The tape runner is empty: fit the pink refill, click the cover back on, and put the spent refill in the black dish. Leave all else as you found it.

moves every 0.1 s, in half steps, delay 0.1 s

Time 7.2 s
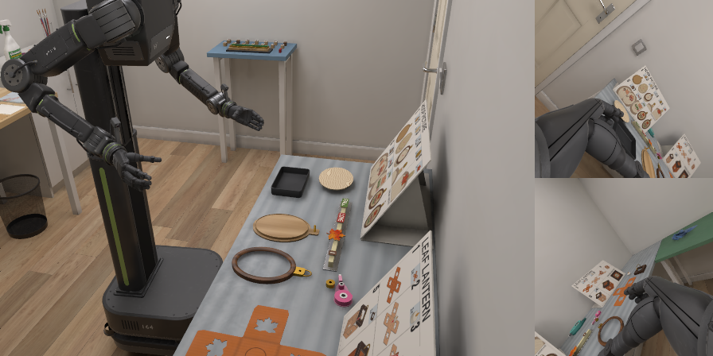C529 R423649533597522493492505400081t513490603i518589604m503590605r489590602l476588586e327603590 L480666653514492401404473489081t513510603i518411604m503411605r489410602l476412586e400633736

hold
E511505
E535518
E565533
E584542
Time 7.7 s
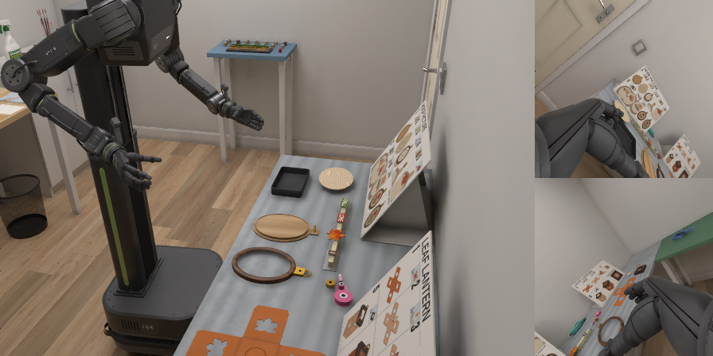C529 R423649533597522493492505400081t513490603i518589604m503590605r489590602l476588586e327603590 L480666653514492401404473489081t513510603i518411604m503411605r489410602l476412586e400633736

E582541
E558529
hold
hold
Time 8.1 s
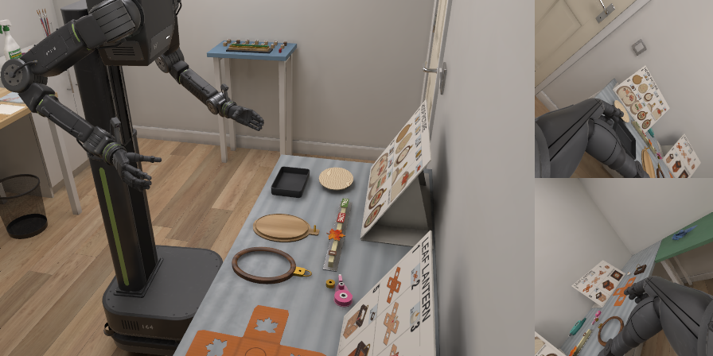C529 R423649533597522493492505400081t513490603i518589604m503590605r489590602l476588586e327603590 L480666653514492401404473489081t513510603i518411604m503411605r489410602l476412586e400633736

hold
hold
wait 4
Li501500500r500513501l500504502
Li502500500m501500500r500537494l502524506
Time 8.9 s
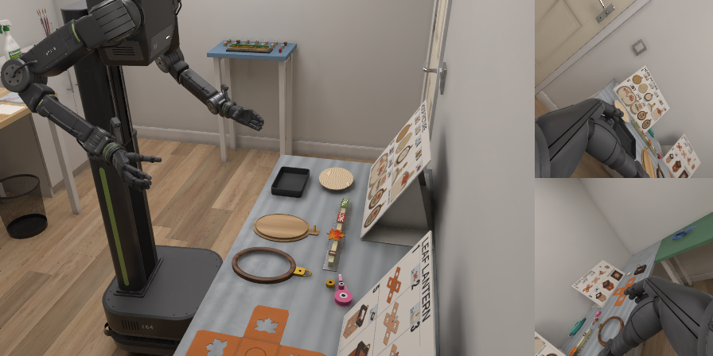C529 R423649533597522493492505400081t513490603i518589604m503590605r489590602l476588586e327603590 L480666653514492401404473489081t513510603i518411604m503411605r489410602l476412586e400633736

Lm502500500r502553471l505549493
Lr502542456l506551470
Lr502521463l504531460
Ll501508470
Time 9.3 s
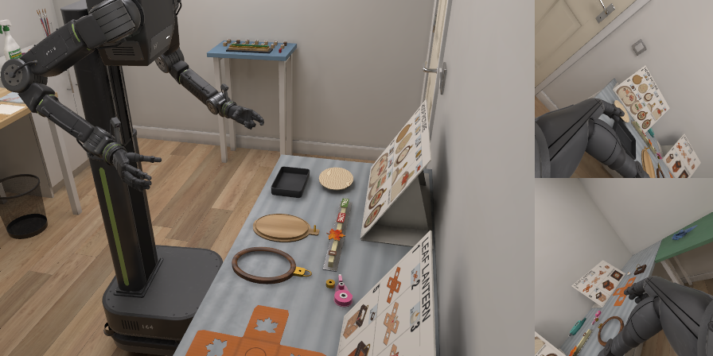C529 R423649533597522493492505400081t513490603i518589604m503590605r489590602l476588586e327603590 L480666653514492401404473489081t513510603i520411604m505411605r491465569l482466572e400633736

hold
Lr500500498
Rm500497500 Lr500499496l501500498
Ri498500500m500480498r500487501l500496502
Ri496500500m501457483r500463494l502476506 Lr500500498
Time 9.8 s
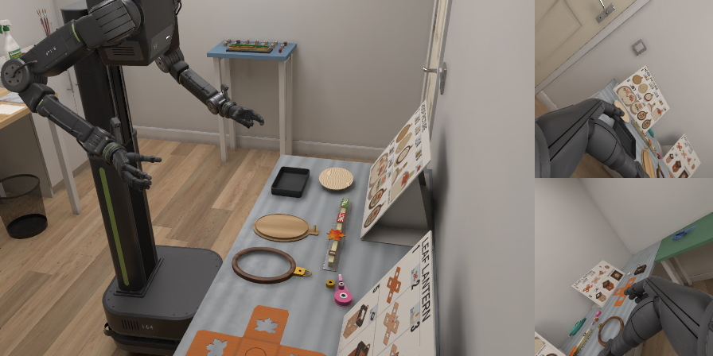C529 R423649533597522493492505400081t513490603i518589604m503589605r489590602l476588586e327603590 L480666653514492401404473489081t513511603i520411604m505411605r491467558l482467551e400633736

Ri495500500m502452463r502447471l505451493
Rm501469462r502458456l506449470
Rm501488476r502481462l504469460
Rr501496482l501492470
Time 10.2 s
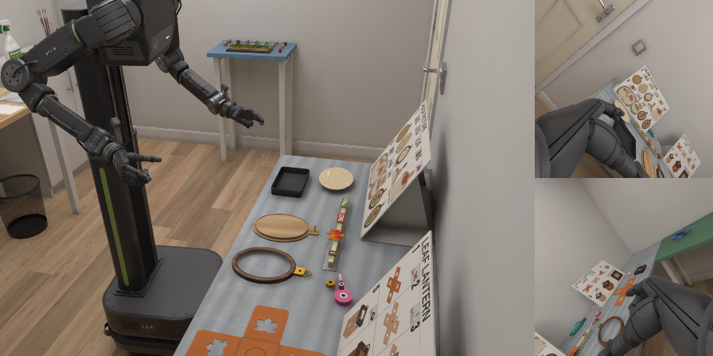C529 R423649533597522493492505400061t513490603i513588604m505539574r491537578l481541581e327603590 L480666653514492401404473489081t513511603i520411604m505411605r491467556l482467550e400633736

Rm500499495l500500489
Rr500500498l501500498
Rm500500497r500500496l501500498 B503498497
Rr500500498l500500499 B510493492
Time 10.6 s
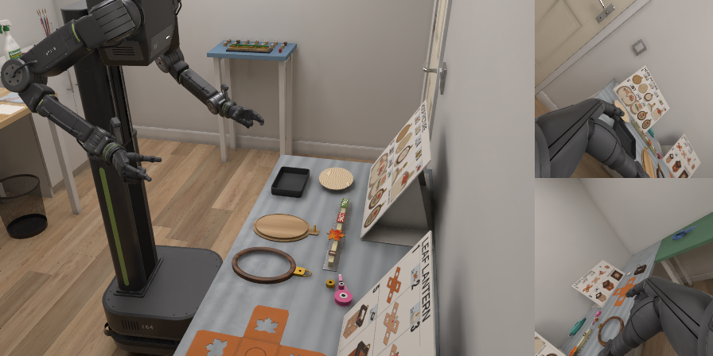C529 R423649533597522493492505400060t513489603i513587604m505537563r492534559l482532552e327603590 L480666653514492401404473489081t513511603i520411604m505411605r491467556l482467550e400633736

Rr500500498l500500499 B519486486
Rl500501499 B527480480
Rl500501499 B533475473
B539470468
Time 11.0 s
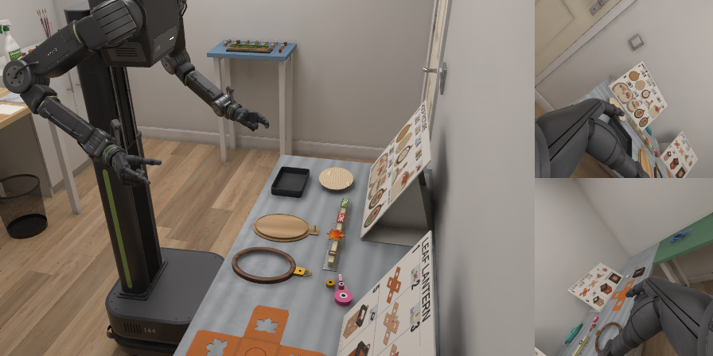C529 R424649526597521489488505401060t513489603i513587604m505537562r492534556l482532551e331603586 L486665643510492401404473493081t513511603i520411604m505411605r491467556l482467550e411633728

B545465465
B549462462
B551461459
B552460458
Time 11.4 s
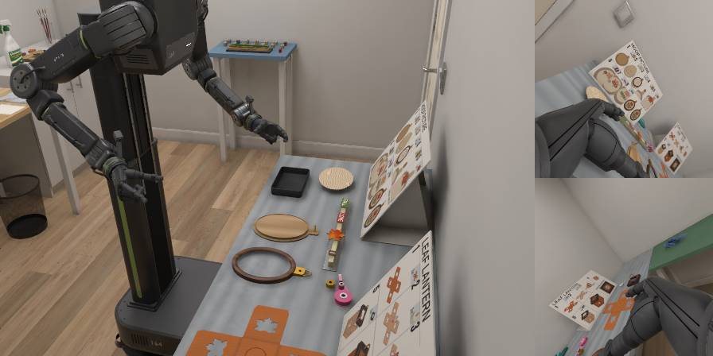C529 R428649504595522479477505403060t513489603i513587604m505537562r492534556l482533550e341603574 L502666614499492400404473503081t513511603i520411604m505411605r491467556l482467550e435633707

B552459458
B551460459
B548463461
B544466465
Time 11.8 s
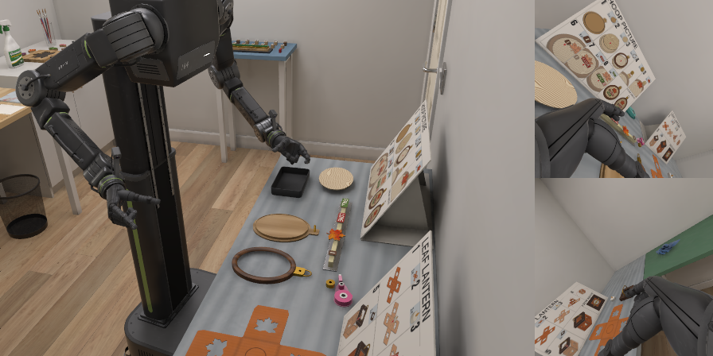C529 R429649478592522467465505406060t513489603i513587604m505537562r492534556l482533550e351603559 L516666577486492401405473515081t513511603i520411604m505411605r491467556l482467550e462633679

B539470469
B533475473
B526480479
B519486486
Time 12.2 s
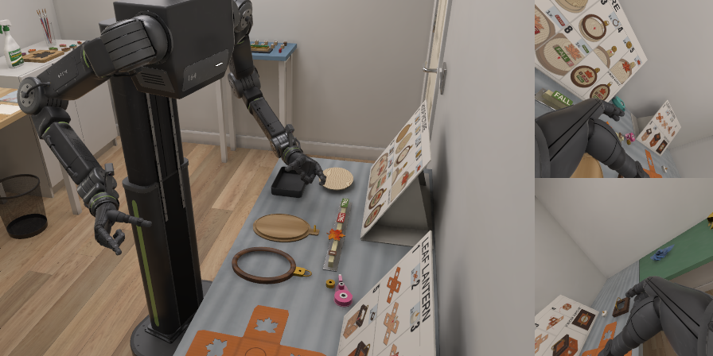C529 R427650457588522458456505410060t513489603i513587604m505537562r492534556l482533550e357603546 L524666548477493403407473525081t513511603i520411604m505411605r491467556l482467550e479633655

B511492492
hold
hold
hold
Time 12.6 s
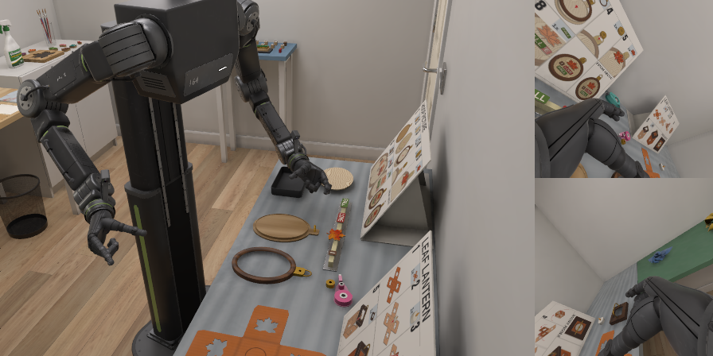C529 R426649451587522456454505412060t513489603i513587604m505537562r492534556l482533550e359603542 L525666539474492404408473527081t513511603i520411604m505411605r491467556l482467550e484633647

hold
hold
hold
hold
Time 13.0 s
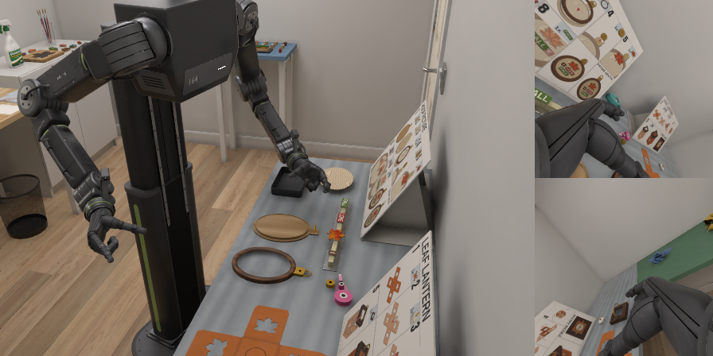C529 R425649452587522456454505412060t513489603i513587604m505537562r492534556l482533550e359603542 L525666540474492404408473527081t513511603i520411604m505411605r491467556l482467550e484633647

hold
R519498504496494503500t500502501i500498501 L507498495504500499500t500498501i500505501m500502500
R539496503493488507500t500507501i500492501 L515496488508500497500t500495501i500508501m500505500
R567494503487478512500t500511501i500488501 L525492478513500494500
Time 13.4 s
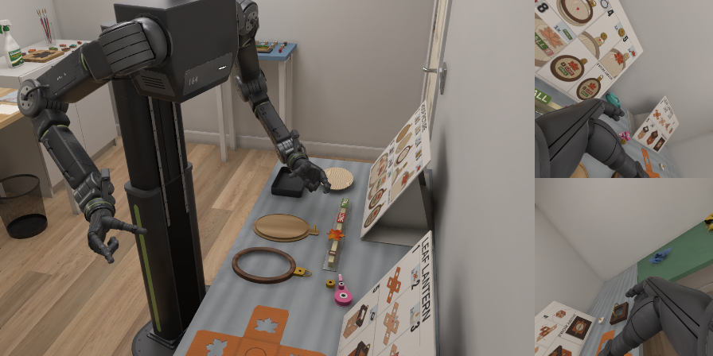C529 R426649452587522456454504411060t513490603i513587605m505537562r492534556l482533550e359603542 L525666540474493404408473527081t513510603i520412605m505411605r491467556l482467550e484633647

R590492506484472514500t500512501i500488500 L533490472517500492500t500495501i500504500m500505500
R606492508480466519500i500490500 L540488465523498491500t500495500m500505500
R616490509478462519500i500489500 L547486458527498490500t500495501i500502500m500502500
R622490510477460521500t500504498i500488500 L550484453531500490500t500484501i500508501m500507500r500500498l500500499
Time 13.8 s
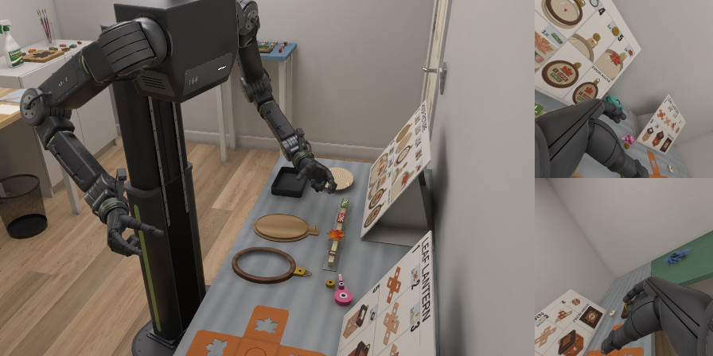C529 R439648453591525466466494406040t513503606i513573605m505537562r492534556l482533550e361609539 L530665536474502403407474525073t513504605i520420605m505417605r491467556l482467550e489633646

R624488510477460521500t500508499 L554484451531500488500t500497500i500502500m500502500r500500499l500499500
R624488510475460522500t500510500 L554484449533500488500t500502499i500498500m500501500l500500501
R626486510477460521500t500511500 L554484451533498488500r500500501l500500501
R624486510477458521500t500503500i500495499r500500499 L554482451533498488500
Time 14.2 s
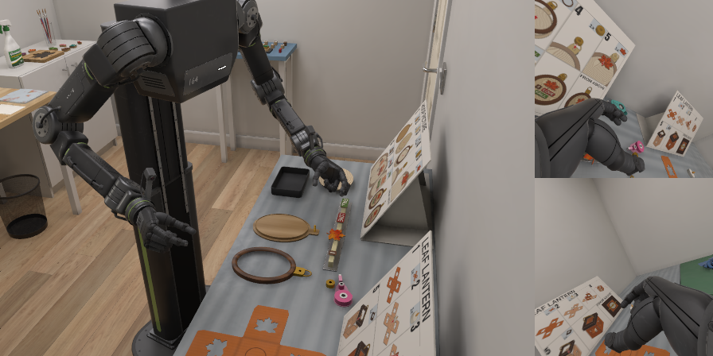C529 R458647456593532482489479403027t513510604i513562606m505537562r492534556l482533550e369619535 L538663528475519405405476520063t513497605i520423606m505421605r491467555l482467550e499633641

R624486510477458521500t501511498i502485496m500500498r500500498l500500499 L554482451533498488500e581484453
R625488512475458522500t500502500i499500500m500499500r500500499l500500501 L554482451533500488500
R627488512475460522500t500508499i500496499m500499500l501500500e574556436 L554482451533500488500
R626488510477460521500t499499501i499508502m500500501r500500501l500500501e563546413 L554482449533500488500
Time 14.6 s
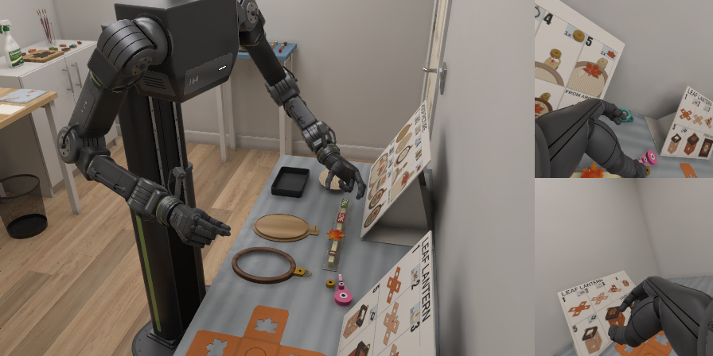C529 R479645458591541498514466407013t513519604i514552603m505537561r492534555l482533549e382631531 L547661520478537410403479516069t513501604i520420606m505420605r492467556l482467550e512631634

R624486510477460521500e564538403 L554482449533500488500
R622486510477460523500e571532398 L554482449532500486500
R623486512477460523500e579526397 L552482449532500486500
R625486512477460521500e587518396 L552482449533498488500
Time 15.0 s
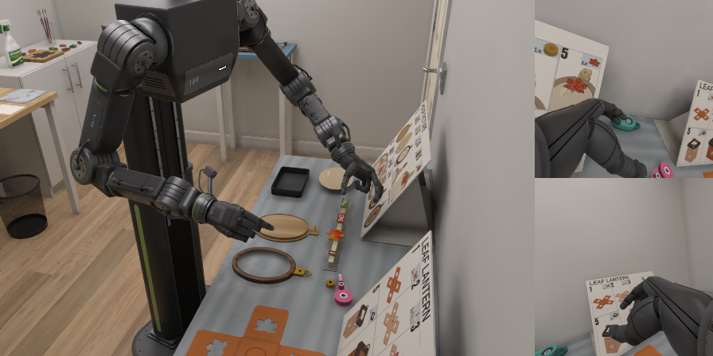C529 R499644460584552511537458418017t513519605i513560605m505536562r492534555l482533550e393638517 L556659512481554418402484512069t513501604i520420606m505420605r492467556l482467550e523628623

R625486512475460522500 L552482449531498488500
R625486512475460522500 L552482449531498488500
R625486512475460522500 L551482447533500488500
R625486512477460521500 L552482449533500488500
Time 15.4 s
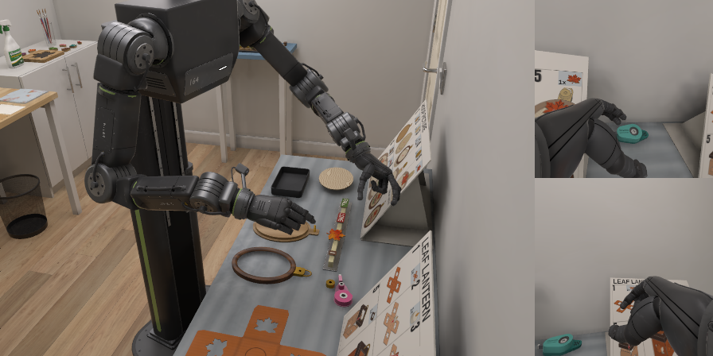C529 R519643462574564521559453434018t513518605i513560605m505537562r492534555l482533550e407640501 L565657504485569429401488509069t513501604i520420606m505420605r492467556l482467550e530624611

R625486514477460521500 L550482449533500488500
R625484514475460522500 L550482449530498486500
R625484514475460522500 L548482451530498486500
R621484512477462521500 L543484456527498488500
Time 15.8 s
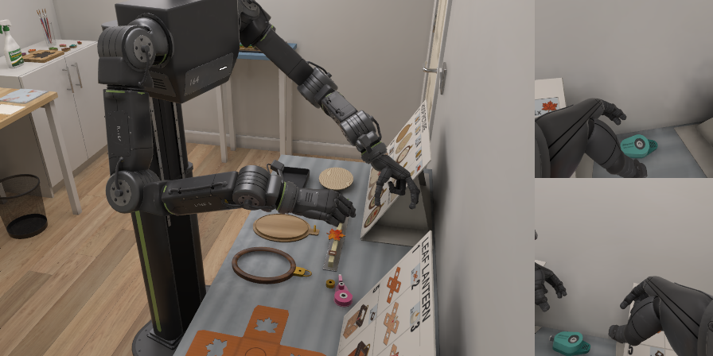C529 R539641464560575527577454456018t513518605i513560605m505537562r492534555l482533550e425636485 L574655495490581442400494507069t513501604i520420606m505420605r492467556l482467550e535618597

R612486511479464521500 L537484463525500491500
R594486512482470516500 L530486470519500491500
R574488510485476512500 L523490477515500494500
R545490508489486508500 L512492486
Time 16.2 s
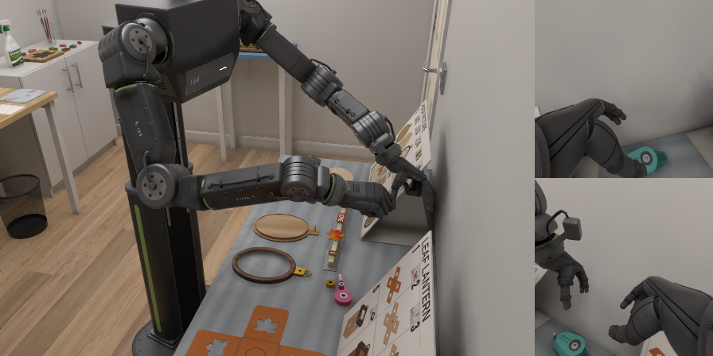C529 R557640466546584529589459478018t513518605i513560605m505537562r492534556l482533550e445627476 L581654489495589454400498507069t513501604i520420606m505420605r492467556l482467550e536612584

hold
R506496503 L500496500502498498500
hold
R500498502500500500500
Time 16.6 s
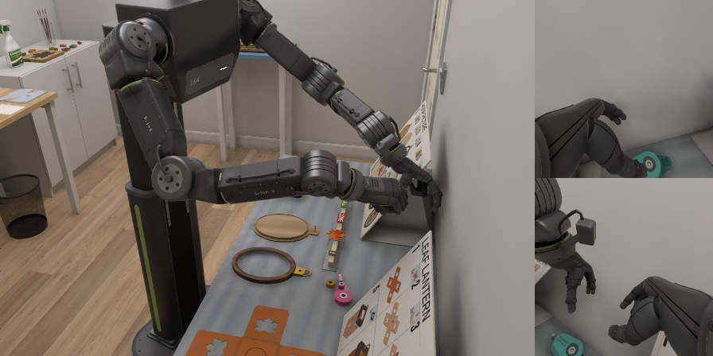C529 R563639467541587527591461485018t513518605i513560605m505537562r492534556l482533550e452623475 L583653487497591458400499506069t513501604i520420606m505420605r492467556l482467550e536610580

hold
R498498502
hold
L497498504
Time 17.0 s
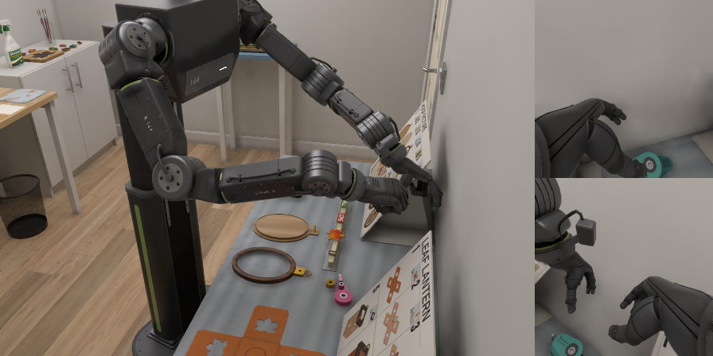C529 R563639467541587528591461485018t513518605i513560605m505537562r492534556l482533550e453623475 L583653487498591458400500506069t513501604i520420606m505420605r492467556l482467550e536610580

L497496504
Le506492499
hold
hold
hold
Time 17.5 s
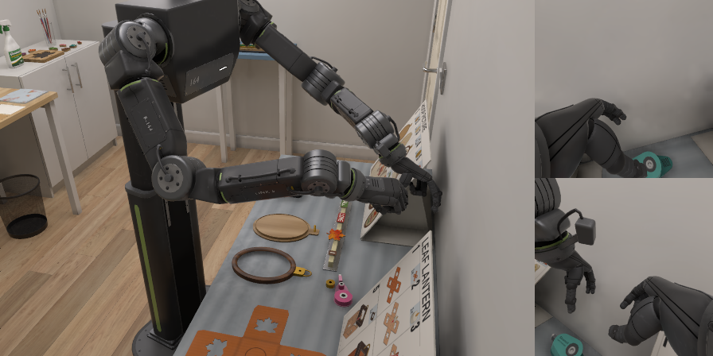C529 R563639467541587528591461485018t513518605i513560605m505537562r492534556l482533550e452623475 L582653487498591458400500506069t513501604i520420606m505420605r492467556l482467550e536610580

hold
hold
R498506502e507508505 L498506502e499508496
R498518502e507520505 L498518502e499520496
R498536502e507536505 L498536502e499536496
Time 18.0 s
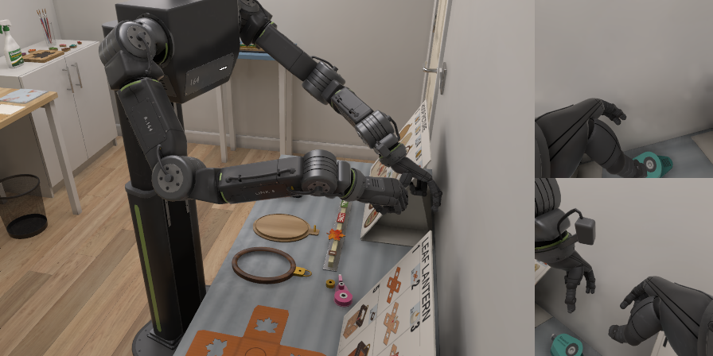C529 R563639467541587528591461485018t513518605i513560605m505537562r492534556l482533550e452623475 L582653487498591458400500506069t513501604i520420606m505420605r492467556l482467550e537610580

R498552502e504548503 L498552502e497548496
R498564502e504554503 L498564502e495556495
R498562502e504554501 L498562502e497558496
R498560502e504554501 L498560502e497558496
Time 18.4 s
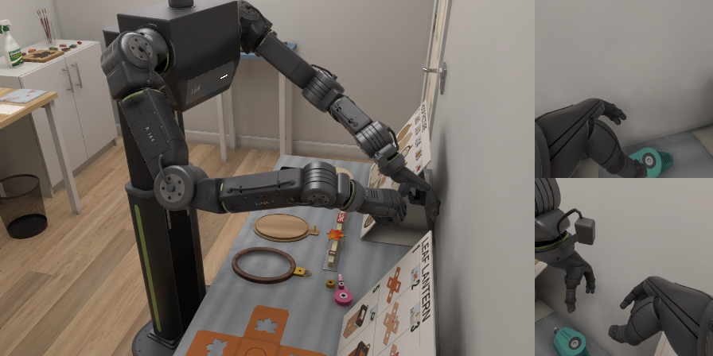C529 R563647467541587528591461485018t513518605i513560605m505537562r492534556l482533550e453630476 L582661487497591458400500506069t513501604i520420606m505420605r492467556l482467550e536616580

R498556502e504554501 L498556502e499556496
R498554502e506554501 L498554502e499556496
R498556502e504554501 L498554502e499556496
R498552502e504554499 L498552502e499554496
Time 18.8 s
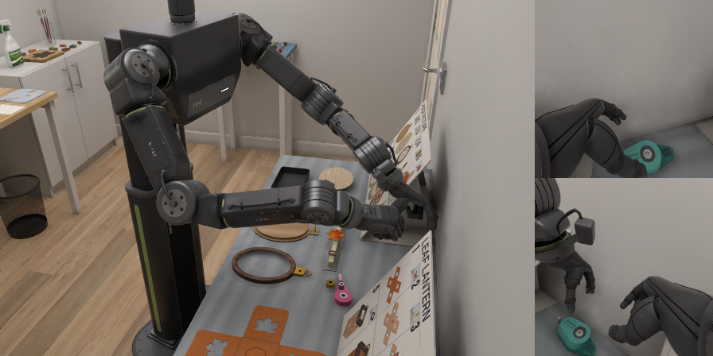C529 R563656467541587528591461485018t513518605i513560605m505537562r492534556l482533550e453639476 L582670487497591458400500506069t513501604i520420606m505420605r492467556l482467550e536626580

R498554502e504554499 L498554502e499554496
R498552502e504554499 L498552502e499554496
R498550502e506554499 L498550502e502554498
R498540502e506550497 L498540502e504550499
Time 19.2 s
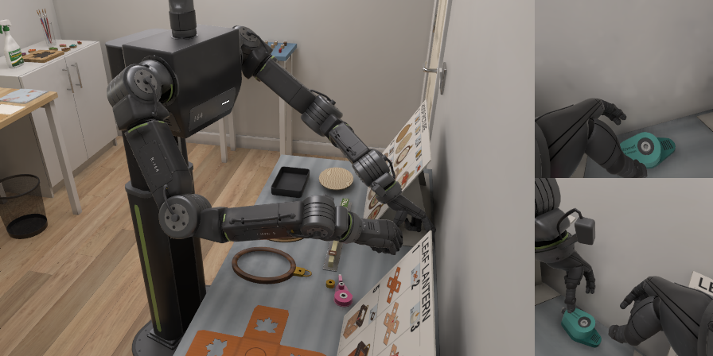C529 R563665467541587528591461485018t513518605i513560605m505537562r492534556l482533550e453648476 L582679487497591458400500506069t513501604i520420606m505420605r492467556l482467550e536635580

R498524502
L498510502
hold
hold
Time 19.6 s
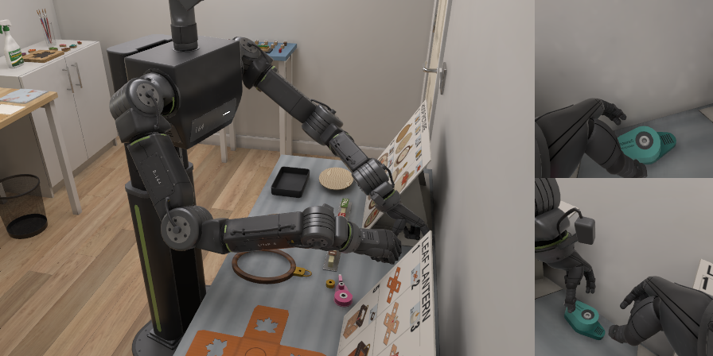C529 R563671467541587528591462485018t513518605i513560605m505537562r492534556l482533550e453655475 L583684487498591458400500506069t513501604i520420606m505420605r492467556l482467550e537641580

hold
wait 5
R497498504
hold
hold
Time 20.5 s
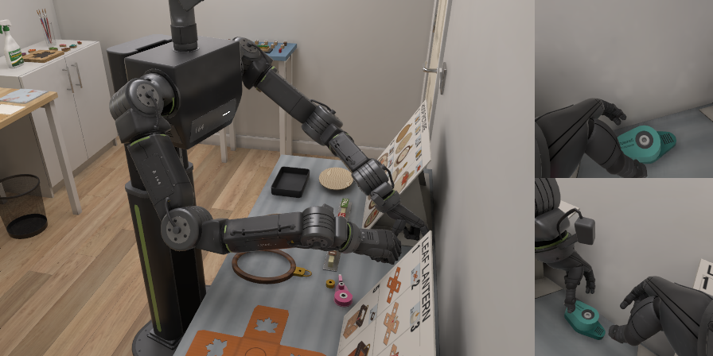C529 R563671467541587528591461485018t513518605i513560605m505537562r492534556l482533550e453655475 L582684488497591458400500506069t513501604i520420606m505420605r492467556l482467550e537641580

R498498502
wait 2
L501516492
L504534483
L507548475
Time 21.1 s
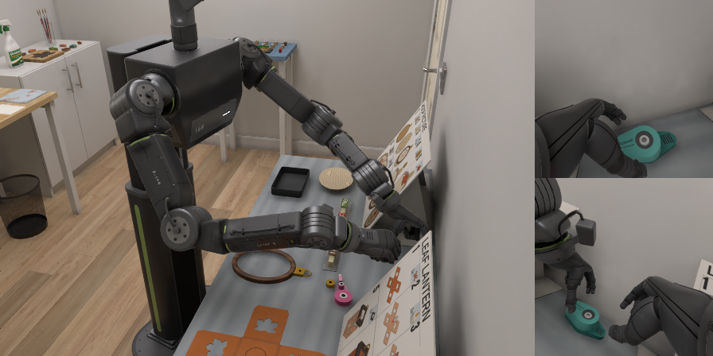C529 R563671467541587528591461485018t513518605i513560605m505537562r492534556l482533550e452655475 L583685487497591458400500506069t513501604i520420606m505420605r492467556l482467550e536641580

L507552473t500496500i500502500m500503500
L503550475t500494500i500504500m500505500
L499544480t500494500m500505500
L498530488t500494500i500504500m500505500
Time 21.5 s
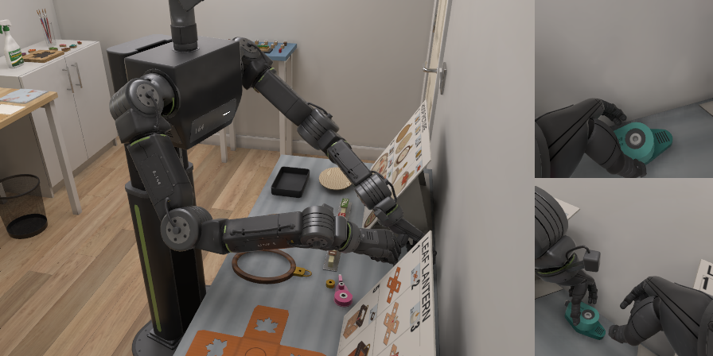C529 R563671467541587527591461485018t513518605i513560605m505537562r492534556l482533550e452655475 L584693483497591458400500506064t513498604i520422606m505422605r492467556l482467550e532641572

Lt500494500i500504500m500505500
R498498502 L498504500t500495500i500504500m500505500
Lt500499500i500504500m501500500
Li500504500
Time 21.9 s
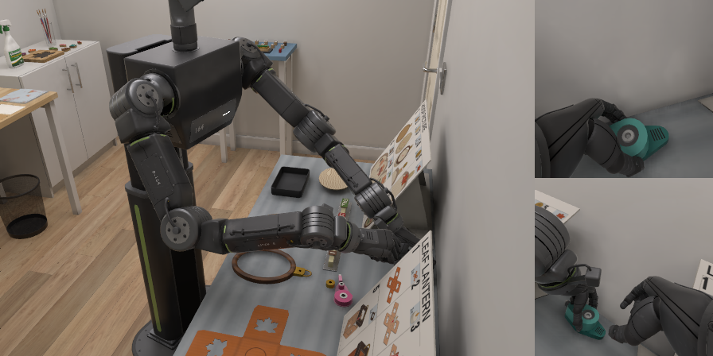C529 R563671467541587528591461485018t513518605i513560605m505537562r492534556l482533550e452655475 L584697481497591458400500506055t513494604i520427606m505427605r492467556l482467550e530640568

Lt500492500i500502500m500504500
Lt501479498i500508500m499511499r500500498l500500498
Lt502467494i499514499m499516497l501500498
L498496502t503465492i499516498m499517496r500500497
R501504504 L498480502t503465492i499517498m500518496l501499498
R503508506 L498462502r500500498l501500498
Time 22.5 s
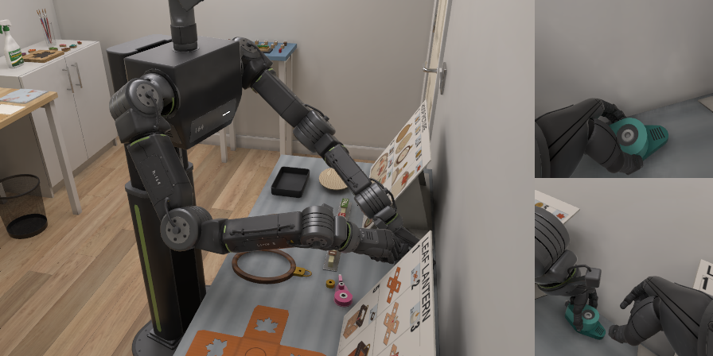C529 R563671467541587528591461485018t513518605i513560605m505537562r492534556l482533550e452655475 L584697481497591458400500506052t513492604i520428605m505427605r492467554l482467548e530640568

R505514507 L491442505500506500500r500500498
R507518509 L483432510500514500500t502465491m499518496r500500498l500500498
R510524511 L470444514500526500500
R511528511 L458466518500534500500r500500498l500500498e527506555
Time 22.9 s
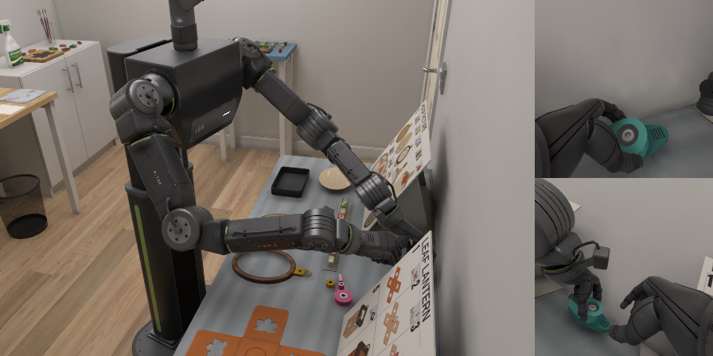C529 R564673468541587528591461485018t513518605i513560605m505537562r492534555l482533550e453655476 L583690481497591458400500508052t513492605i520428605m506428605r492467551l483467546e533640572

R512530513 L452490518500540500500
R514532512 L454506518500538500500r500499498l500500498
R514532512 L466528515500530500500
R511532511 L477546509500520500500
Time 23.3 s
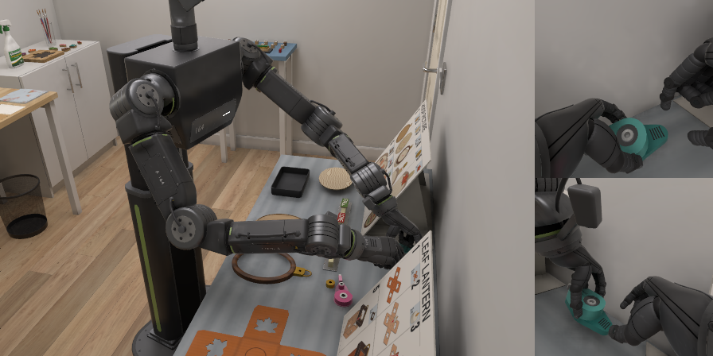C529 R566678469541587528591461485018t513518605i513560605m505537562r492534556l482533550e455656478 L576686484489591459404500527051t513492605i520428605m505428605r492467549l482467544e536642581

R509528511 L487550506
R509524509 L492542503t503466491i498517498r500499499l500499500
R507520509 L496532503
R505516507 L496524503
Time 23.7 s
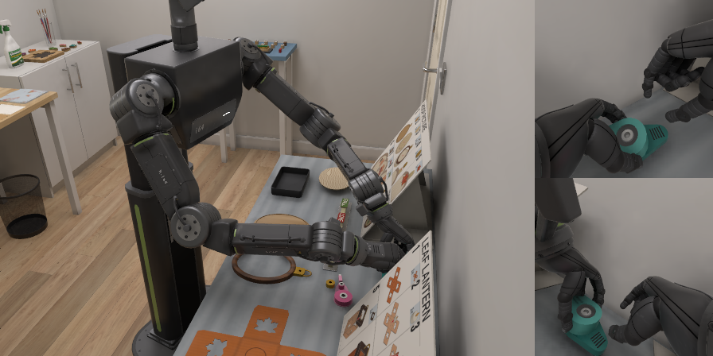C529 R568683471541587528591461485018t513518605i513560605m505537562r492534556l482533550e457656480 L573694485486591461406500535051t513492605i520428605m505428605r492466548l482467543e535644582

L498516502
R501504504
Lr500499499l500499499
hold
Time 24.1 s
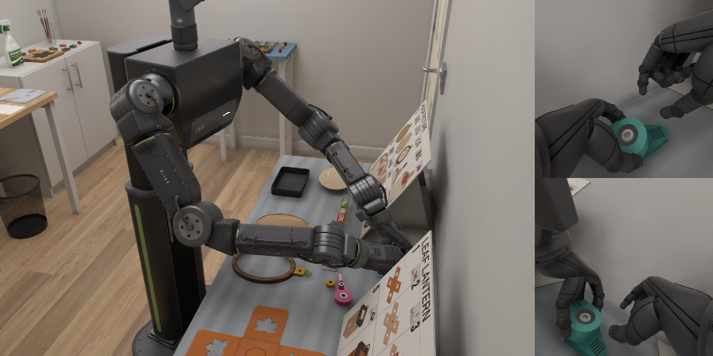C529 R569685471541587528591461485018t513518605i513560605m505537562r492534556l482533550e458656481 L573697485485591461406500535051t513492604i519428605m505428605r492465548l482466543e534645582

hold
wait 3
R503512508500498500500
R508526515
R513538519500496502500
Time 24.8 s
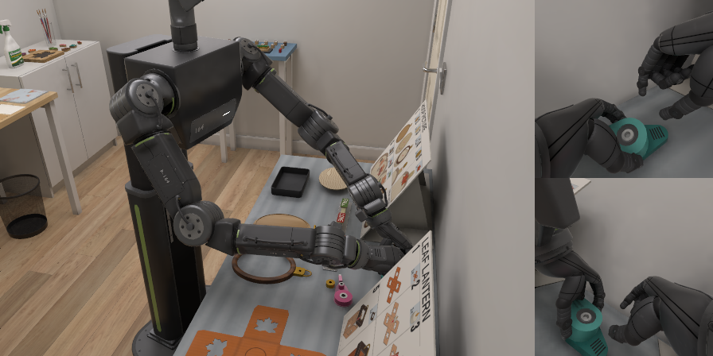C529 R569686472541587528591461486018t513518605i513560605m505537562r492534556l482533550e458656481 L573697485485591461406500535051t513491604i519428605m505428605r492464547l482465542e534645582

R513544519
R510544515
R503540510
R499534506
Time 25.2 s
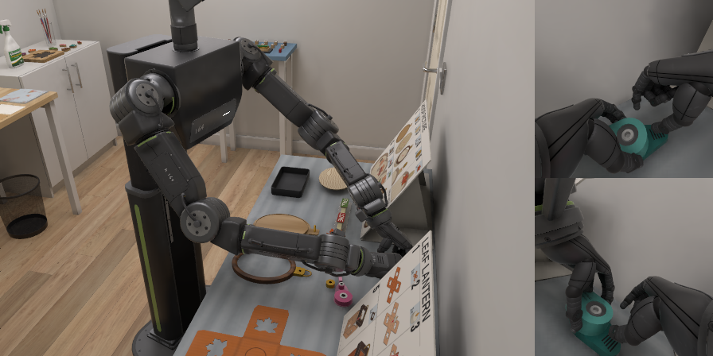C529 R572693474540587529592462487018t513518605i513560605m505537562r492534556l482533550e461655484 L573697485485591461406500535051t513492604i519428605m505428605r492464547l482465542e534645582

R494528503
R490524501
R490530503t499498500 Lt501466491i499518498m500518496
R490536503
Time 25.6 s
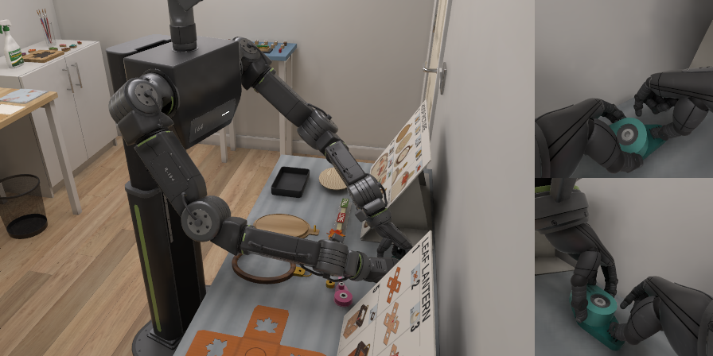C529 R571696474540587529592462487013t515523604i513560605m505537562r492534556l482533550e462655485 L573697485486591461406500535051t513491604i519427605m505427605r492464547l482465542e534645581

R493538505t496493501
R495536505t495489502
R499532506t493485504
Rt491482505
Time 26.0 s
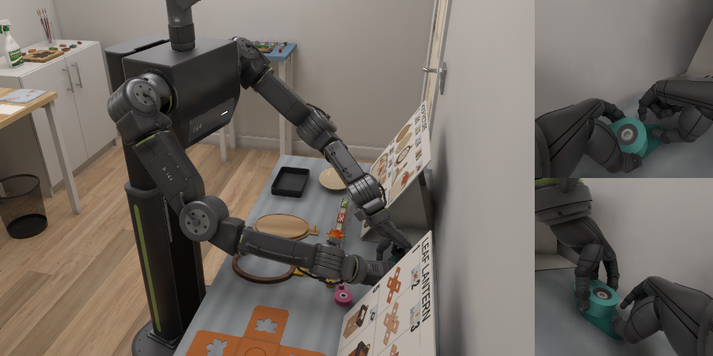C529 R569698474540587529591462487006t518530600i513560605m505537562r492534556l482533550e462656485 L573697485486591461406501535051t512491604i520427605m506427605r492464547l482465542e534645581

Rt490478505
Rt488475505
Rt487473504
Rt486470504
Rt485469503 L502500500
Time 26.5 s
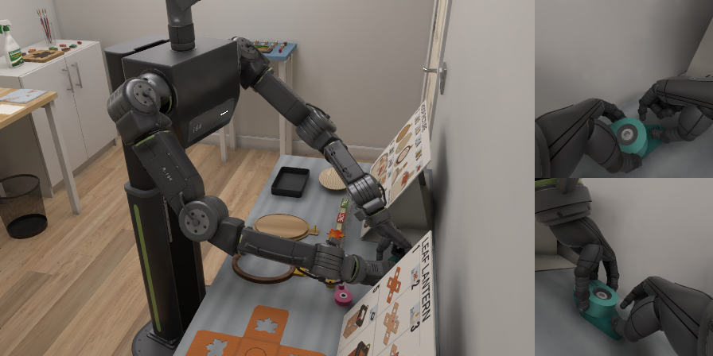C529 R569698474541587529591462487006t518529601i513560605m505537562r492534556l482533550e462656485 L573697485486591461406501535051t512491604i520427605m506427605r492464547l482465542e534645581

Rt484468502 L502496500
Rt484467500 L504492499
Rt483465499 L504490497
Rt482464498 L504490497t505467492m500520496
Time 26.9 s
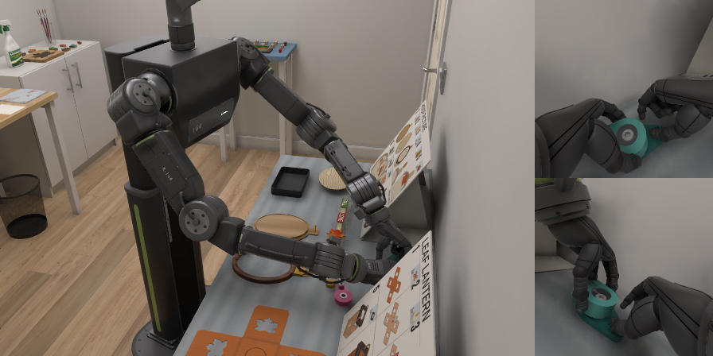C529 R569697474541587529591462487008t516528603i513560605m505537562r492534556l482533550e462656485 L573695485486591461406501535051t511491604i520427605m506427605r492464547l482465542e534645581

Rt482463497 L506488497500500502500
Rt482461497 L506476497
R501534504t482462497 L506462501
R496518501 L512452517e524484531
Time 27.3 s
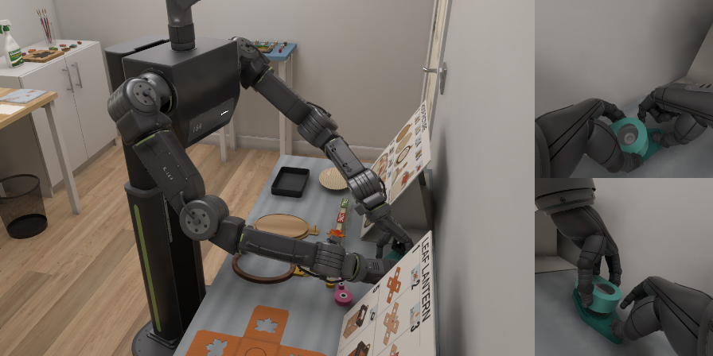C529 R570697475541587529591462487009t515526603i513560605m505537562r492534556l482533550e462656485 L573692485486591460406501535051t513491604i520427605m506427605r492464547l482465542e535644582

R494500497t483461496i500504500 L515448538e531486550
R491476495500500502500 L488452560e528496577
R489456493504502503500t485465496 L450456577e519510596
R492454501513510508500t487472495 L417460588e508516606
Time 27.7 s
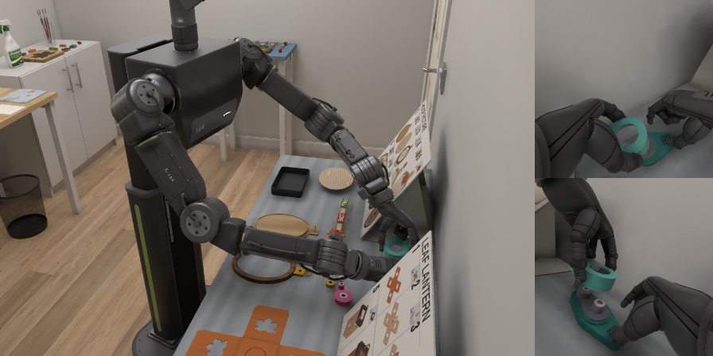C529 R570694474540587529592463487025t508512605i513563605m505537562r492534556l482533550e461656484 L574685492485591460406500535051t514491604i520428605m506427605r492464547l482465542e539643589

R501462510522516513500t498493498 L402464596e500516607
R512472517529520518500t510516503 L407468603e496510605
R517480520531522520500t513521504 L415472608e494504604
R519486520533524522500t510517502 L433476600e494498594
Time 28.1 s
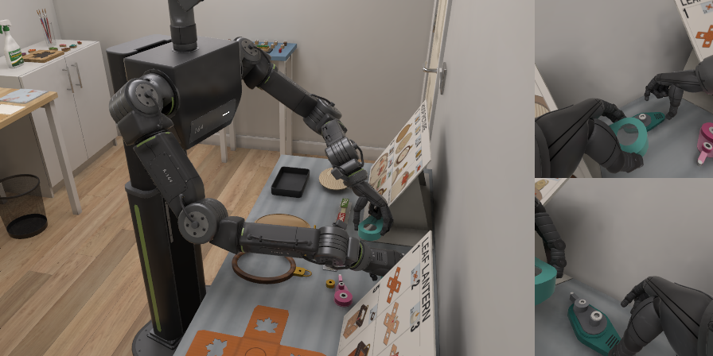C529 R570689475535586536593472475037t505501603i513564605m505537562r492534556l482533550e461656484 L559679506486591460406501535051t514491605i520428605m506427605r492464547l482465542e540645606

R517488520533524522500 L446480582
R515490518531522522500t502504500 L465486553
R514490516529520520500
R512490513522518515500 L489496511
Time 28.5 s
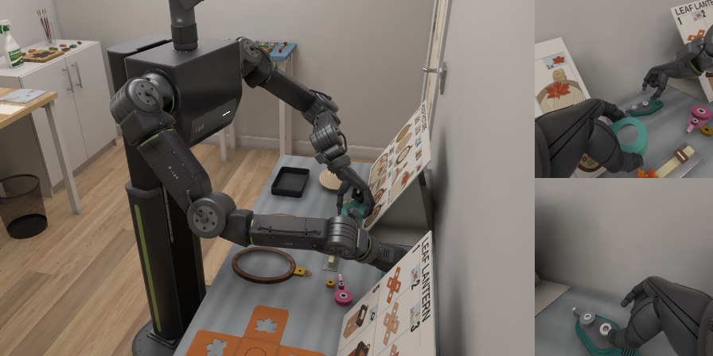C529 R573687479530583547591489460024t512513604i513564605m505537562r492534556l482533550e465654486 L552676519486591460406501535051t514491605i520428605m506427605r492464547l482465542e539645619

R510494511518514512500
hold
R501496504
R498498502502502502500
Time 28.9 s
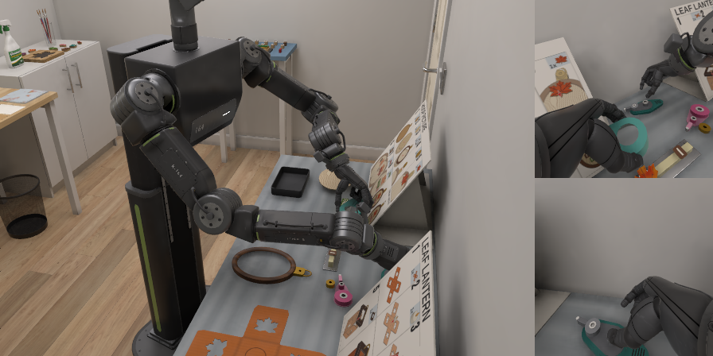C529 R575686481529580553588499453024t513514604i513564605m505537562r492534556l482533550e469652487 L551675519485591460406500535051t514491605i520428605m506427605r492464547l482465542e539645621

L498500500
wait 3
Lt501466491m499518496
R496498501
L498500498
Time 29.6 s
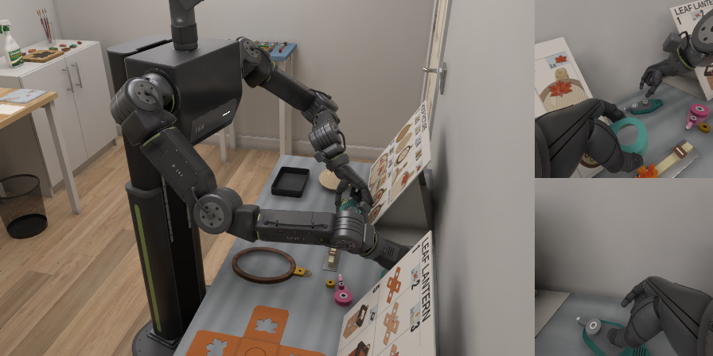C529 R575686481529580553588500453024t513514604i513564605m505537562r492534556l482533550e469652487 L551676519485591461406500535051t514491604i520428605m506427605r492464547l482465542e538645621

hold
hold
hold
R500512516500498500500
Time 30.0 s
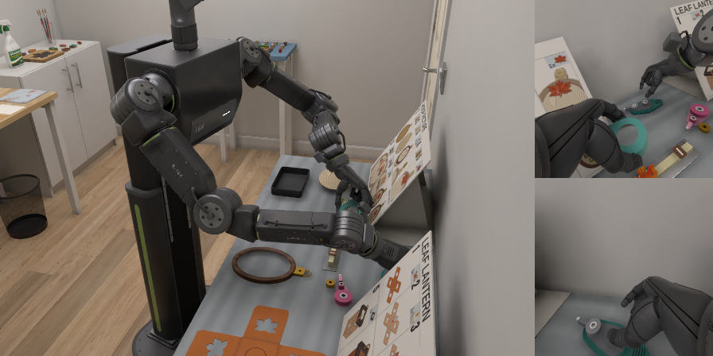C529 R575686481529580553588500453024t513514604i513564605m505537562r492534556l482533550e469652487 L551676519485591461406500535051t513491604i520428605m506427605r492464547l482465542e538645621

R504526534
R506538548500496500500
R509542553t500502500i500497500
R510544547t500504500i500495500
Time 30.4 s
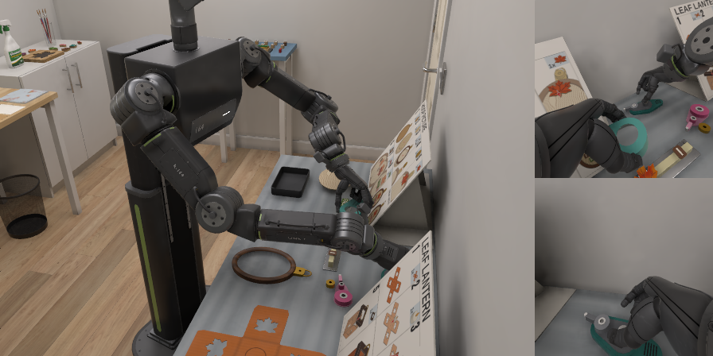C529 R576691486528580554589500454024t513514604i513564605m505537562r492534556l482533550e469652489 L551676519485591461406500535051t513491604i520428605m506427605r492464547l482465542e538645621

R509538537t500504500i500495500
R505526524t500504500i500495500
R502514512t500504500i500495500
Rt500504500i500495500
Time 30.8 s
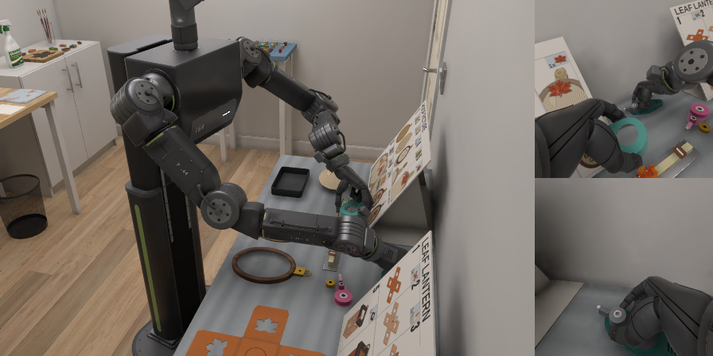C529 R578696491527580554589500454017t513518604i513558606m505537562r492534556l482533550e472653494 L551676519485591460406500535051t513491604i520428605m506427605r492464547l482465542e538645621

Rt500504500i500494500
Rt500504500i499500500
Rt500502500i500495499
Rt500508498i501490497m500500499r500500498l501500498 Lt503466491
Rt501513496i502484495m500500497
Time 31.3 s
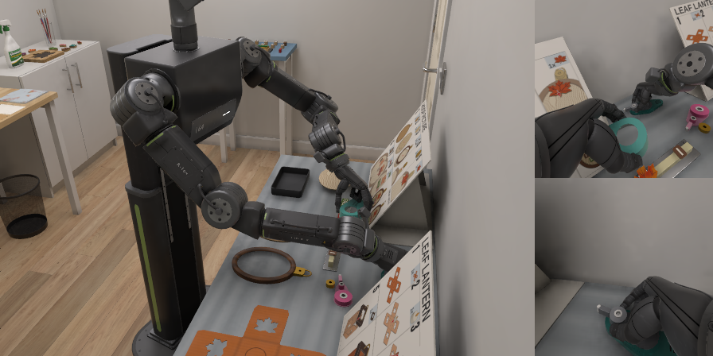C529 R578697492527580554589500454013t513521605i513557606m505537562r492534555l482533550e472652494 L551676519485591460406500535051t513491604i520428605m506427605r492464547l482465542e538645621

R498496500t501515496i502484495r500500497
R496486501t501515496i503483495m500500497l501500498
R496474501m500500497r500500498
R494458501t501513497i502487496r500500498l500500498
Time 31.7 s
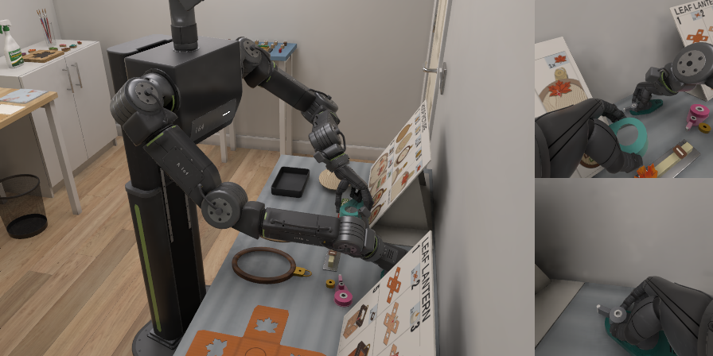C529 R578696492527580554589500454011t513522604i513554605m505537559r492534553l483533548e472653494 L551676519485591460406500535051t513491604i520428605m506427605r492464547l482465542e538645621

R488448498t501509498i501492497m500500497r500500498l500500498
R459454481500496498500t500507499i500493498r500500498l500500498e459516465
R427468463500494498500t501509498i501491498m500500498r500500498l500500498e429522433
R396482449500492500500t501511497i501489497m500500498r500500498e402522416
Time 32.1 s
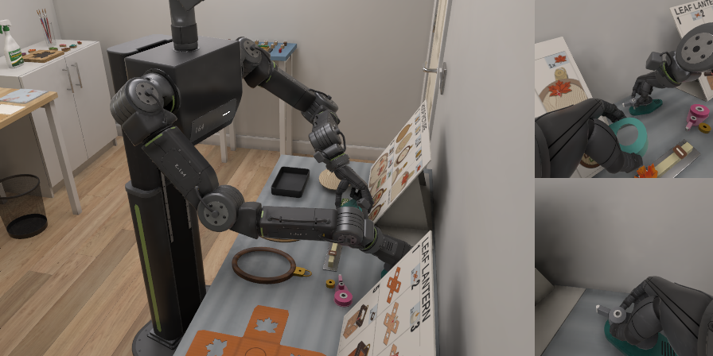C529 R576690491527580554589500454012t513521604i513554605m505537556r492534551l482533546e469654492 L551676519485591460406500535051t513491604i520428605m506427605r492464547l482465542e538645621

R378492444502490500500t501512497i502488497r500501498l500501498e389522420
R371496440502488500500t501514497i502486496m500501498
R369498439502488500500t501515496i502485495
R369500437500488502500i502484495r499501499l500501499
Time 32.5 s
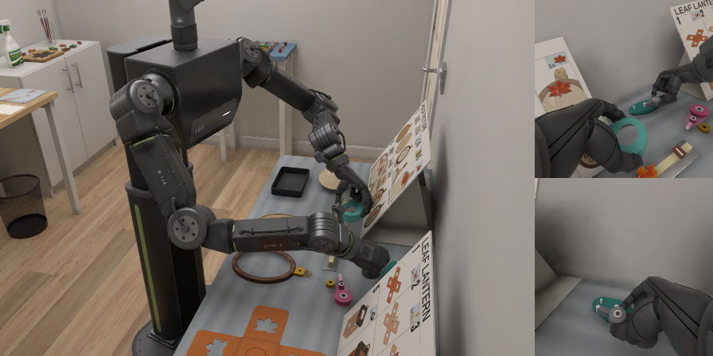C529 R559688482526580554591499458012t513521604i513554606m505537554r492534548l482534544e452658480 L551676519485591461406500535051t513491604i520428605m506427605r492464547l482465542e539645621

R367500437500490502500
R369498437502490502500
R371502438502490500500r500501499
R390518446502490500500
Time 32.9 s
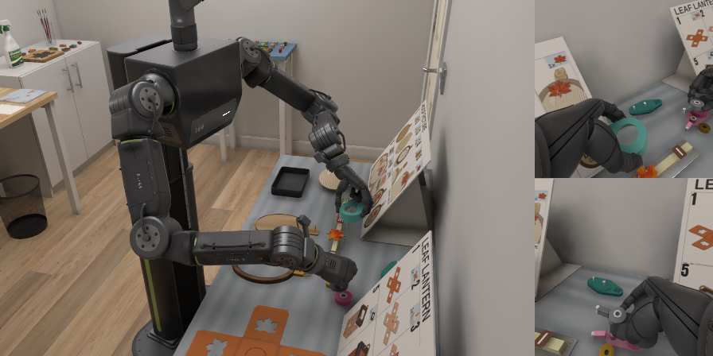C529 R538688472523580556593500463012t512522604i513554606m505538553r491535547l482535543e433659472 L551676519485591460406500535051t513491604i520428605m506427605r492464547l482465542e539645621

R414540457500492500500
R446552473
R470556486t501513497i502487496
R487548496t501515496i502486495
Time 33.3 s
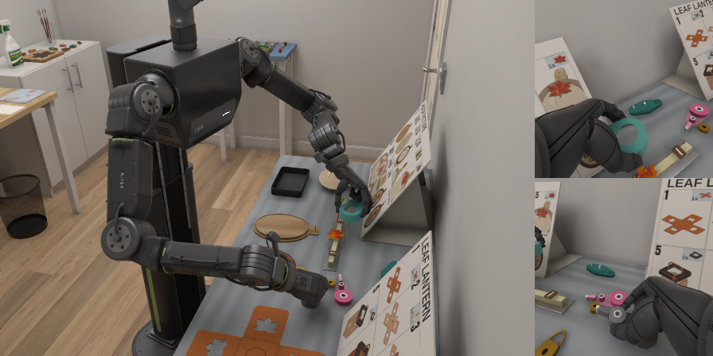C529 R523693464520580557594500467012t512522604i513554606m505538553r491536547l482535543e421658469 L551676519485591461406500535051t513491604i520428605m506427605r492464547l482465542e538645621

R496536499t501512497i502488496
R498524500t500504499i500496499
R498516500t500499500i500501500 Lt504466491i498519498
Rt500499500i500501500
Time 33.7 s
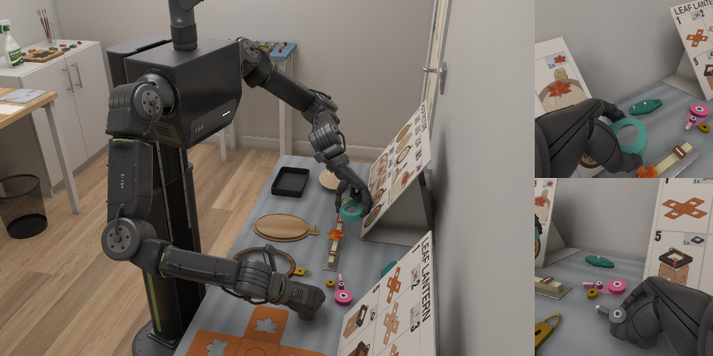C529 R522699464520580557594500467012t512521605i513554606m505538553r491536547l482535543e421659471 L551676519485591461406500535051t513491604i520428605m506427605r492464547l482465542e539645621

Rt500498500i500502500
Rt500497500i500502500
Rt499494500i500508500m500500501r500499501l500500501
Rt499489500i500513500m500499505r500498503l501498502
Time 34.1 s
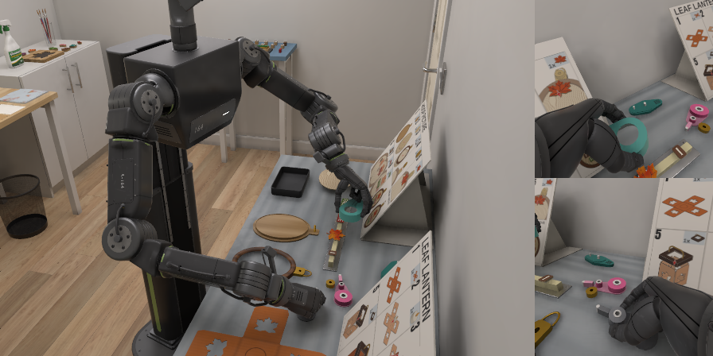C529 R522700463520580557594500467015t514520604i513556605m505538553r491536547l482535543e421659471 L551676519485591461406500535051t514491605i519428605m506427605r492464547l482465542e539645620

Rt498488500i499515500m500500505r500499505l500498504
Rt498489499i499513499m500500505r500499504l500499503
R498492502t497492499i499509499m500500505l500500502
R498472502t498488499i500512499r500500502l500500501 Lt501466491
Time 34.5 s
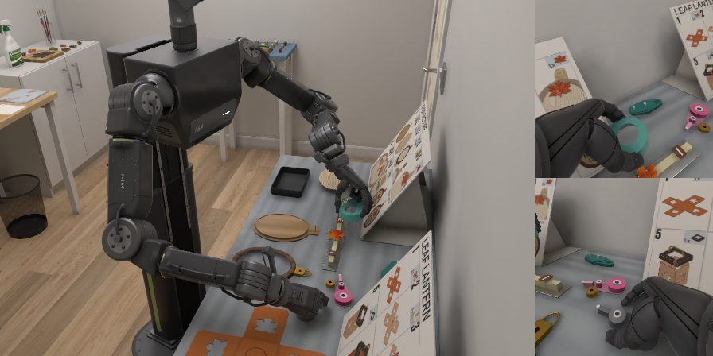C529 R522700463520580557594500467030t514510604i513568605m505537558r492534551l482533546e421659471 L551676519485591461406500535051t514491605i519428605m506427605r492464547l482465542e538645620

R507452495500506500500t498488500i500508500m500499503l500500501
R524442485500516500500t500498501i500501501r500500502l500500501
R543448474498526500500t501504501i500496501m500500501r500500502l501500501
R558462466498534502500t501507501l501500501
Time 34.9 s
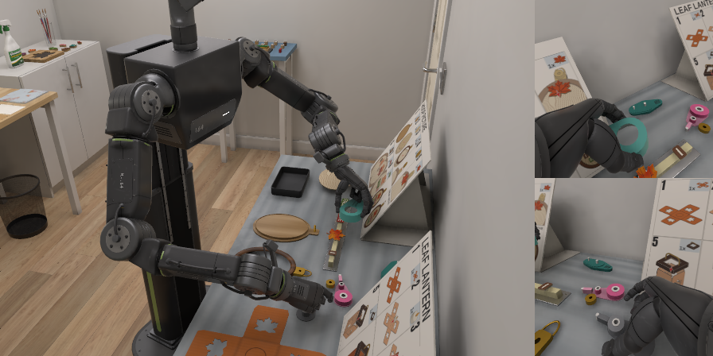C529 R523695463521580556593500464046t511499604i513578605m505536562r492534553l481533547e421658470 L551676519485591461406500535051t514491604i519428605m506427605r492464547l482465542e539645620

R560476464496536503500r500500502l501500501
R554486469498534500500t500502500l500500501
R539490477498526500500l500500502
hold
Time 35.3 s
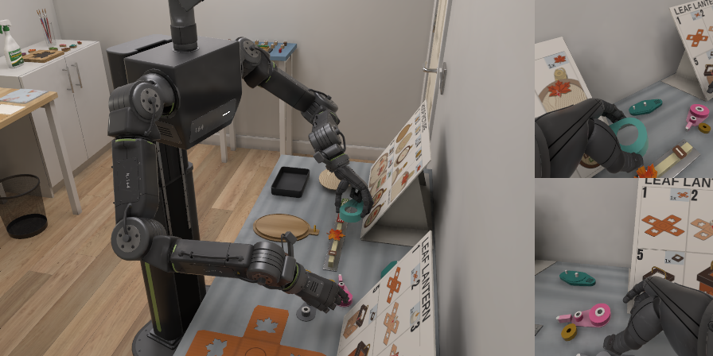C529 R532690457530581551585501448037t512505605i513574605m505537562r492534555l482533549e428658470 L551676519485591461406500535051t514491604i519428605m506427605r492464547l482465542e539645620

hold
hold
Lt500466491
hold
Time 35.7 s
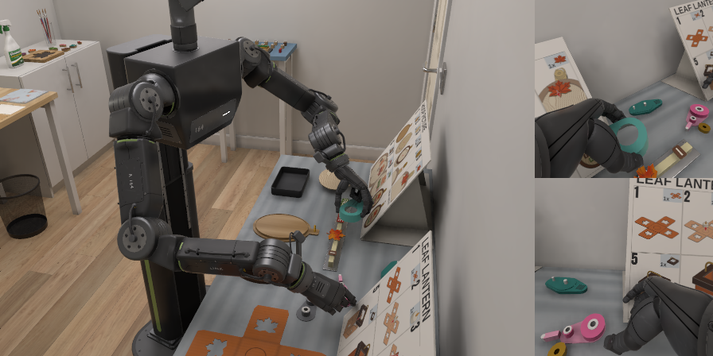C529 R535689455533581548582501443037t512506605i513574605m505537562r492534556l482533550e430658470 L551676519485591461406500535051t514491604i519428605m506427605r492464547l482465542e539645621

hold
hold
R502508514
R505518526498498500500
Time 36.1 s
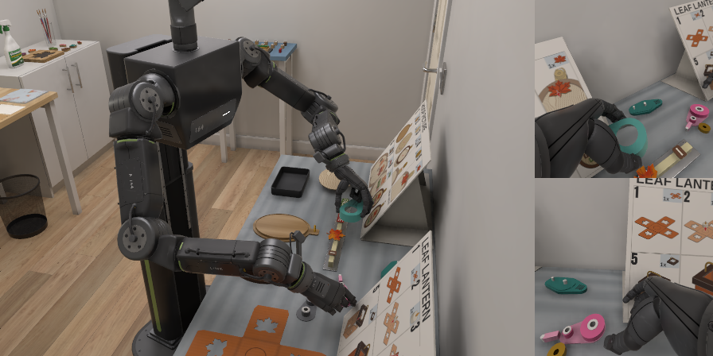C529 R536690455533581548582501442037t512506605i513574605m505537562r492534556l482533550e430658470 L551676519485591461406500535051t511491604i519428605m506427605r492464547l482465542e539645621

R511526539
R512532545498498498500
R514532543500498498500 Lt504466491i499518498
R513532535t500501500i500498500
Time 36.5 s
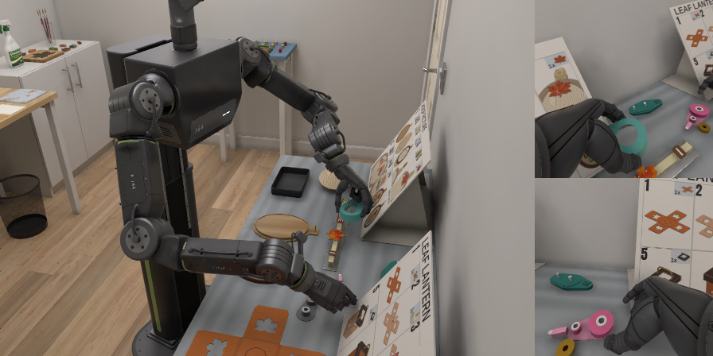C529 R537693460533581548582500443037t512506605i513573605m505537562r492534556l482533550e431660473 L551676519485591461406500535051t511491604i519428605m506427605r492464547l482465542e539645621

R512530529t500504500i500496500
R509528523i500496500
R506520515t500504500i500496500
Rt500503500i500495500
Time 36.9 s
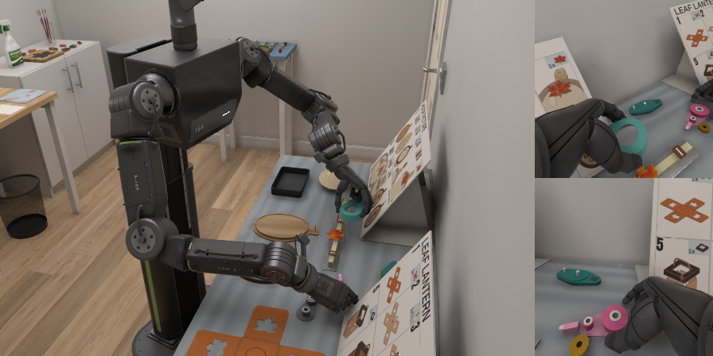C529 R539698465533581548583500444033t512508605i513570605m505537562r492534556l482533550e432662476 L551676519485591461406500535051t512491604i520428605m506427605r492464547l482465542e539645621

Rt500504500i500495500
Rt500504500i500495500
Rt500504500i500495500
Rt500504500i500495500
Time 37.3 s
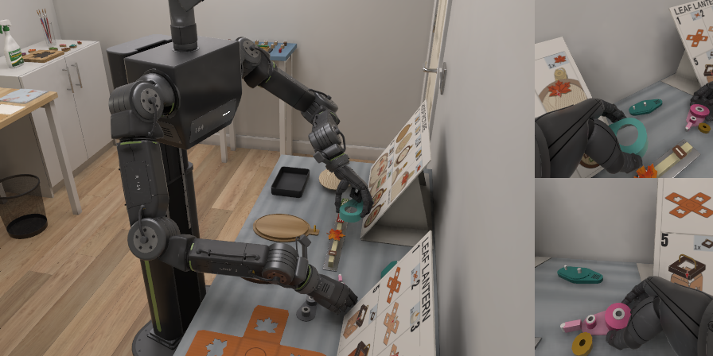C529 R540700465533581548583500444026t513512605i513565606m505537562r492534556l482533550e433662477 L551676519485591461406500535051t512491604i520428605m506427605r492464547l482465542e539645621

Rt500502500i500497500
Rt500508499i501492499m500500498r500500498l500500499
Rt501514498i502487497m500500497l500500498
Rt501516497i502485496r500500497l501500498
R498488502t501517497i502484496m500500497l501500498
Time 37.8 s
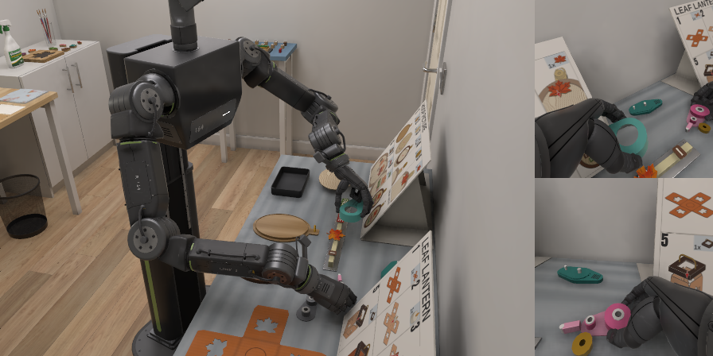C529 R540700465533581548583500444024t513513605i513562606m505537561r492534554l482533549e433662477 L551676519485591461406500535051t512491604i520428605m506427605r492464547l482465542e539645621

R498470502t501515497i501487497m500500497r500500498l501500498
R507448505500504500500t500510499i500491499r500500498
R522428511500510500500t501508499i500493499m500500497r500500498l500500498
R545432522500520500500r500500498l500500498
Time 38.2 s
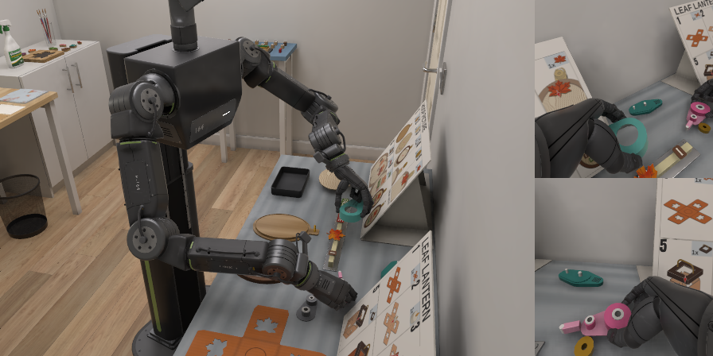C529 R540696466533581548582500443023t513514605i513562605m505537557r492534552l483533547e433662476 L551676519485591461406500535051t512491604i520428605m506427605r492464547l482465542e539645621

R573454535500532500500m500500498r500500498 Lt504466491
R595478546500542500500r500501498l500501499
R606492553500548500500t500509499i501491499l500501499e600508574
R608498554498550500500t500510498i501489498m500501499e603492563
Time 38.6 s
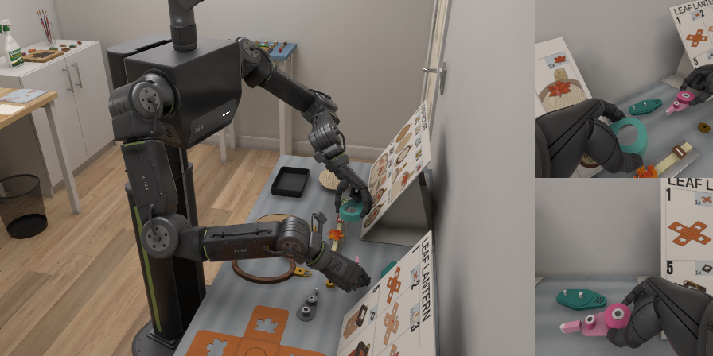C529 R550688470540581543573500432023t513514605i512562606m505537555r492534550l482533545e441663481 L551676519485591461406500535051t513491604i520428605m506427605r492464547l482465542e539645621

R604498553498548498500t500512498i501488498r500501499l500501499e601478549
R591498547498542498500t501514498i502486497m500501498l500501499e592470538
R574496539498534498500t501515498i502485497r500501499e579470534
R552496527498524498500t501516497i502484496r499501499l500500499e558476529
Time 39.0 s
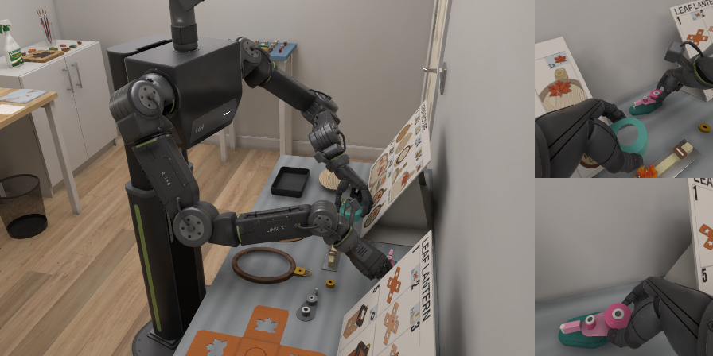C529 R567689477549581532553501415023t512514604i512562606m505538554r492535548l482535544e457661490 L551676519485591461406500535051t513491604i520428605m506427605r492464547l482465542e539645621

Re535484520
R511498507t501516497
Rt501512498i502489498r500501499
R498500500500502500500t500508499i501493499r500500499
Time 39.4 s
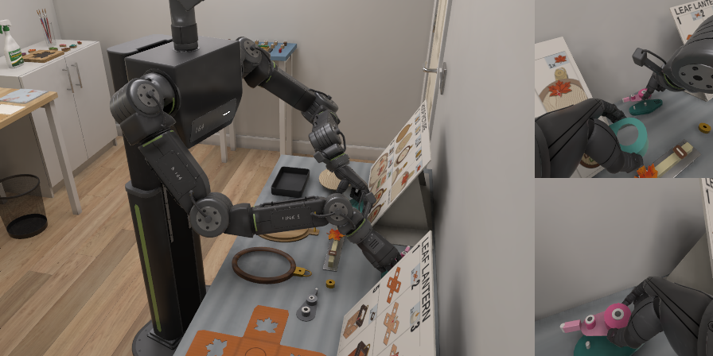C529 R574688481552581526544500410023t513514605i512562605m505538553r491536548l482535543e464658494 L551676519485591460406500535051t513491604i520428605m506427605r492464547l482465542e538645621

Rm500500501r501500500
Rr500499501l500500501
R498498500
hold
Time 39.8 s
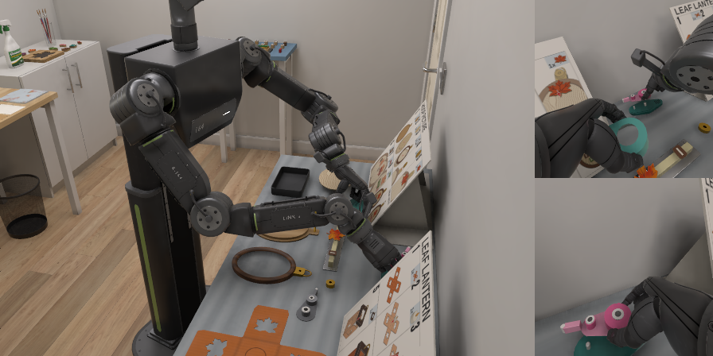C529 R574688481553581525543500410024t512514605i512562605m505538554r492535548l481535543e464658494 L551676519485591460406500535051t513491604i520428605m506427605r492464547l482465542e538645621

hold
R498498498
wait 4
R498498500
hold
hold
R495502505502498498500
R491504509501496496500
R487508512503496496500
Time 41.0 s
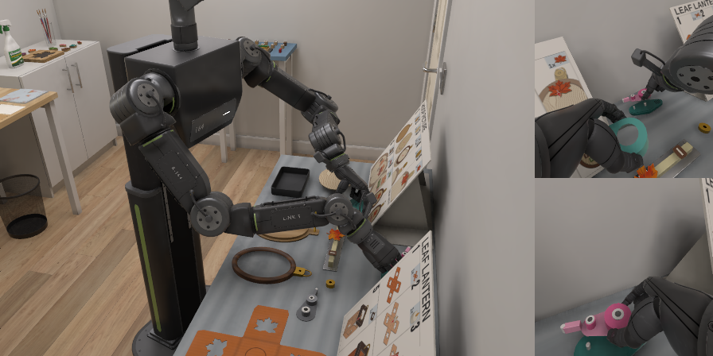C529 R574689481553581526544500410024t512514605i512562605m505538554r491535548l481535544e464658494 L551676519485591460406500535051t513491604i520428605m506427605r492464547l482465542e538645621

R487508512503496496500
R489510509
R491510509502496498500
R495510507 Lt501466491
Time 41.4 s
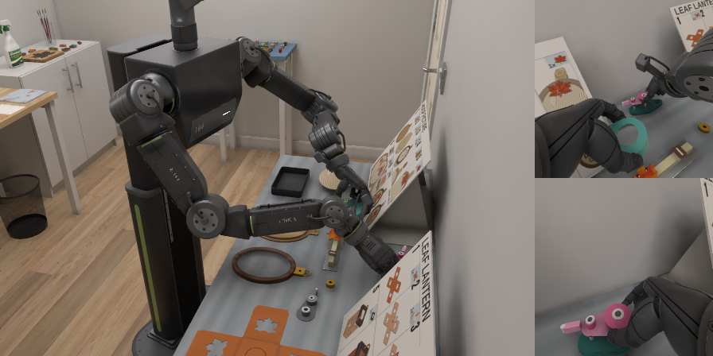C529 R572690482554579528546500411024t512514605i512562605m505538554r491535548l481535544e462660494 L551676519485591460406500535051t513491604i520428605m506427605r492464547l482465542e538645621

R495510505
R496510503
R496510501
R498512500
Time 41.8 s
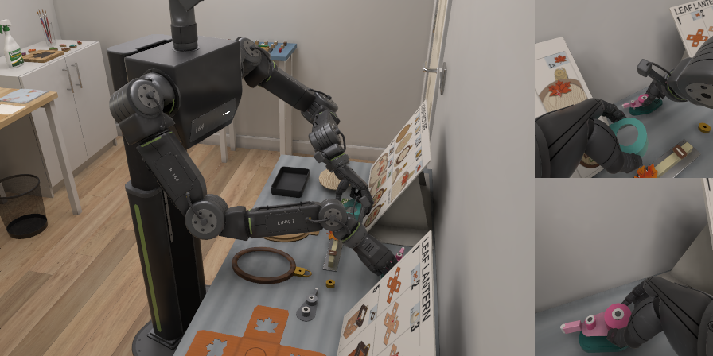C529 R572692483554579529547500412024t512514605i512562605m505538554r491535548l481535544e461661495 L551676519485591460406500535051t512491604i520428605m506427605r492464547l482465542e538645621

R498512500
R498514500
R498514500
R496516501
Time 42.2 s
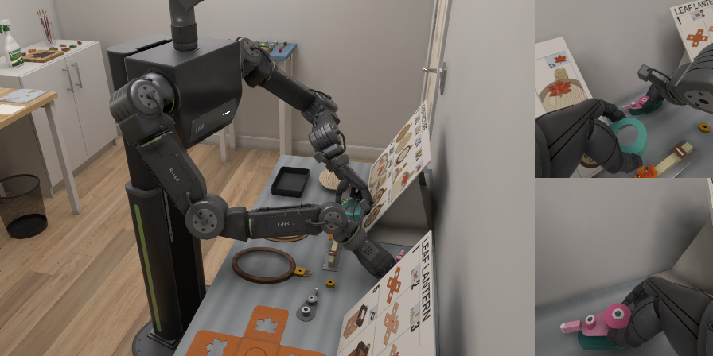C529 R572694483554579529547500412024t512514605i512562605m505538554r491535548l481535544e461661495 L551676519485591461406500535051t512491604i520428605m506427605r492464547l482465542e538645621

R496516501
hold
hold
hold
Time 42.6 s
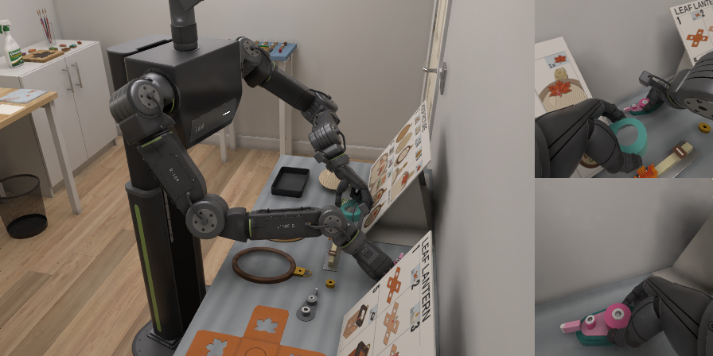C529 R572697483554579529547500412024t512514605i512562605m505538554r491535548l481535544e461661496 L551676519485591460406500535051t512491604i520428605m506427605r492464547l482465542e538645621

R498500500 Lt504466491
hold
hold
R498502500t500506499i501494499m500499501
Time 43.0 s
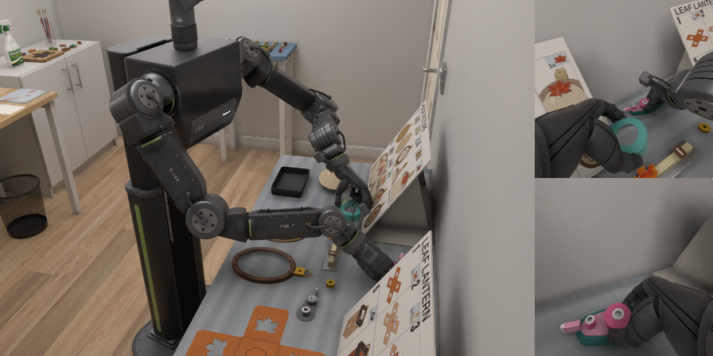C529 R572697483554579529547500412024t512514605i512562605m505538554r491535548l481535544e461661496 L551676519485591460406500535051t513491604i520428605m506427605r492464547l482465542e538645621

R498504500t500502500i500498500m500500501
Rt500499500i500501500m500501500
R498500500t500499500i500501500m500501499
R498484500t500498500i500502500
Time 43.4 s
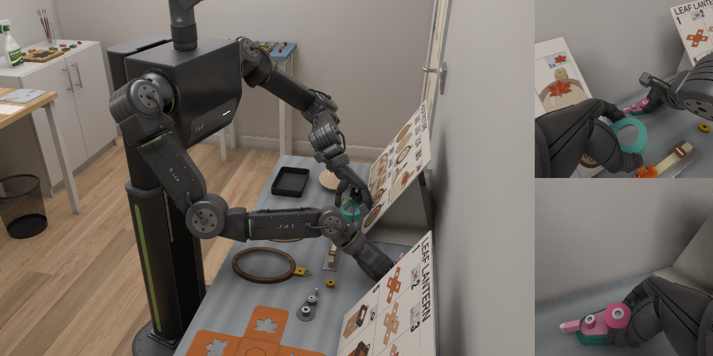C529 R572697483554579529547500412026t513513605i512564606m505538554r491535548l481535544e461661496 L551676519485591460406500535051t513491604i520428605m506427605r492464547l482465542e538645621

R498466498t500499500i500501500 L498500498
R496448497498494500500 L501502490498500498500
R493442491496486503500t500501500i500501500m500499503r500500502l500499502e497488462 L505504479497498496500
R490450485495474505500t500502500m500499505l501499503 L511510462497498492500
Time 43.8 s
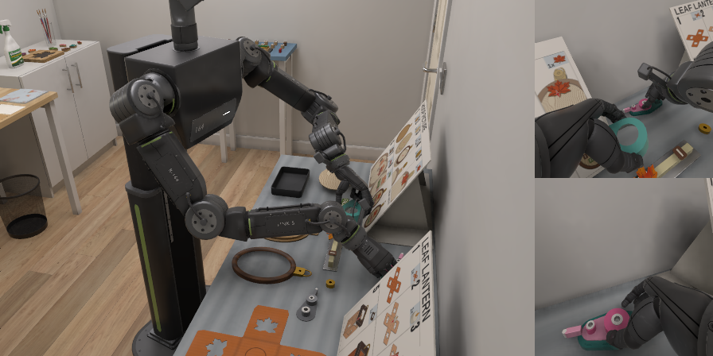C529 R572692483553579529548500412028t512512605i512565606m505538554r491535548l481535544e461661495 L551676518485590460406500535051t513491604i520428605m506427605r492464547l482465542e538645620

R489464479493466507500i501500500m500500505r500499505l500500503 L516512450495498491500
R487476476493460507500m500500505l501499503 L522518437494498489500
R486480474491458509500t500501500i500499500m500499504r500500503l501499503 L527520428492496487500
R486482474491458509500r500500502 L532522423492496485500
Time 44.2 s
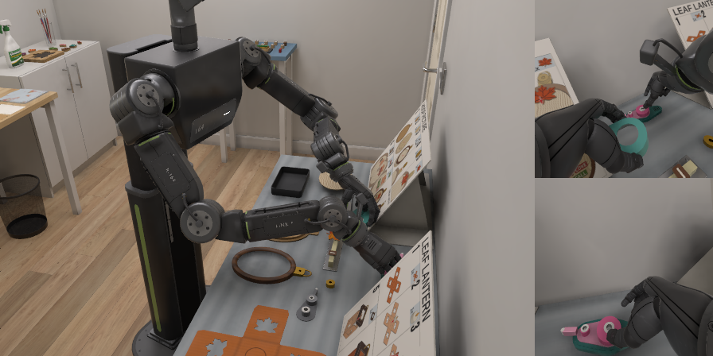C529 R570687480545583535563499422026t513513605i513565606m505538560r491534553l482534548e460658486 L555679510490590458406506534051t513491604i520428605m506427605r492464547l482465542e538647614

R486482472491458509500 L538522422490496485500e491508429
R486484474491458509500m500500501l500500501 L544524424490496483500e491504429
R487484476491458509500r500499501 L551524427490496483500
R487486479493464507500 L552522433492496485500
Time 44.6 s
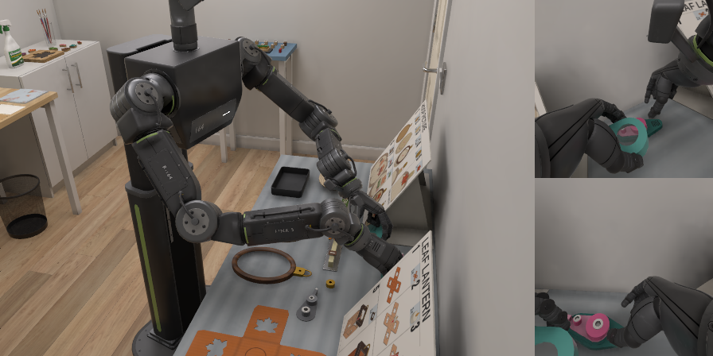C529 R568685476531587539579499439024t513514605i512564606m505536562r491534554l482533549e460653478 L561683497498588453406514532051t513491604i520428605m506427605r492464547l482465542e536649603

R490486483493470505500 L549520441492496487500
R492490489497480504500 L540520452494498489500
L532522464495498491500t501466491
L521524477
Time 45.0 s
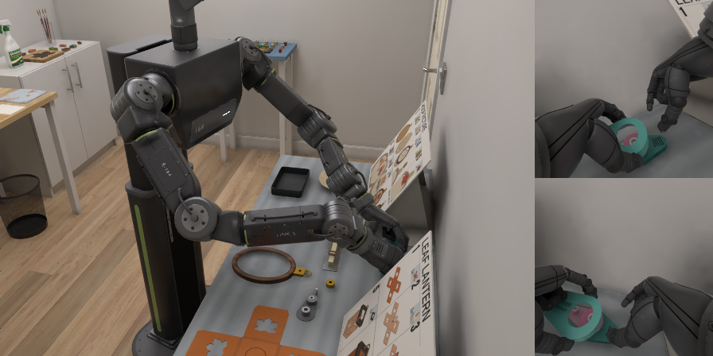C529 R566683473522589540588500452024t513514605i512564606m505537562r492534555l482533550e460648473 L569686488504587450407522530051t513491604i520428605m506427605r492464547l482465542e534649593

L511528489
hold
L500512500
hold
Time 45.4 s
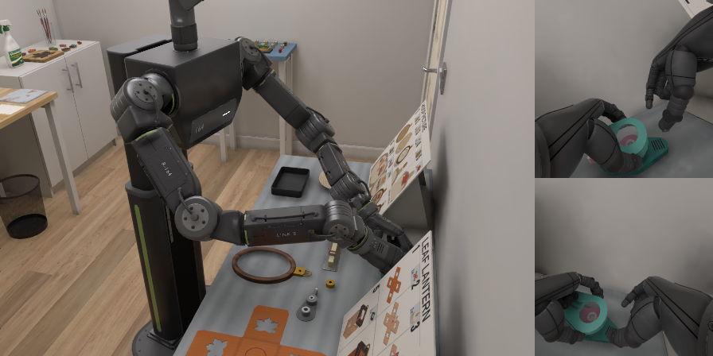C529 R566683473521589541588500453024t513514605i512564606m505537562r492534555l482533550e461647473 L571690485506586450407524529051t512491604i520428605m506427605r492464547l482465542e532650589

hold
hold
L498498502
hold
R499498504
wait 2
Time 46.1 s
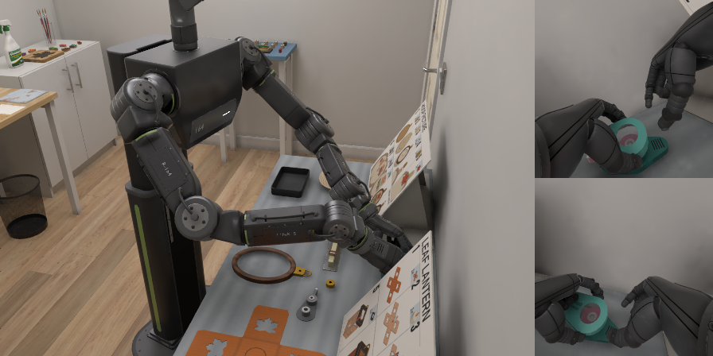C529 R566683473521589541588500453024t513514605i512564606m505537562r492534555l482533550e461647473 L571691485506586449407524529051t512491604i520428605m506427605r492464547l482465542e532651589

hold
Lt504466491
hold
hold
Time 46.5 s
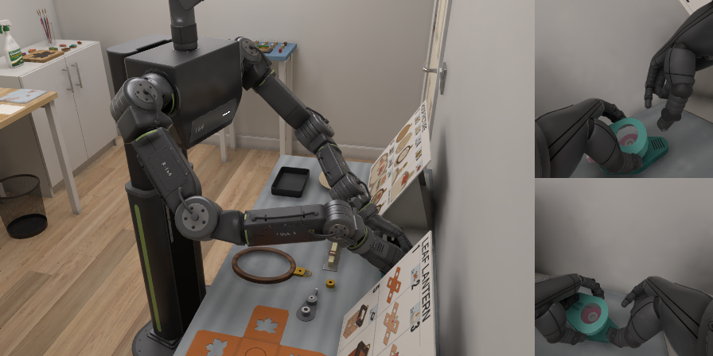C529 R566683473521589541588500453024t513514605i512564606m505537562r492534555l482533550e461648473 L571691485506586449407524529051t513491604i520428605m506427605r492464547l482465542e532651589

hold
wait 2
L500502502499502496500
L503506504499504496500
L503510504499504496500
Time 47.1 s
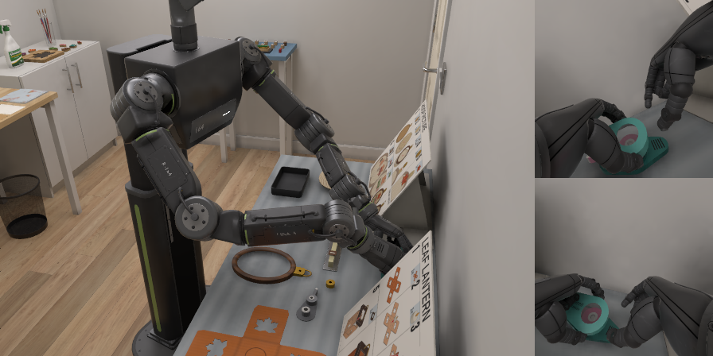C529 R566683473521589541588500453024t513514605i512564606m505537562r492534555l482533550e461648473 L572691485507586449408525529051t513491604i520428605m506427605r492464547l482465542e532651589

L503510504
L500510502
L498508502
L498506502
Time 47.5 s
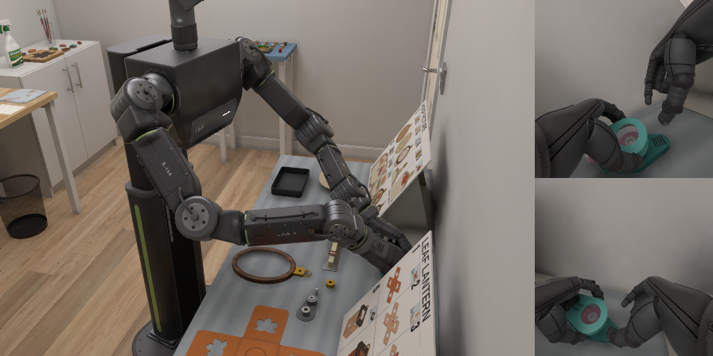C529 R566683473521589541588500453024t513514605i512564606m505537562r492534555l482533550e461648473 L572693486507586449408526531051t513491604i520428605m506427605r492464547l482465542e532651589

L498506502
L500504500
hold
L502498498
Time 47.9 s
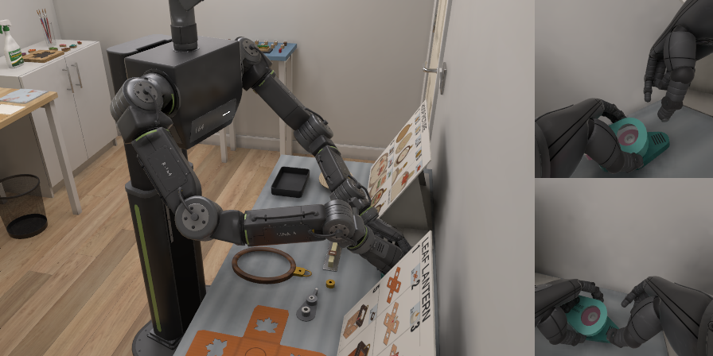C529 R566683473521589541588500453024t513514605i512564606m505537562r492534555l482533550e461648473 L572694486507586449408526531051t513491604i520428605m506427605r492464547l482465542e531651589

L502498500
L504498499503500504500
L504498499505500509500
L504500499511500519500e522472481
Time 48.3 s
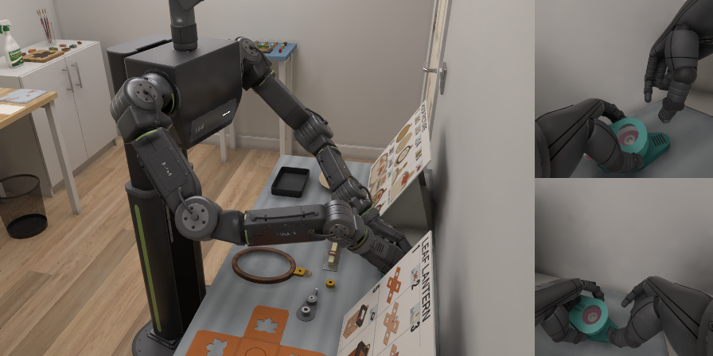C529 R566683473521589541588500453024t513514605i512564606m505537562r492534555l482533550e461648473 L573694485506586450408525531051t514491604i520428605m506427605r492464547l482465542e531651588

L504500497516500528500t501466491
L504498497518500532500
R498498502 L504498499518502532500
L500496500513502524500
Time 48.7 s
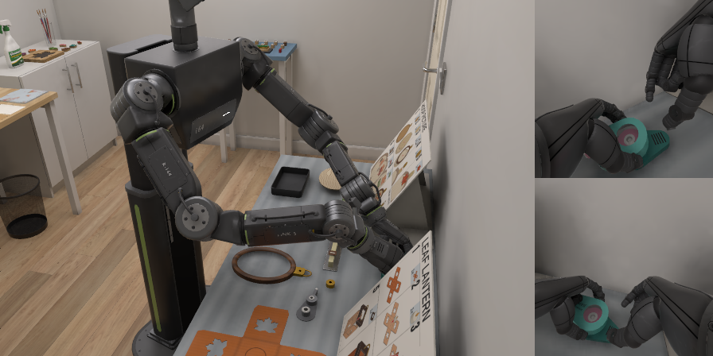C529 R566683473521589541588500453024t513514605i512564606m505537562r492534555l482533550e461648473 L573694485494590457406509532051t513491604i520428605m506427605r492464547l482465542e534646585

hold
hold
hold
hold
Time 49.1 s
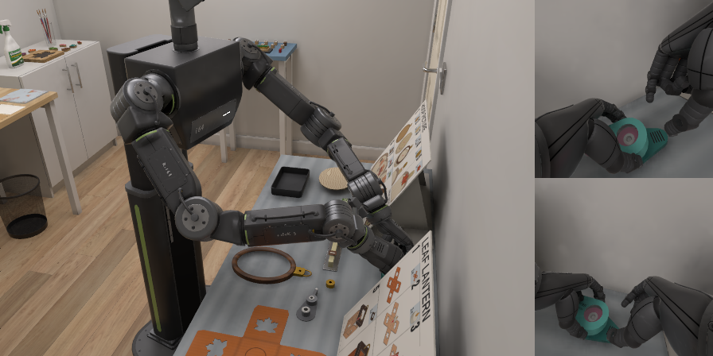C529 R566683473521589541588500453024t513514605i512564606m505537562r492534555l482533550e461648473 L573694485486591461406499533051t512491604i520428605m506427605r492464547l482465542e536643582

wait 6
R490494499 L501502504
R481490496500498498500 L501506504500502502500
R462494491502496498500 L498512502
R446500485506496497500 L498516502
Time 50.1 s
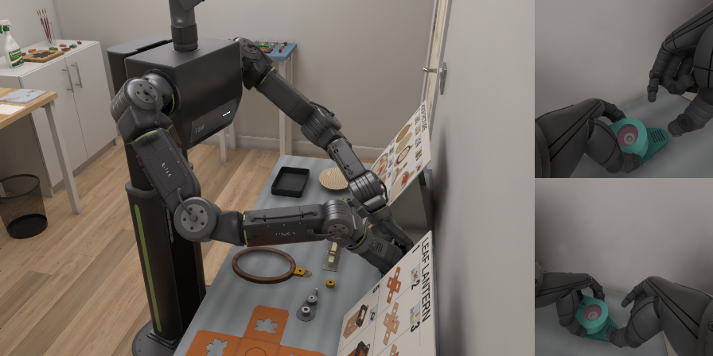C529 R565682473521589541588500453024t513514605i512564606m505537562r492534555l482533550e460648472 L574695485485591461406499533051t512491604i520428605m506427605r492464547l482465542e536643582

R425508480508494497500 L496518501
R412512475508492497500 L498518500
R405516470510490497500 L498520502
R403518464510490497500 L498526502
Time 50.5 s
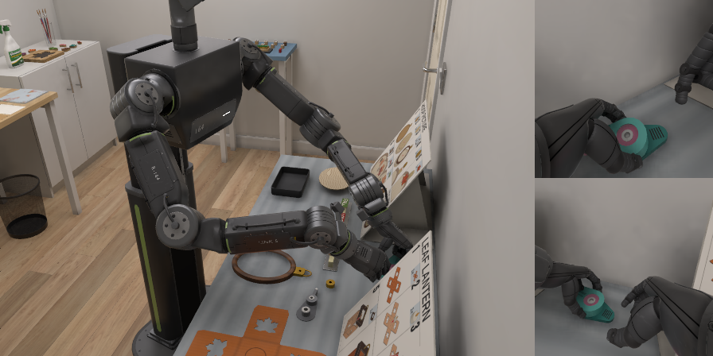C529 R555683470522587544590500456024t513514605i512564606m505537562r492534555l482533550e449651468 L574697485485591461406499534051t513491604i520428605m506427605r492464547l482465542e535644582

R404518458510490497500 L498530502
R405518454510490497500 L498534502
R409518449512490496500 L496534501
R412518447512490496500e424486476 L496532501
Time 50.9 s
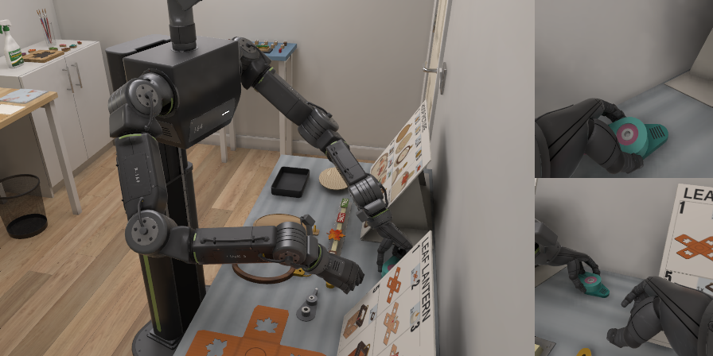C529 R539686465521584549592500461024t513514605i512564606m505537562r492534555l482533550e435651464 L574698485485591460406500534051t513492604i520428605m507428605r492464547l482465542e535644581

R423518448510492497500 L496524501
R433516452508492497500 L496514503
R444514461506494497500 L496506503
R458508469506496497500 L496496503
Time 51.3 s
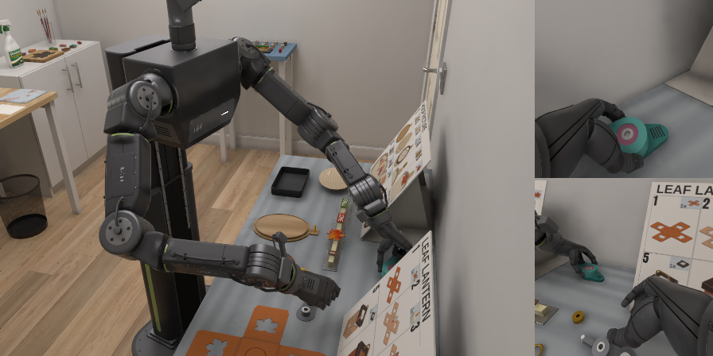C529 R526688457521581555594500465024t513514605i512564606m505537562r492534555l482533550e424650461 L574698485486591461406500534051t514492604i520428605m507428605r492464547l482465542e535644581

R471504482 L496488501
R485500492502498500500 L496482501
R492498499 L496482503
hold
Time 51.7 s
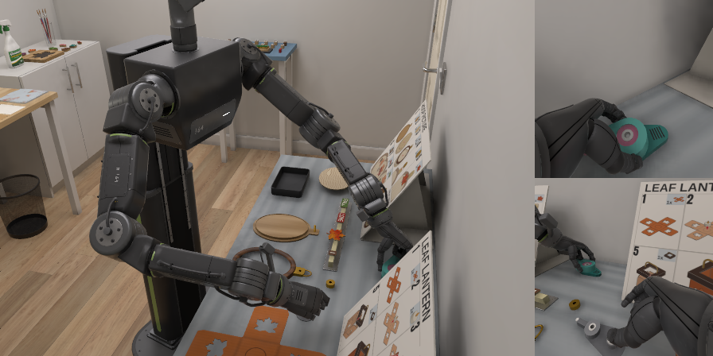C529 R521690453521580557594499467024t513514605i512564606m505537562r492534555l482533550e420649460 L574697485485591461406498534051t512492604i520428605m506428605r492464547l482465542e535644582

L499490504t504465491i499517498m499518496
hold
hold
hold
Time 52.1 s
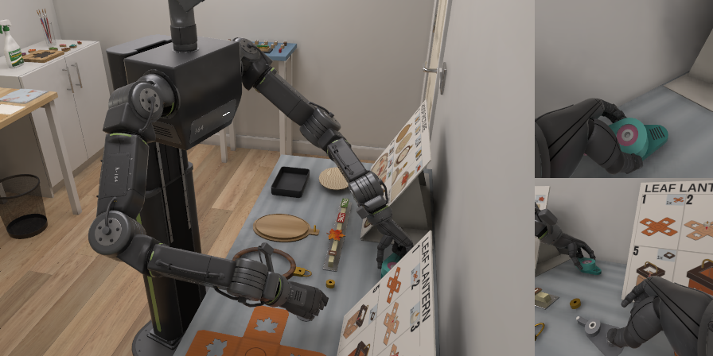C529 R520689453520580557594499467024t513514605i512564606m505537562r492534555l482533550e419649460 L573695485485591461406498534051t513492604i520428605m506428605r492464547l482465542e536644582

L498498502
hold
hold
R501500504
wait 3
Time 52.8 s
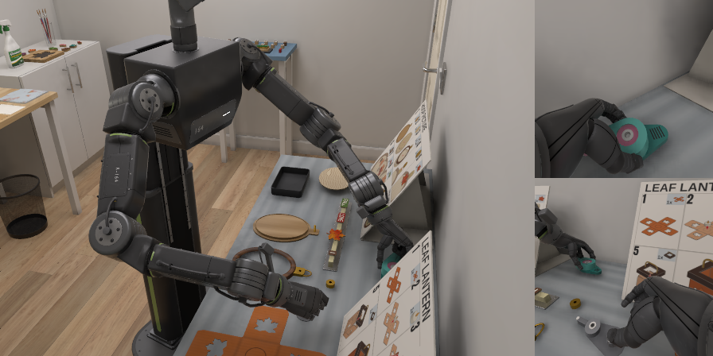C529 R521690453520580557594500467024t513514605i512564606m505537562r492534555l482533550e419649460 L573695485484591461406498534051t513492604i520428605m506428605r492464547l482465542e536644582

R499510520 L498502502500494500500t502468493i499515499m499516497
R499524538500502500500 L498506502500490498500t502477496i499511499m499511498
R501536552 L498508502500490498500t500492500i500504500m500504500
R502542558t500503500i500497500 L498508502t500501500i500499500m501500500
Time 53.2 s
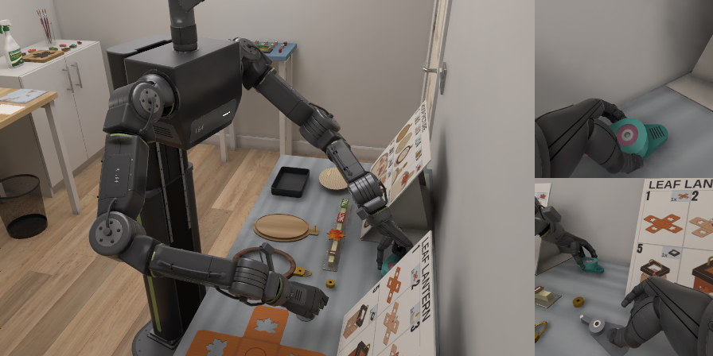C529 R521692456520580557594500467024t513514605i512564606m505537562r492534555l482533550e419650461 L573696485486591461405499531052t513492604i520428605m505428605r492464547l482465542e535644582

R503542552500502500500t500505500i500494500 Lt500501500i500499500m501499500
R504538544t500505500 L499500504t500501500i500498500m500498500
R504526528t500505500i500494500 L501484508t500501500i500498500m500497500
R502514516t500505500i500494500 L501466510t500505500i500495500m500494500r500501501l500500501e515486510
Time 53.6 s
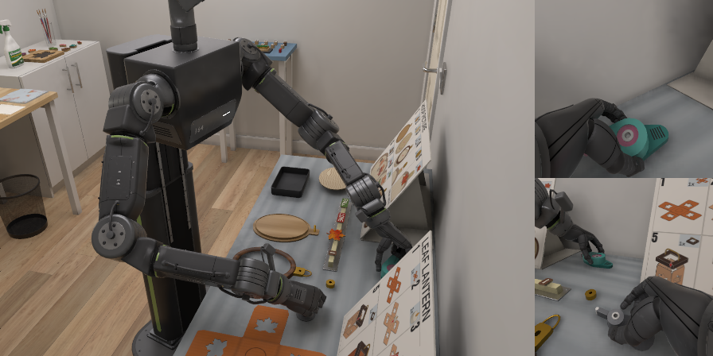C529 R521699463521579557594500466018t513518605i512559606m505537562r492534555l482533550e418653464 L573697485487591461404499529057t513495604i520426605m506426605r492464547l482465542e534645581

Rt500505500i500494500 L501448510t500509500i500491500m500491500r500502503l501502502
Rt500505500i501493500 L501436510t500507500i500494500m500494500r500501505l500501503
Rt500505498i501494498 L501434508t500503500i500498500m499499500r500501504l501502505
Rt501511497i502489496m500500498r500500498l500500498 L501438504
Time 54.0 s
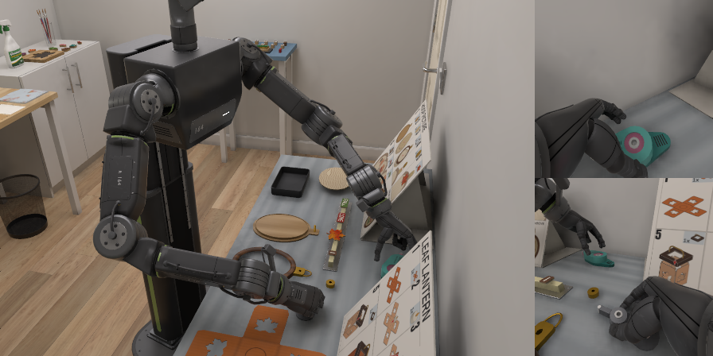C529 R522700464521579557594500466013t513521605i513556606m505537562r492534555l482533550e419654465 L574689486487591460404499529072t513503604i520418605m506418605r492466550l482466545e537643584

Rt501516495i502484494m500500497l501500498 L501458504i500501500r500500502l500500503
Ri502486495r500500497 L500476502t500499500m500501500l500500502
Ri502486496m500500497l501501498 Lr500500502
Rm500500497r500500498 L498496502
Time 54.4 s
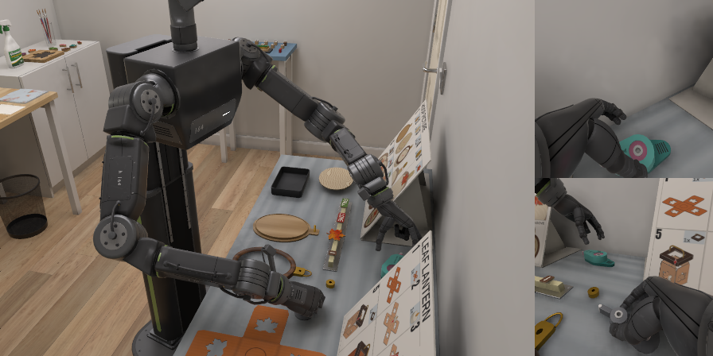C529 R522700464521579557594500466012t513521604i513554605m505537560r492534553l483533548e419654465 L574682486487591461404499529070t513502604i520420605m505420605r492466553l482467549e539641585

Rr500500498l500500498 Lr500500502l500500501
hold
R500494502m500500497r500500498l500500498 L497496504
R500478502 L492484513498500500500
R499456506r500500498l500501498 L485468526494500503500
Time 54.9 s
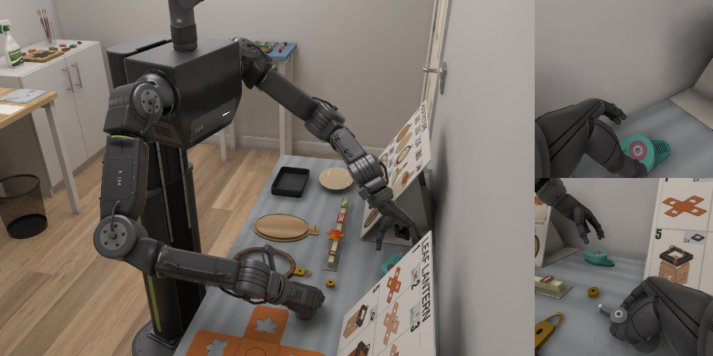C529 R522700464521579557594500466011t513522604i513554605m506537557r492533551l482533546e419654465 L574682486487591461404499529069t513501604i520420605m505420605r492466555l482467550e539640585

R497436523500498500500m500500498r500501498 L477446543488500504500
R496426547500494500500 L469428559485500506500e522496576
R495442585500488500500 L463412569481500507500
R493464616500484500500 L458404578481500507500
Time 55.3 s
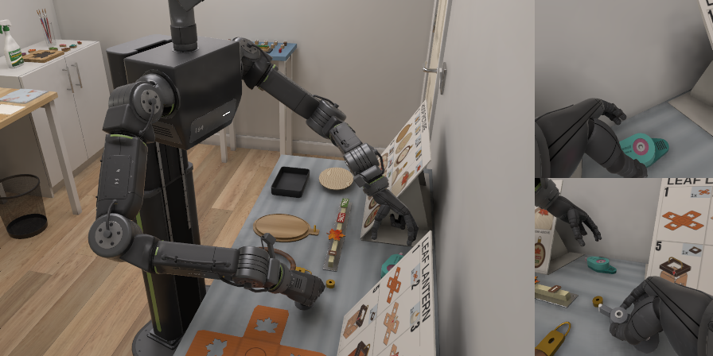C529 R521692467520580557594500467011t513522604i513555605m506537554r492534548l482534544e417652463 L571675491486589456404499529069t513502604i520420605m505420605r492466555l482467550e541641593

R494484636500482500500 L456400580479500507500
R493492646500482500500m500501499r500501499l500501499 L454398581479502507500
R492496650500482500500 L456402578479502509500
R492496650502482500500 L459408572481502507500e508476578
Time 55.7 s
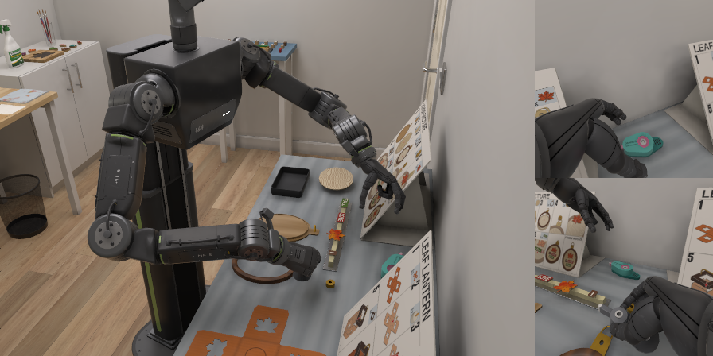C529 R520688486515580558597500475012t513522604i513555605m506537553r492535548l482534543e416654465 L564660503484583446404499528069t513502604i520420605m505420605r492466555l482467550e544640608

R492496650502482500500 L464424561485502506500
R491496648502480500500 L472440548489502506500
R489496649500480500500 L480462529
R489496649500480500500 L490478515496500503500
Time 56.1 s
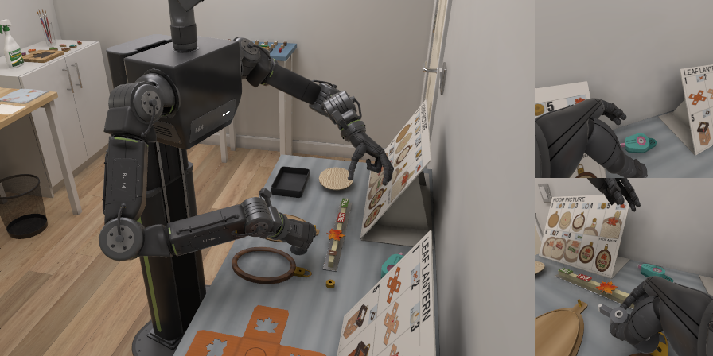C529 R519687511509580560599500485012t513522604i513555605m506538552r492535547l482535543e419660472 L558647513481577439404499529069t513502604i520420605m505420605r492466555l482467550e544637619

R491496648500482500500
R491496648502482500500
R491496648502482500500
R489496649500480500500
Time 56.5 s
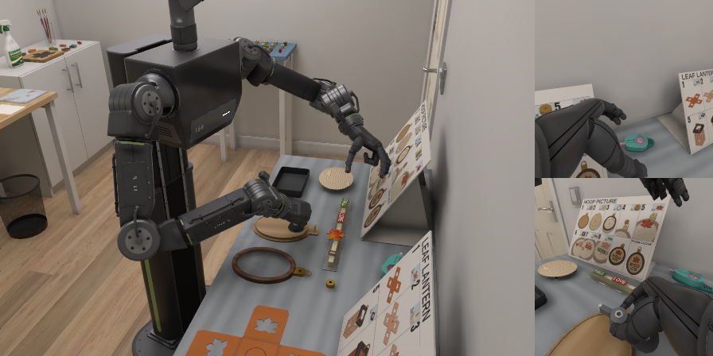C529 R518687534503580560600500495012t513522604i513555605m506538552r492535547l482535543e424666482 L557644515480576438404498529069t513502604i520420605m505420605r492466555l482467550e545636621

R489496649500480500500
R489496649500480500500
R491496648500482500500
R491496648500482498500
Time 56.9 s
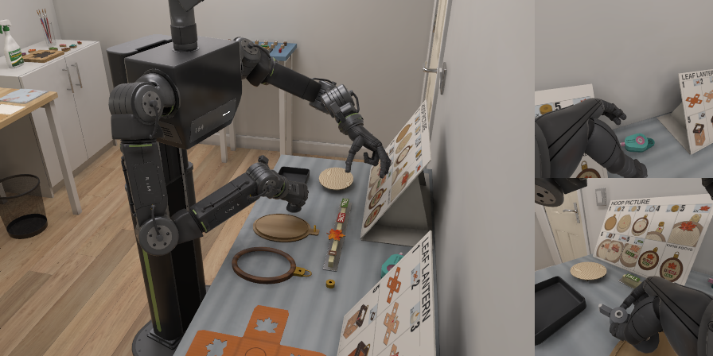C529 R516687558496580560600501506012t513522604i513555605m506538552r492535547l482535543e431671494 L557644515480576438404498529069t513502604i520420605m505420605r492466555l482467550e545636621

R489496649500482498500
R489496649502482498500
R489496643502482500500e547498583
R489496635502484500500e558490561
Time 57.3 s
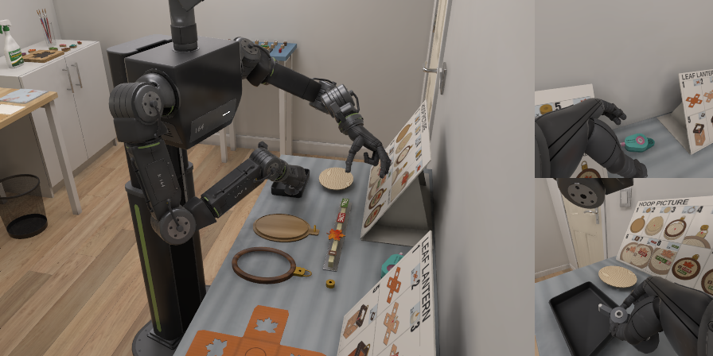C529 R515687582490580559599500516012t513522604i513555605m506538552r492535547l482535543e438674509 L558644515480576438404498529069t513502604i520420605m505420605r492466555l482467550e545636621

R493496612500486500500e563484536
R493498586500490500500e559482518
R495498551500492500500e541486509
Re522492501
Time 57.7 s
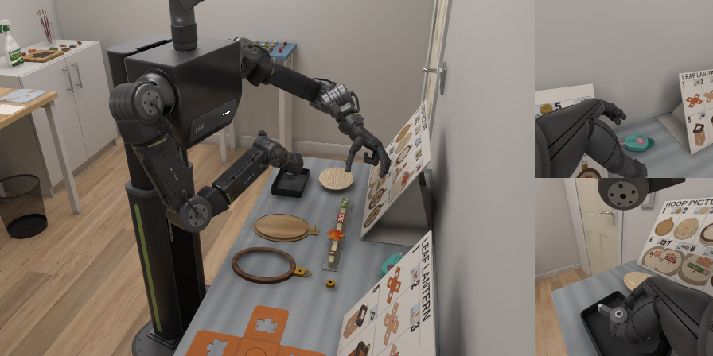C529 R514687601485580559597501524012t513522604i513555605m506538552r492535547l482535543e447672517 L558644515480576438404498529069t513502604i520420605m505420605r492466555l482467550e545636621

R497498508
hold
hold
hold
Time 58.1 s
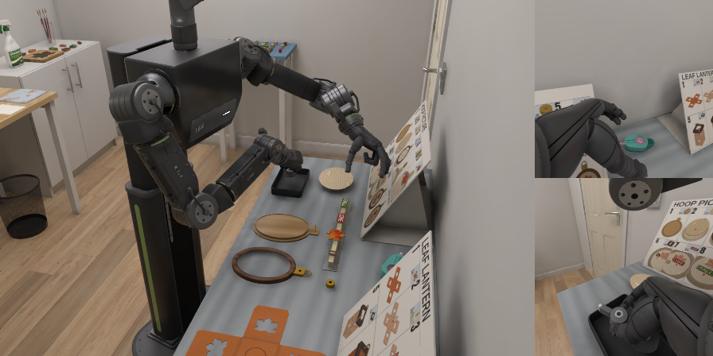C529 R514687605484580558597500526012t513522604i513555605m506538552r492535547l482535543e450671517 L558644515480576438404498529069t513502604i520420605m505420605r492466555l482467550e545636621

Rt500515496i503485495r499501500
hold
R495500495 L496500497
hold
hold
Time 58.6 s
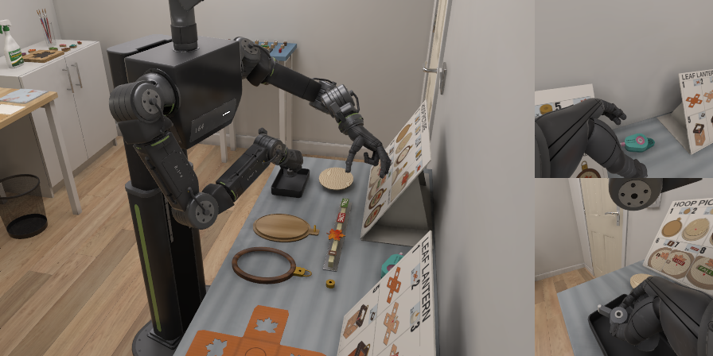C529 R514687604484580558597500526012t512522604i514554605m506538552r491536547l482535543e450671517 L558644515480575438404498529069t513502604i520420605m505420605r492466555l482467550e545636621

L498498498
hold
hold
R499518496500502498500e506498485
R503536492e510494472
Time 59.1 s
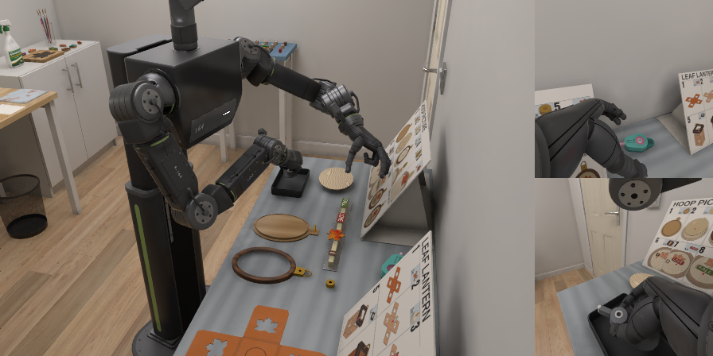C529 R513687604484580558597500526012t512522604i514554605m506538552r491536547l482535543e449671517 L558644515480575438404498529069t513502604i520420605m505420605r492466555l482467550e545636621

R503550490502502498500t502515496i501485495e516492466
R501554494e518490467
R499550496e513494478
R498540498t502511498i502489497e507498489
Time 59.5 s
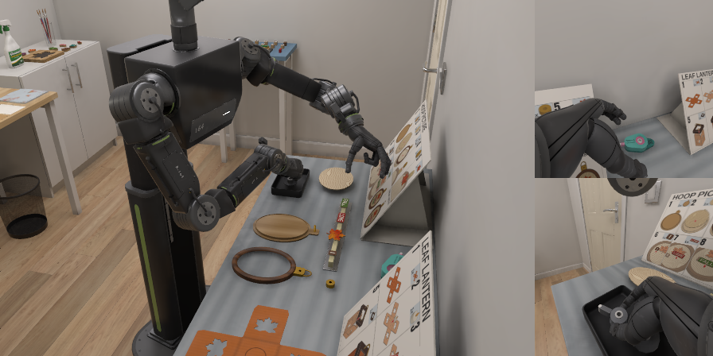C529 R514695603485580559597499525012t513522604i513554605m506538552r491536547l482535543e451670513 L558644515480576438404498529069t513502604i520420605m505420605r492466555l482467550e545636621

R498526498t500504499i501496499
R498514498t499500500i500501500
R498508498t499499500i500502500
Rt499498500i500502500
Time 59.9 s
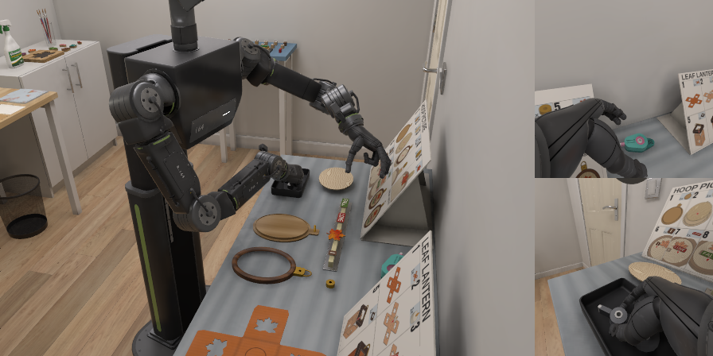C529 R514699603485579559597499525014t513520605i513556605m506538552r491536547l482535543e452670511 L558644515480576438404498529069t513502604i520420605m505420605r492466555l482467550e545636621

Rt499497500i500502500
Rt499494500i500506500m500500502r500499501l500499501
Rt499491500i500509500m500499505r500499504
Rt499490500i500510500r500499503l501498504
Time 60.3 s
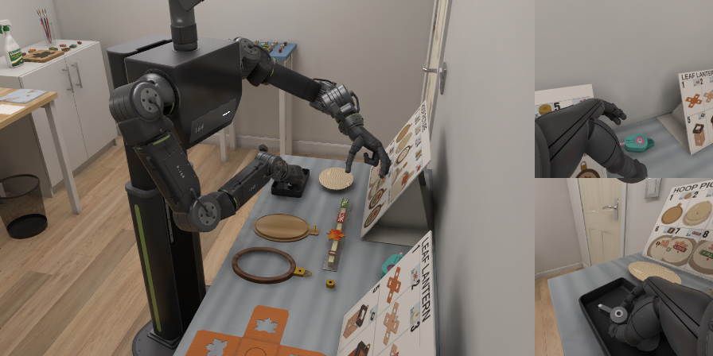C529 R514699603485579559597499525018t513519604i513560605m506538553r491535548l481535543e452670511 L558644515480576438404498529069t513502604i520420605m505420605r492466555l482467550e545636621

Rt498491500m500500505r500499505l500499503
R498496500i500505500m500500505r500499504l501499505
R498480500m500500505r500499504
R496456499t498495500i500503500l501500503
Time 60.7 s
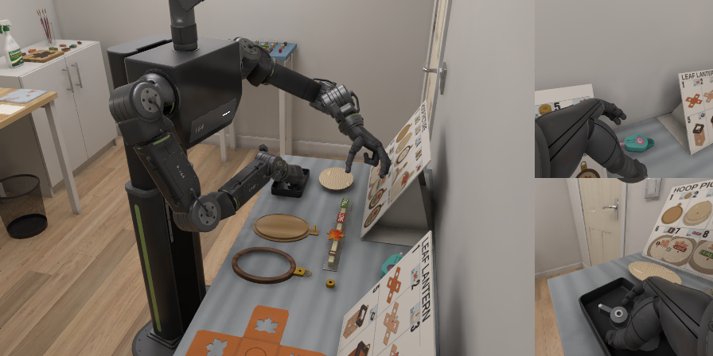C529 R514699603485579559597500525030t513510604i513568605m506537560r491534553l482533548e452670511 L558644515480576438404498529069t513502604i520420605m505420605r492466555l482467550e545636621

R493426495t500493500i500507500r500500502
R486406484t501489500i500511500l500500501
R469400462
R451404438e490494443
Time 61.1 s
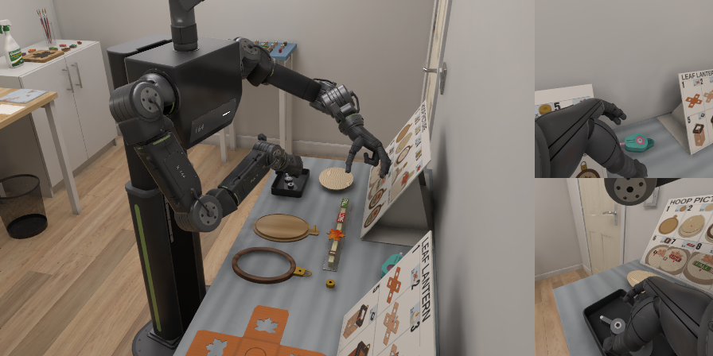C529 R513688602486579559597499525043t512501605i513577606m506537562r491534556l482533550e453669510 L558644515480575438404498529069t513502604i520420605m505420605r492466555l482467550e545636621

R442412425t500498500e481492430
R441422423e479490430
R447438434e480492442
R459452449t500501500e486492455
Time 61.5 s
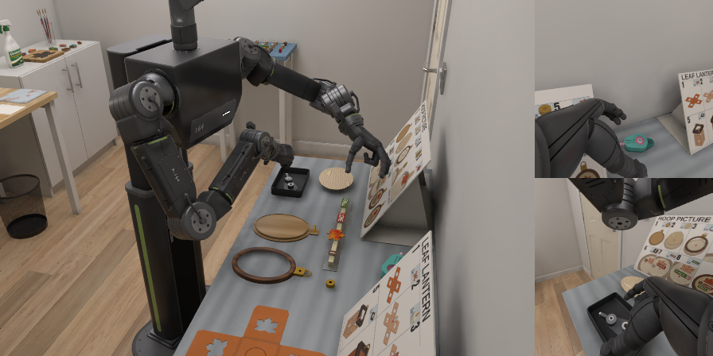C529 R505674590486579559597499524049t513497604i513580605m506537562r491534556l482533550e450668501 L557644515480576438404498529069t513502604i520420605m505420605r492466555l482467550e545636621

R473470467
hold
hold
hold
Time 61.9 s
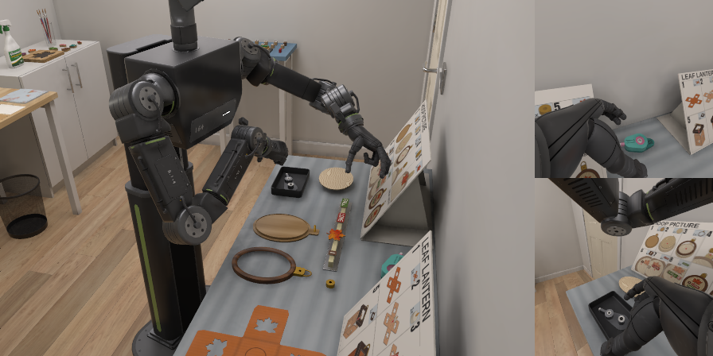C529 R501669585486579559597499525048t513498604i513580605m506537562r491534556l482533550e448668495 L557644515480576438404498529069t513502604i520420605m505420605r492466555l482467550e545636621

hold
hold
hold
hold
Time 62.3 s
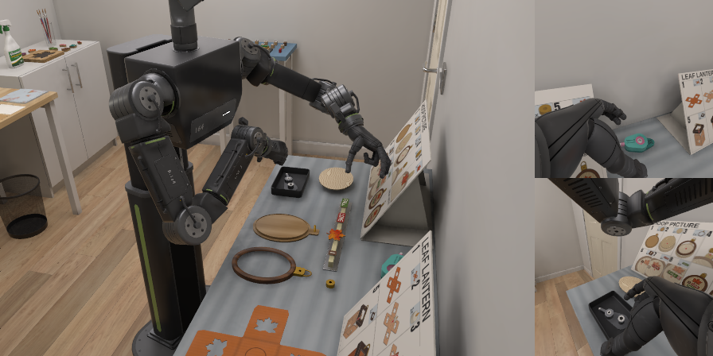C529 R501669585486579559597499525048t513498604i513580605m506537562r491534556l482533550e448667495 L557644515480576438404498529069t513502604i520420605m505420605r492466555l482467550e545636621

hold
hold
hold
hold
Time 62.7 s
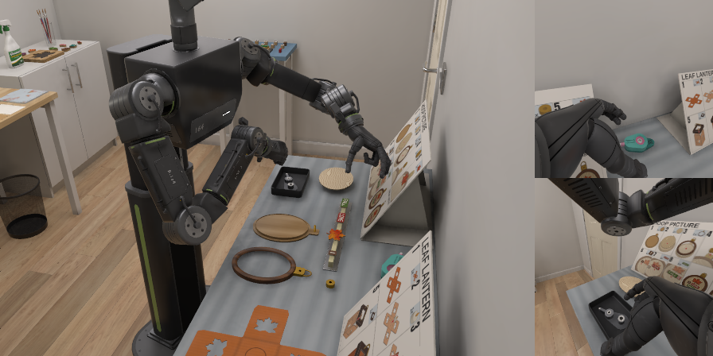C529 R501669585485579559597499525048t513498604i513580605m506537562r491534556l482533550e448667495 L557644515480576438404498529069t513502604i520420605m505420605r492466555l482467550e545636621

done
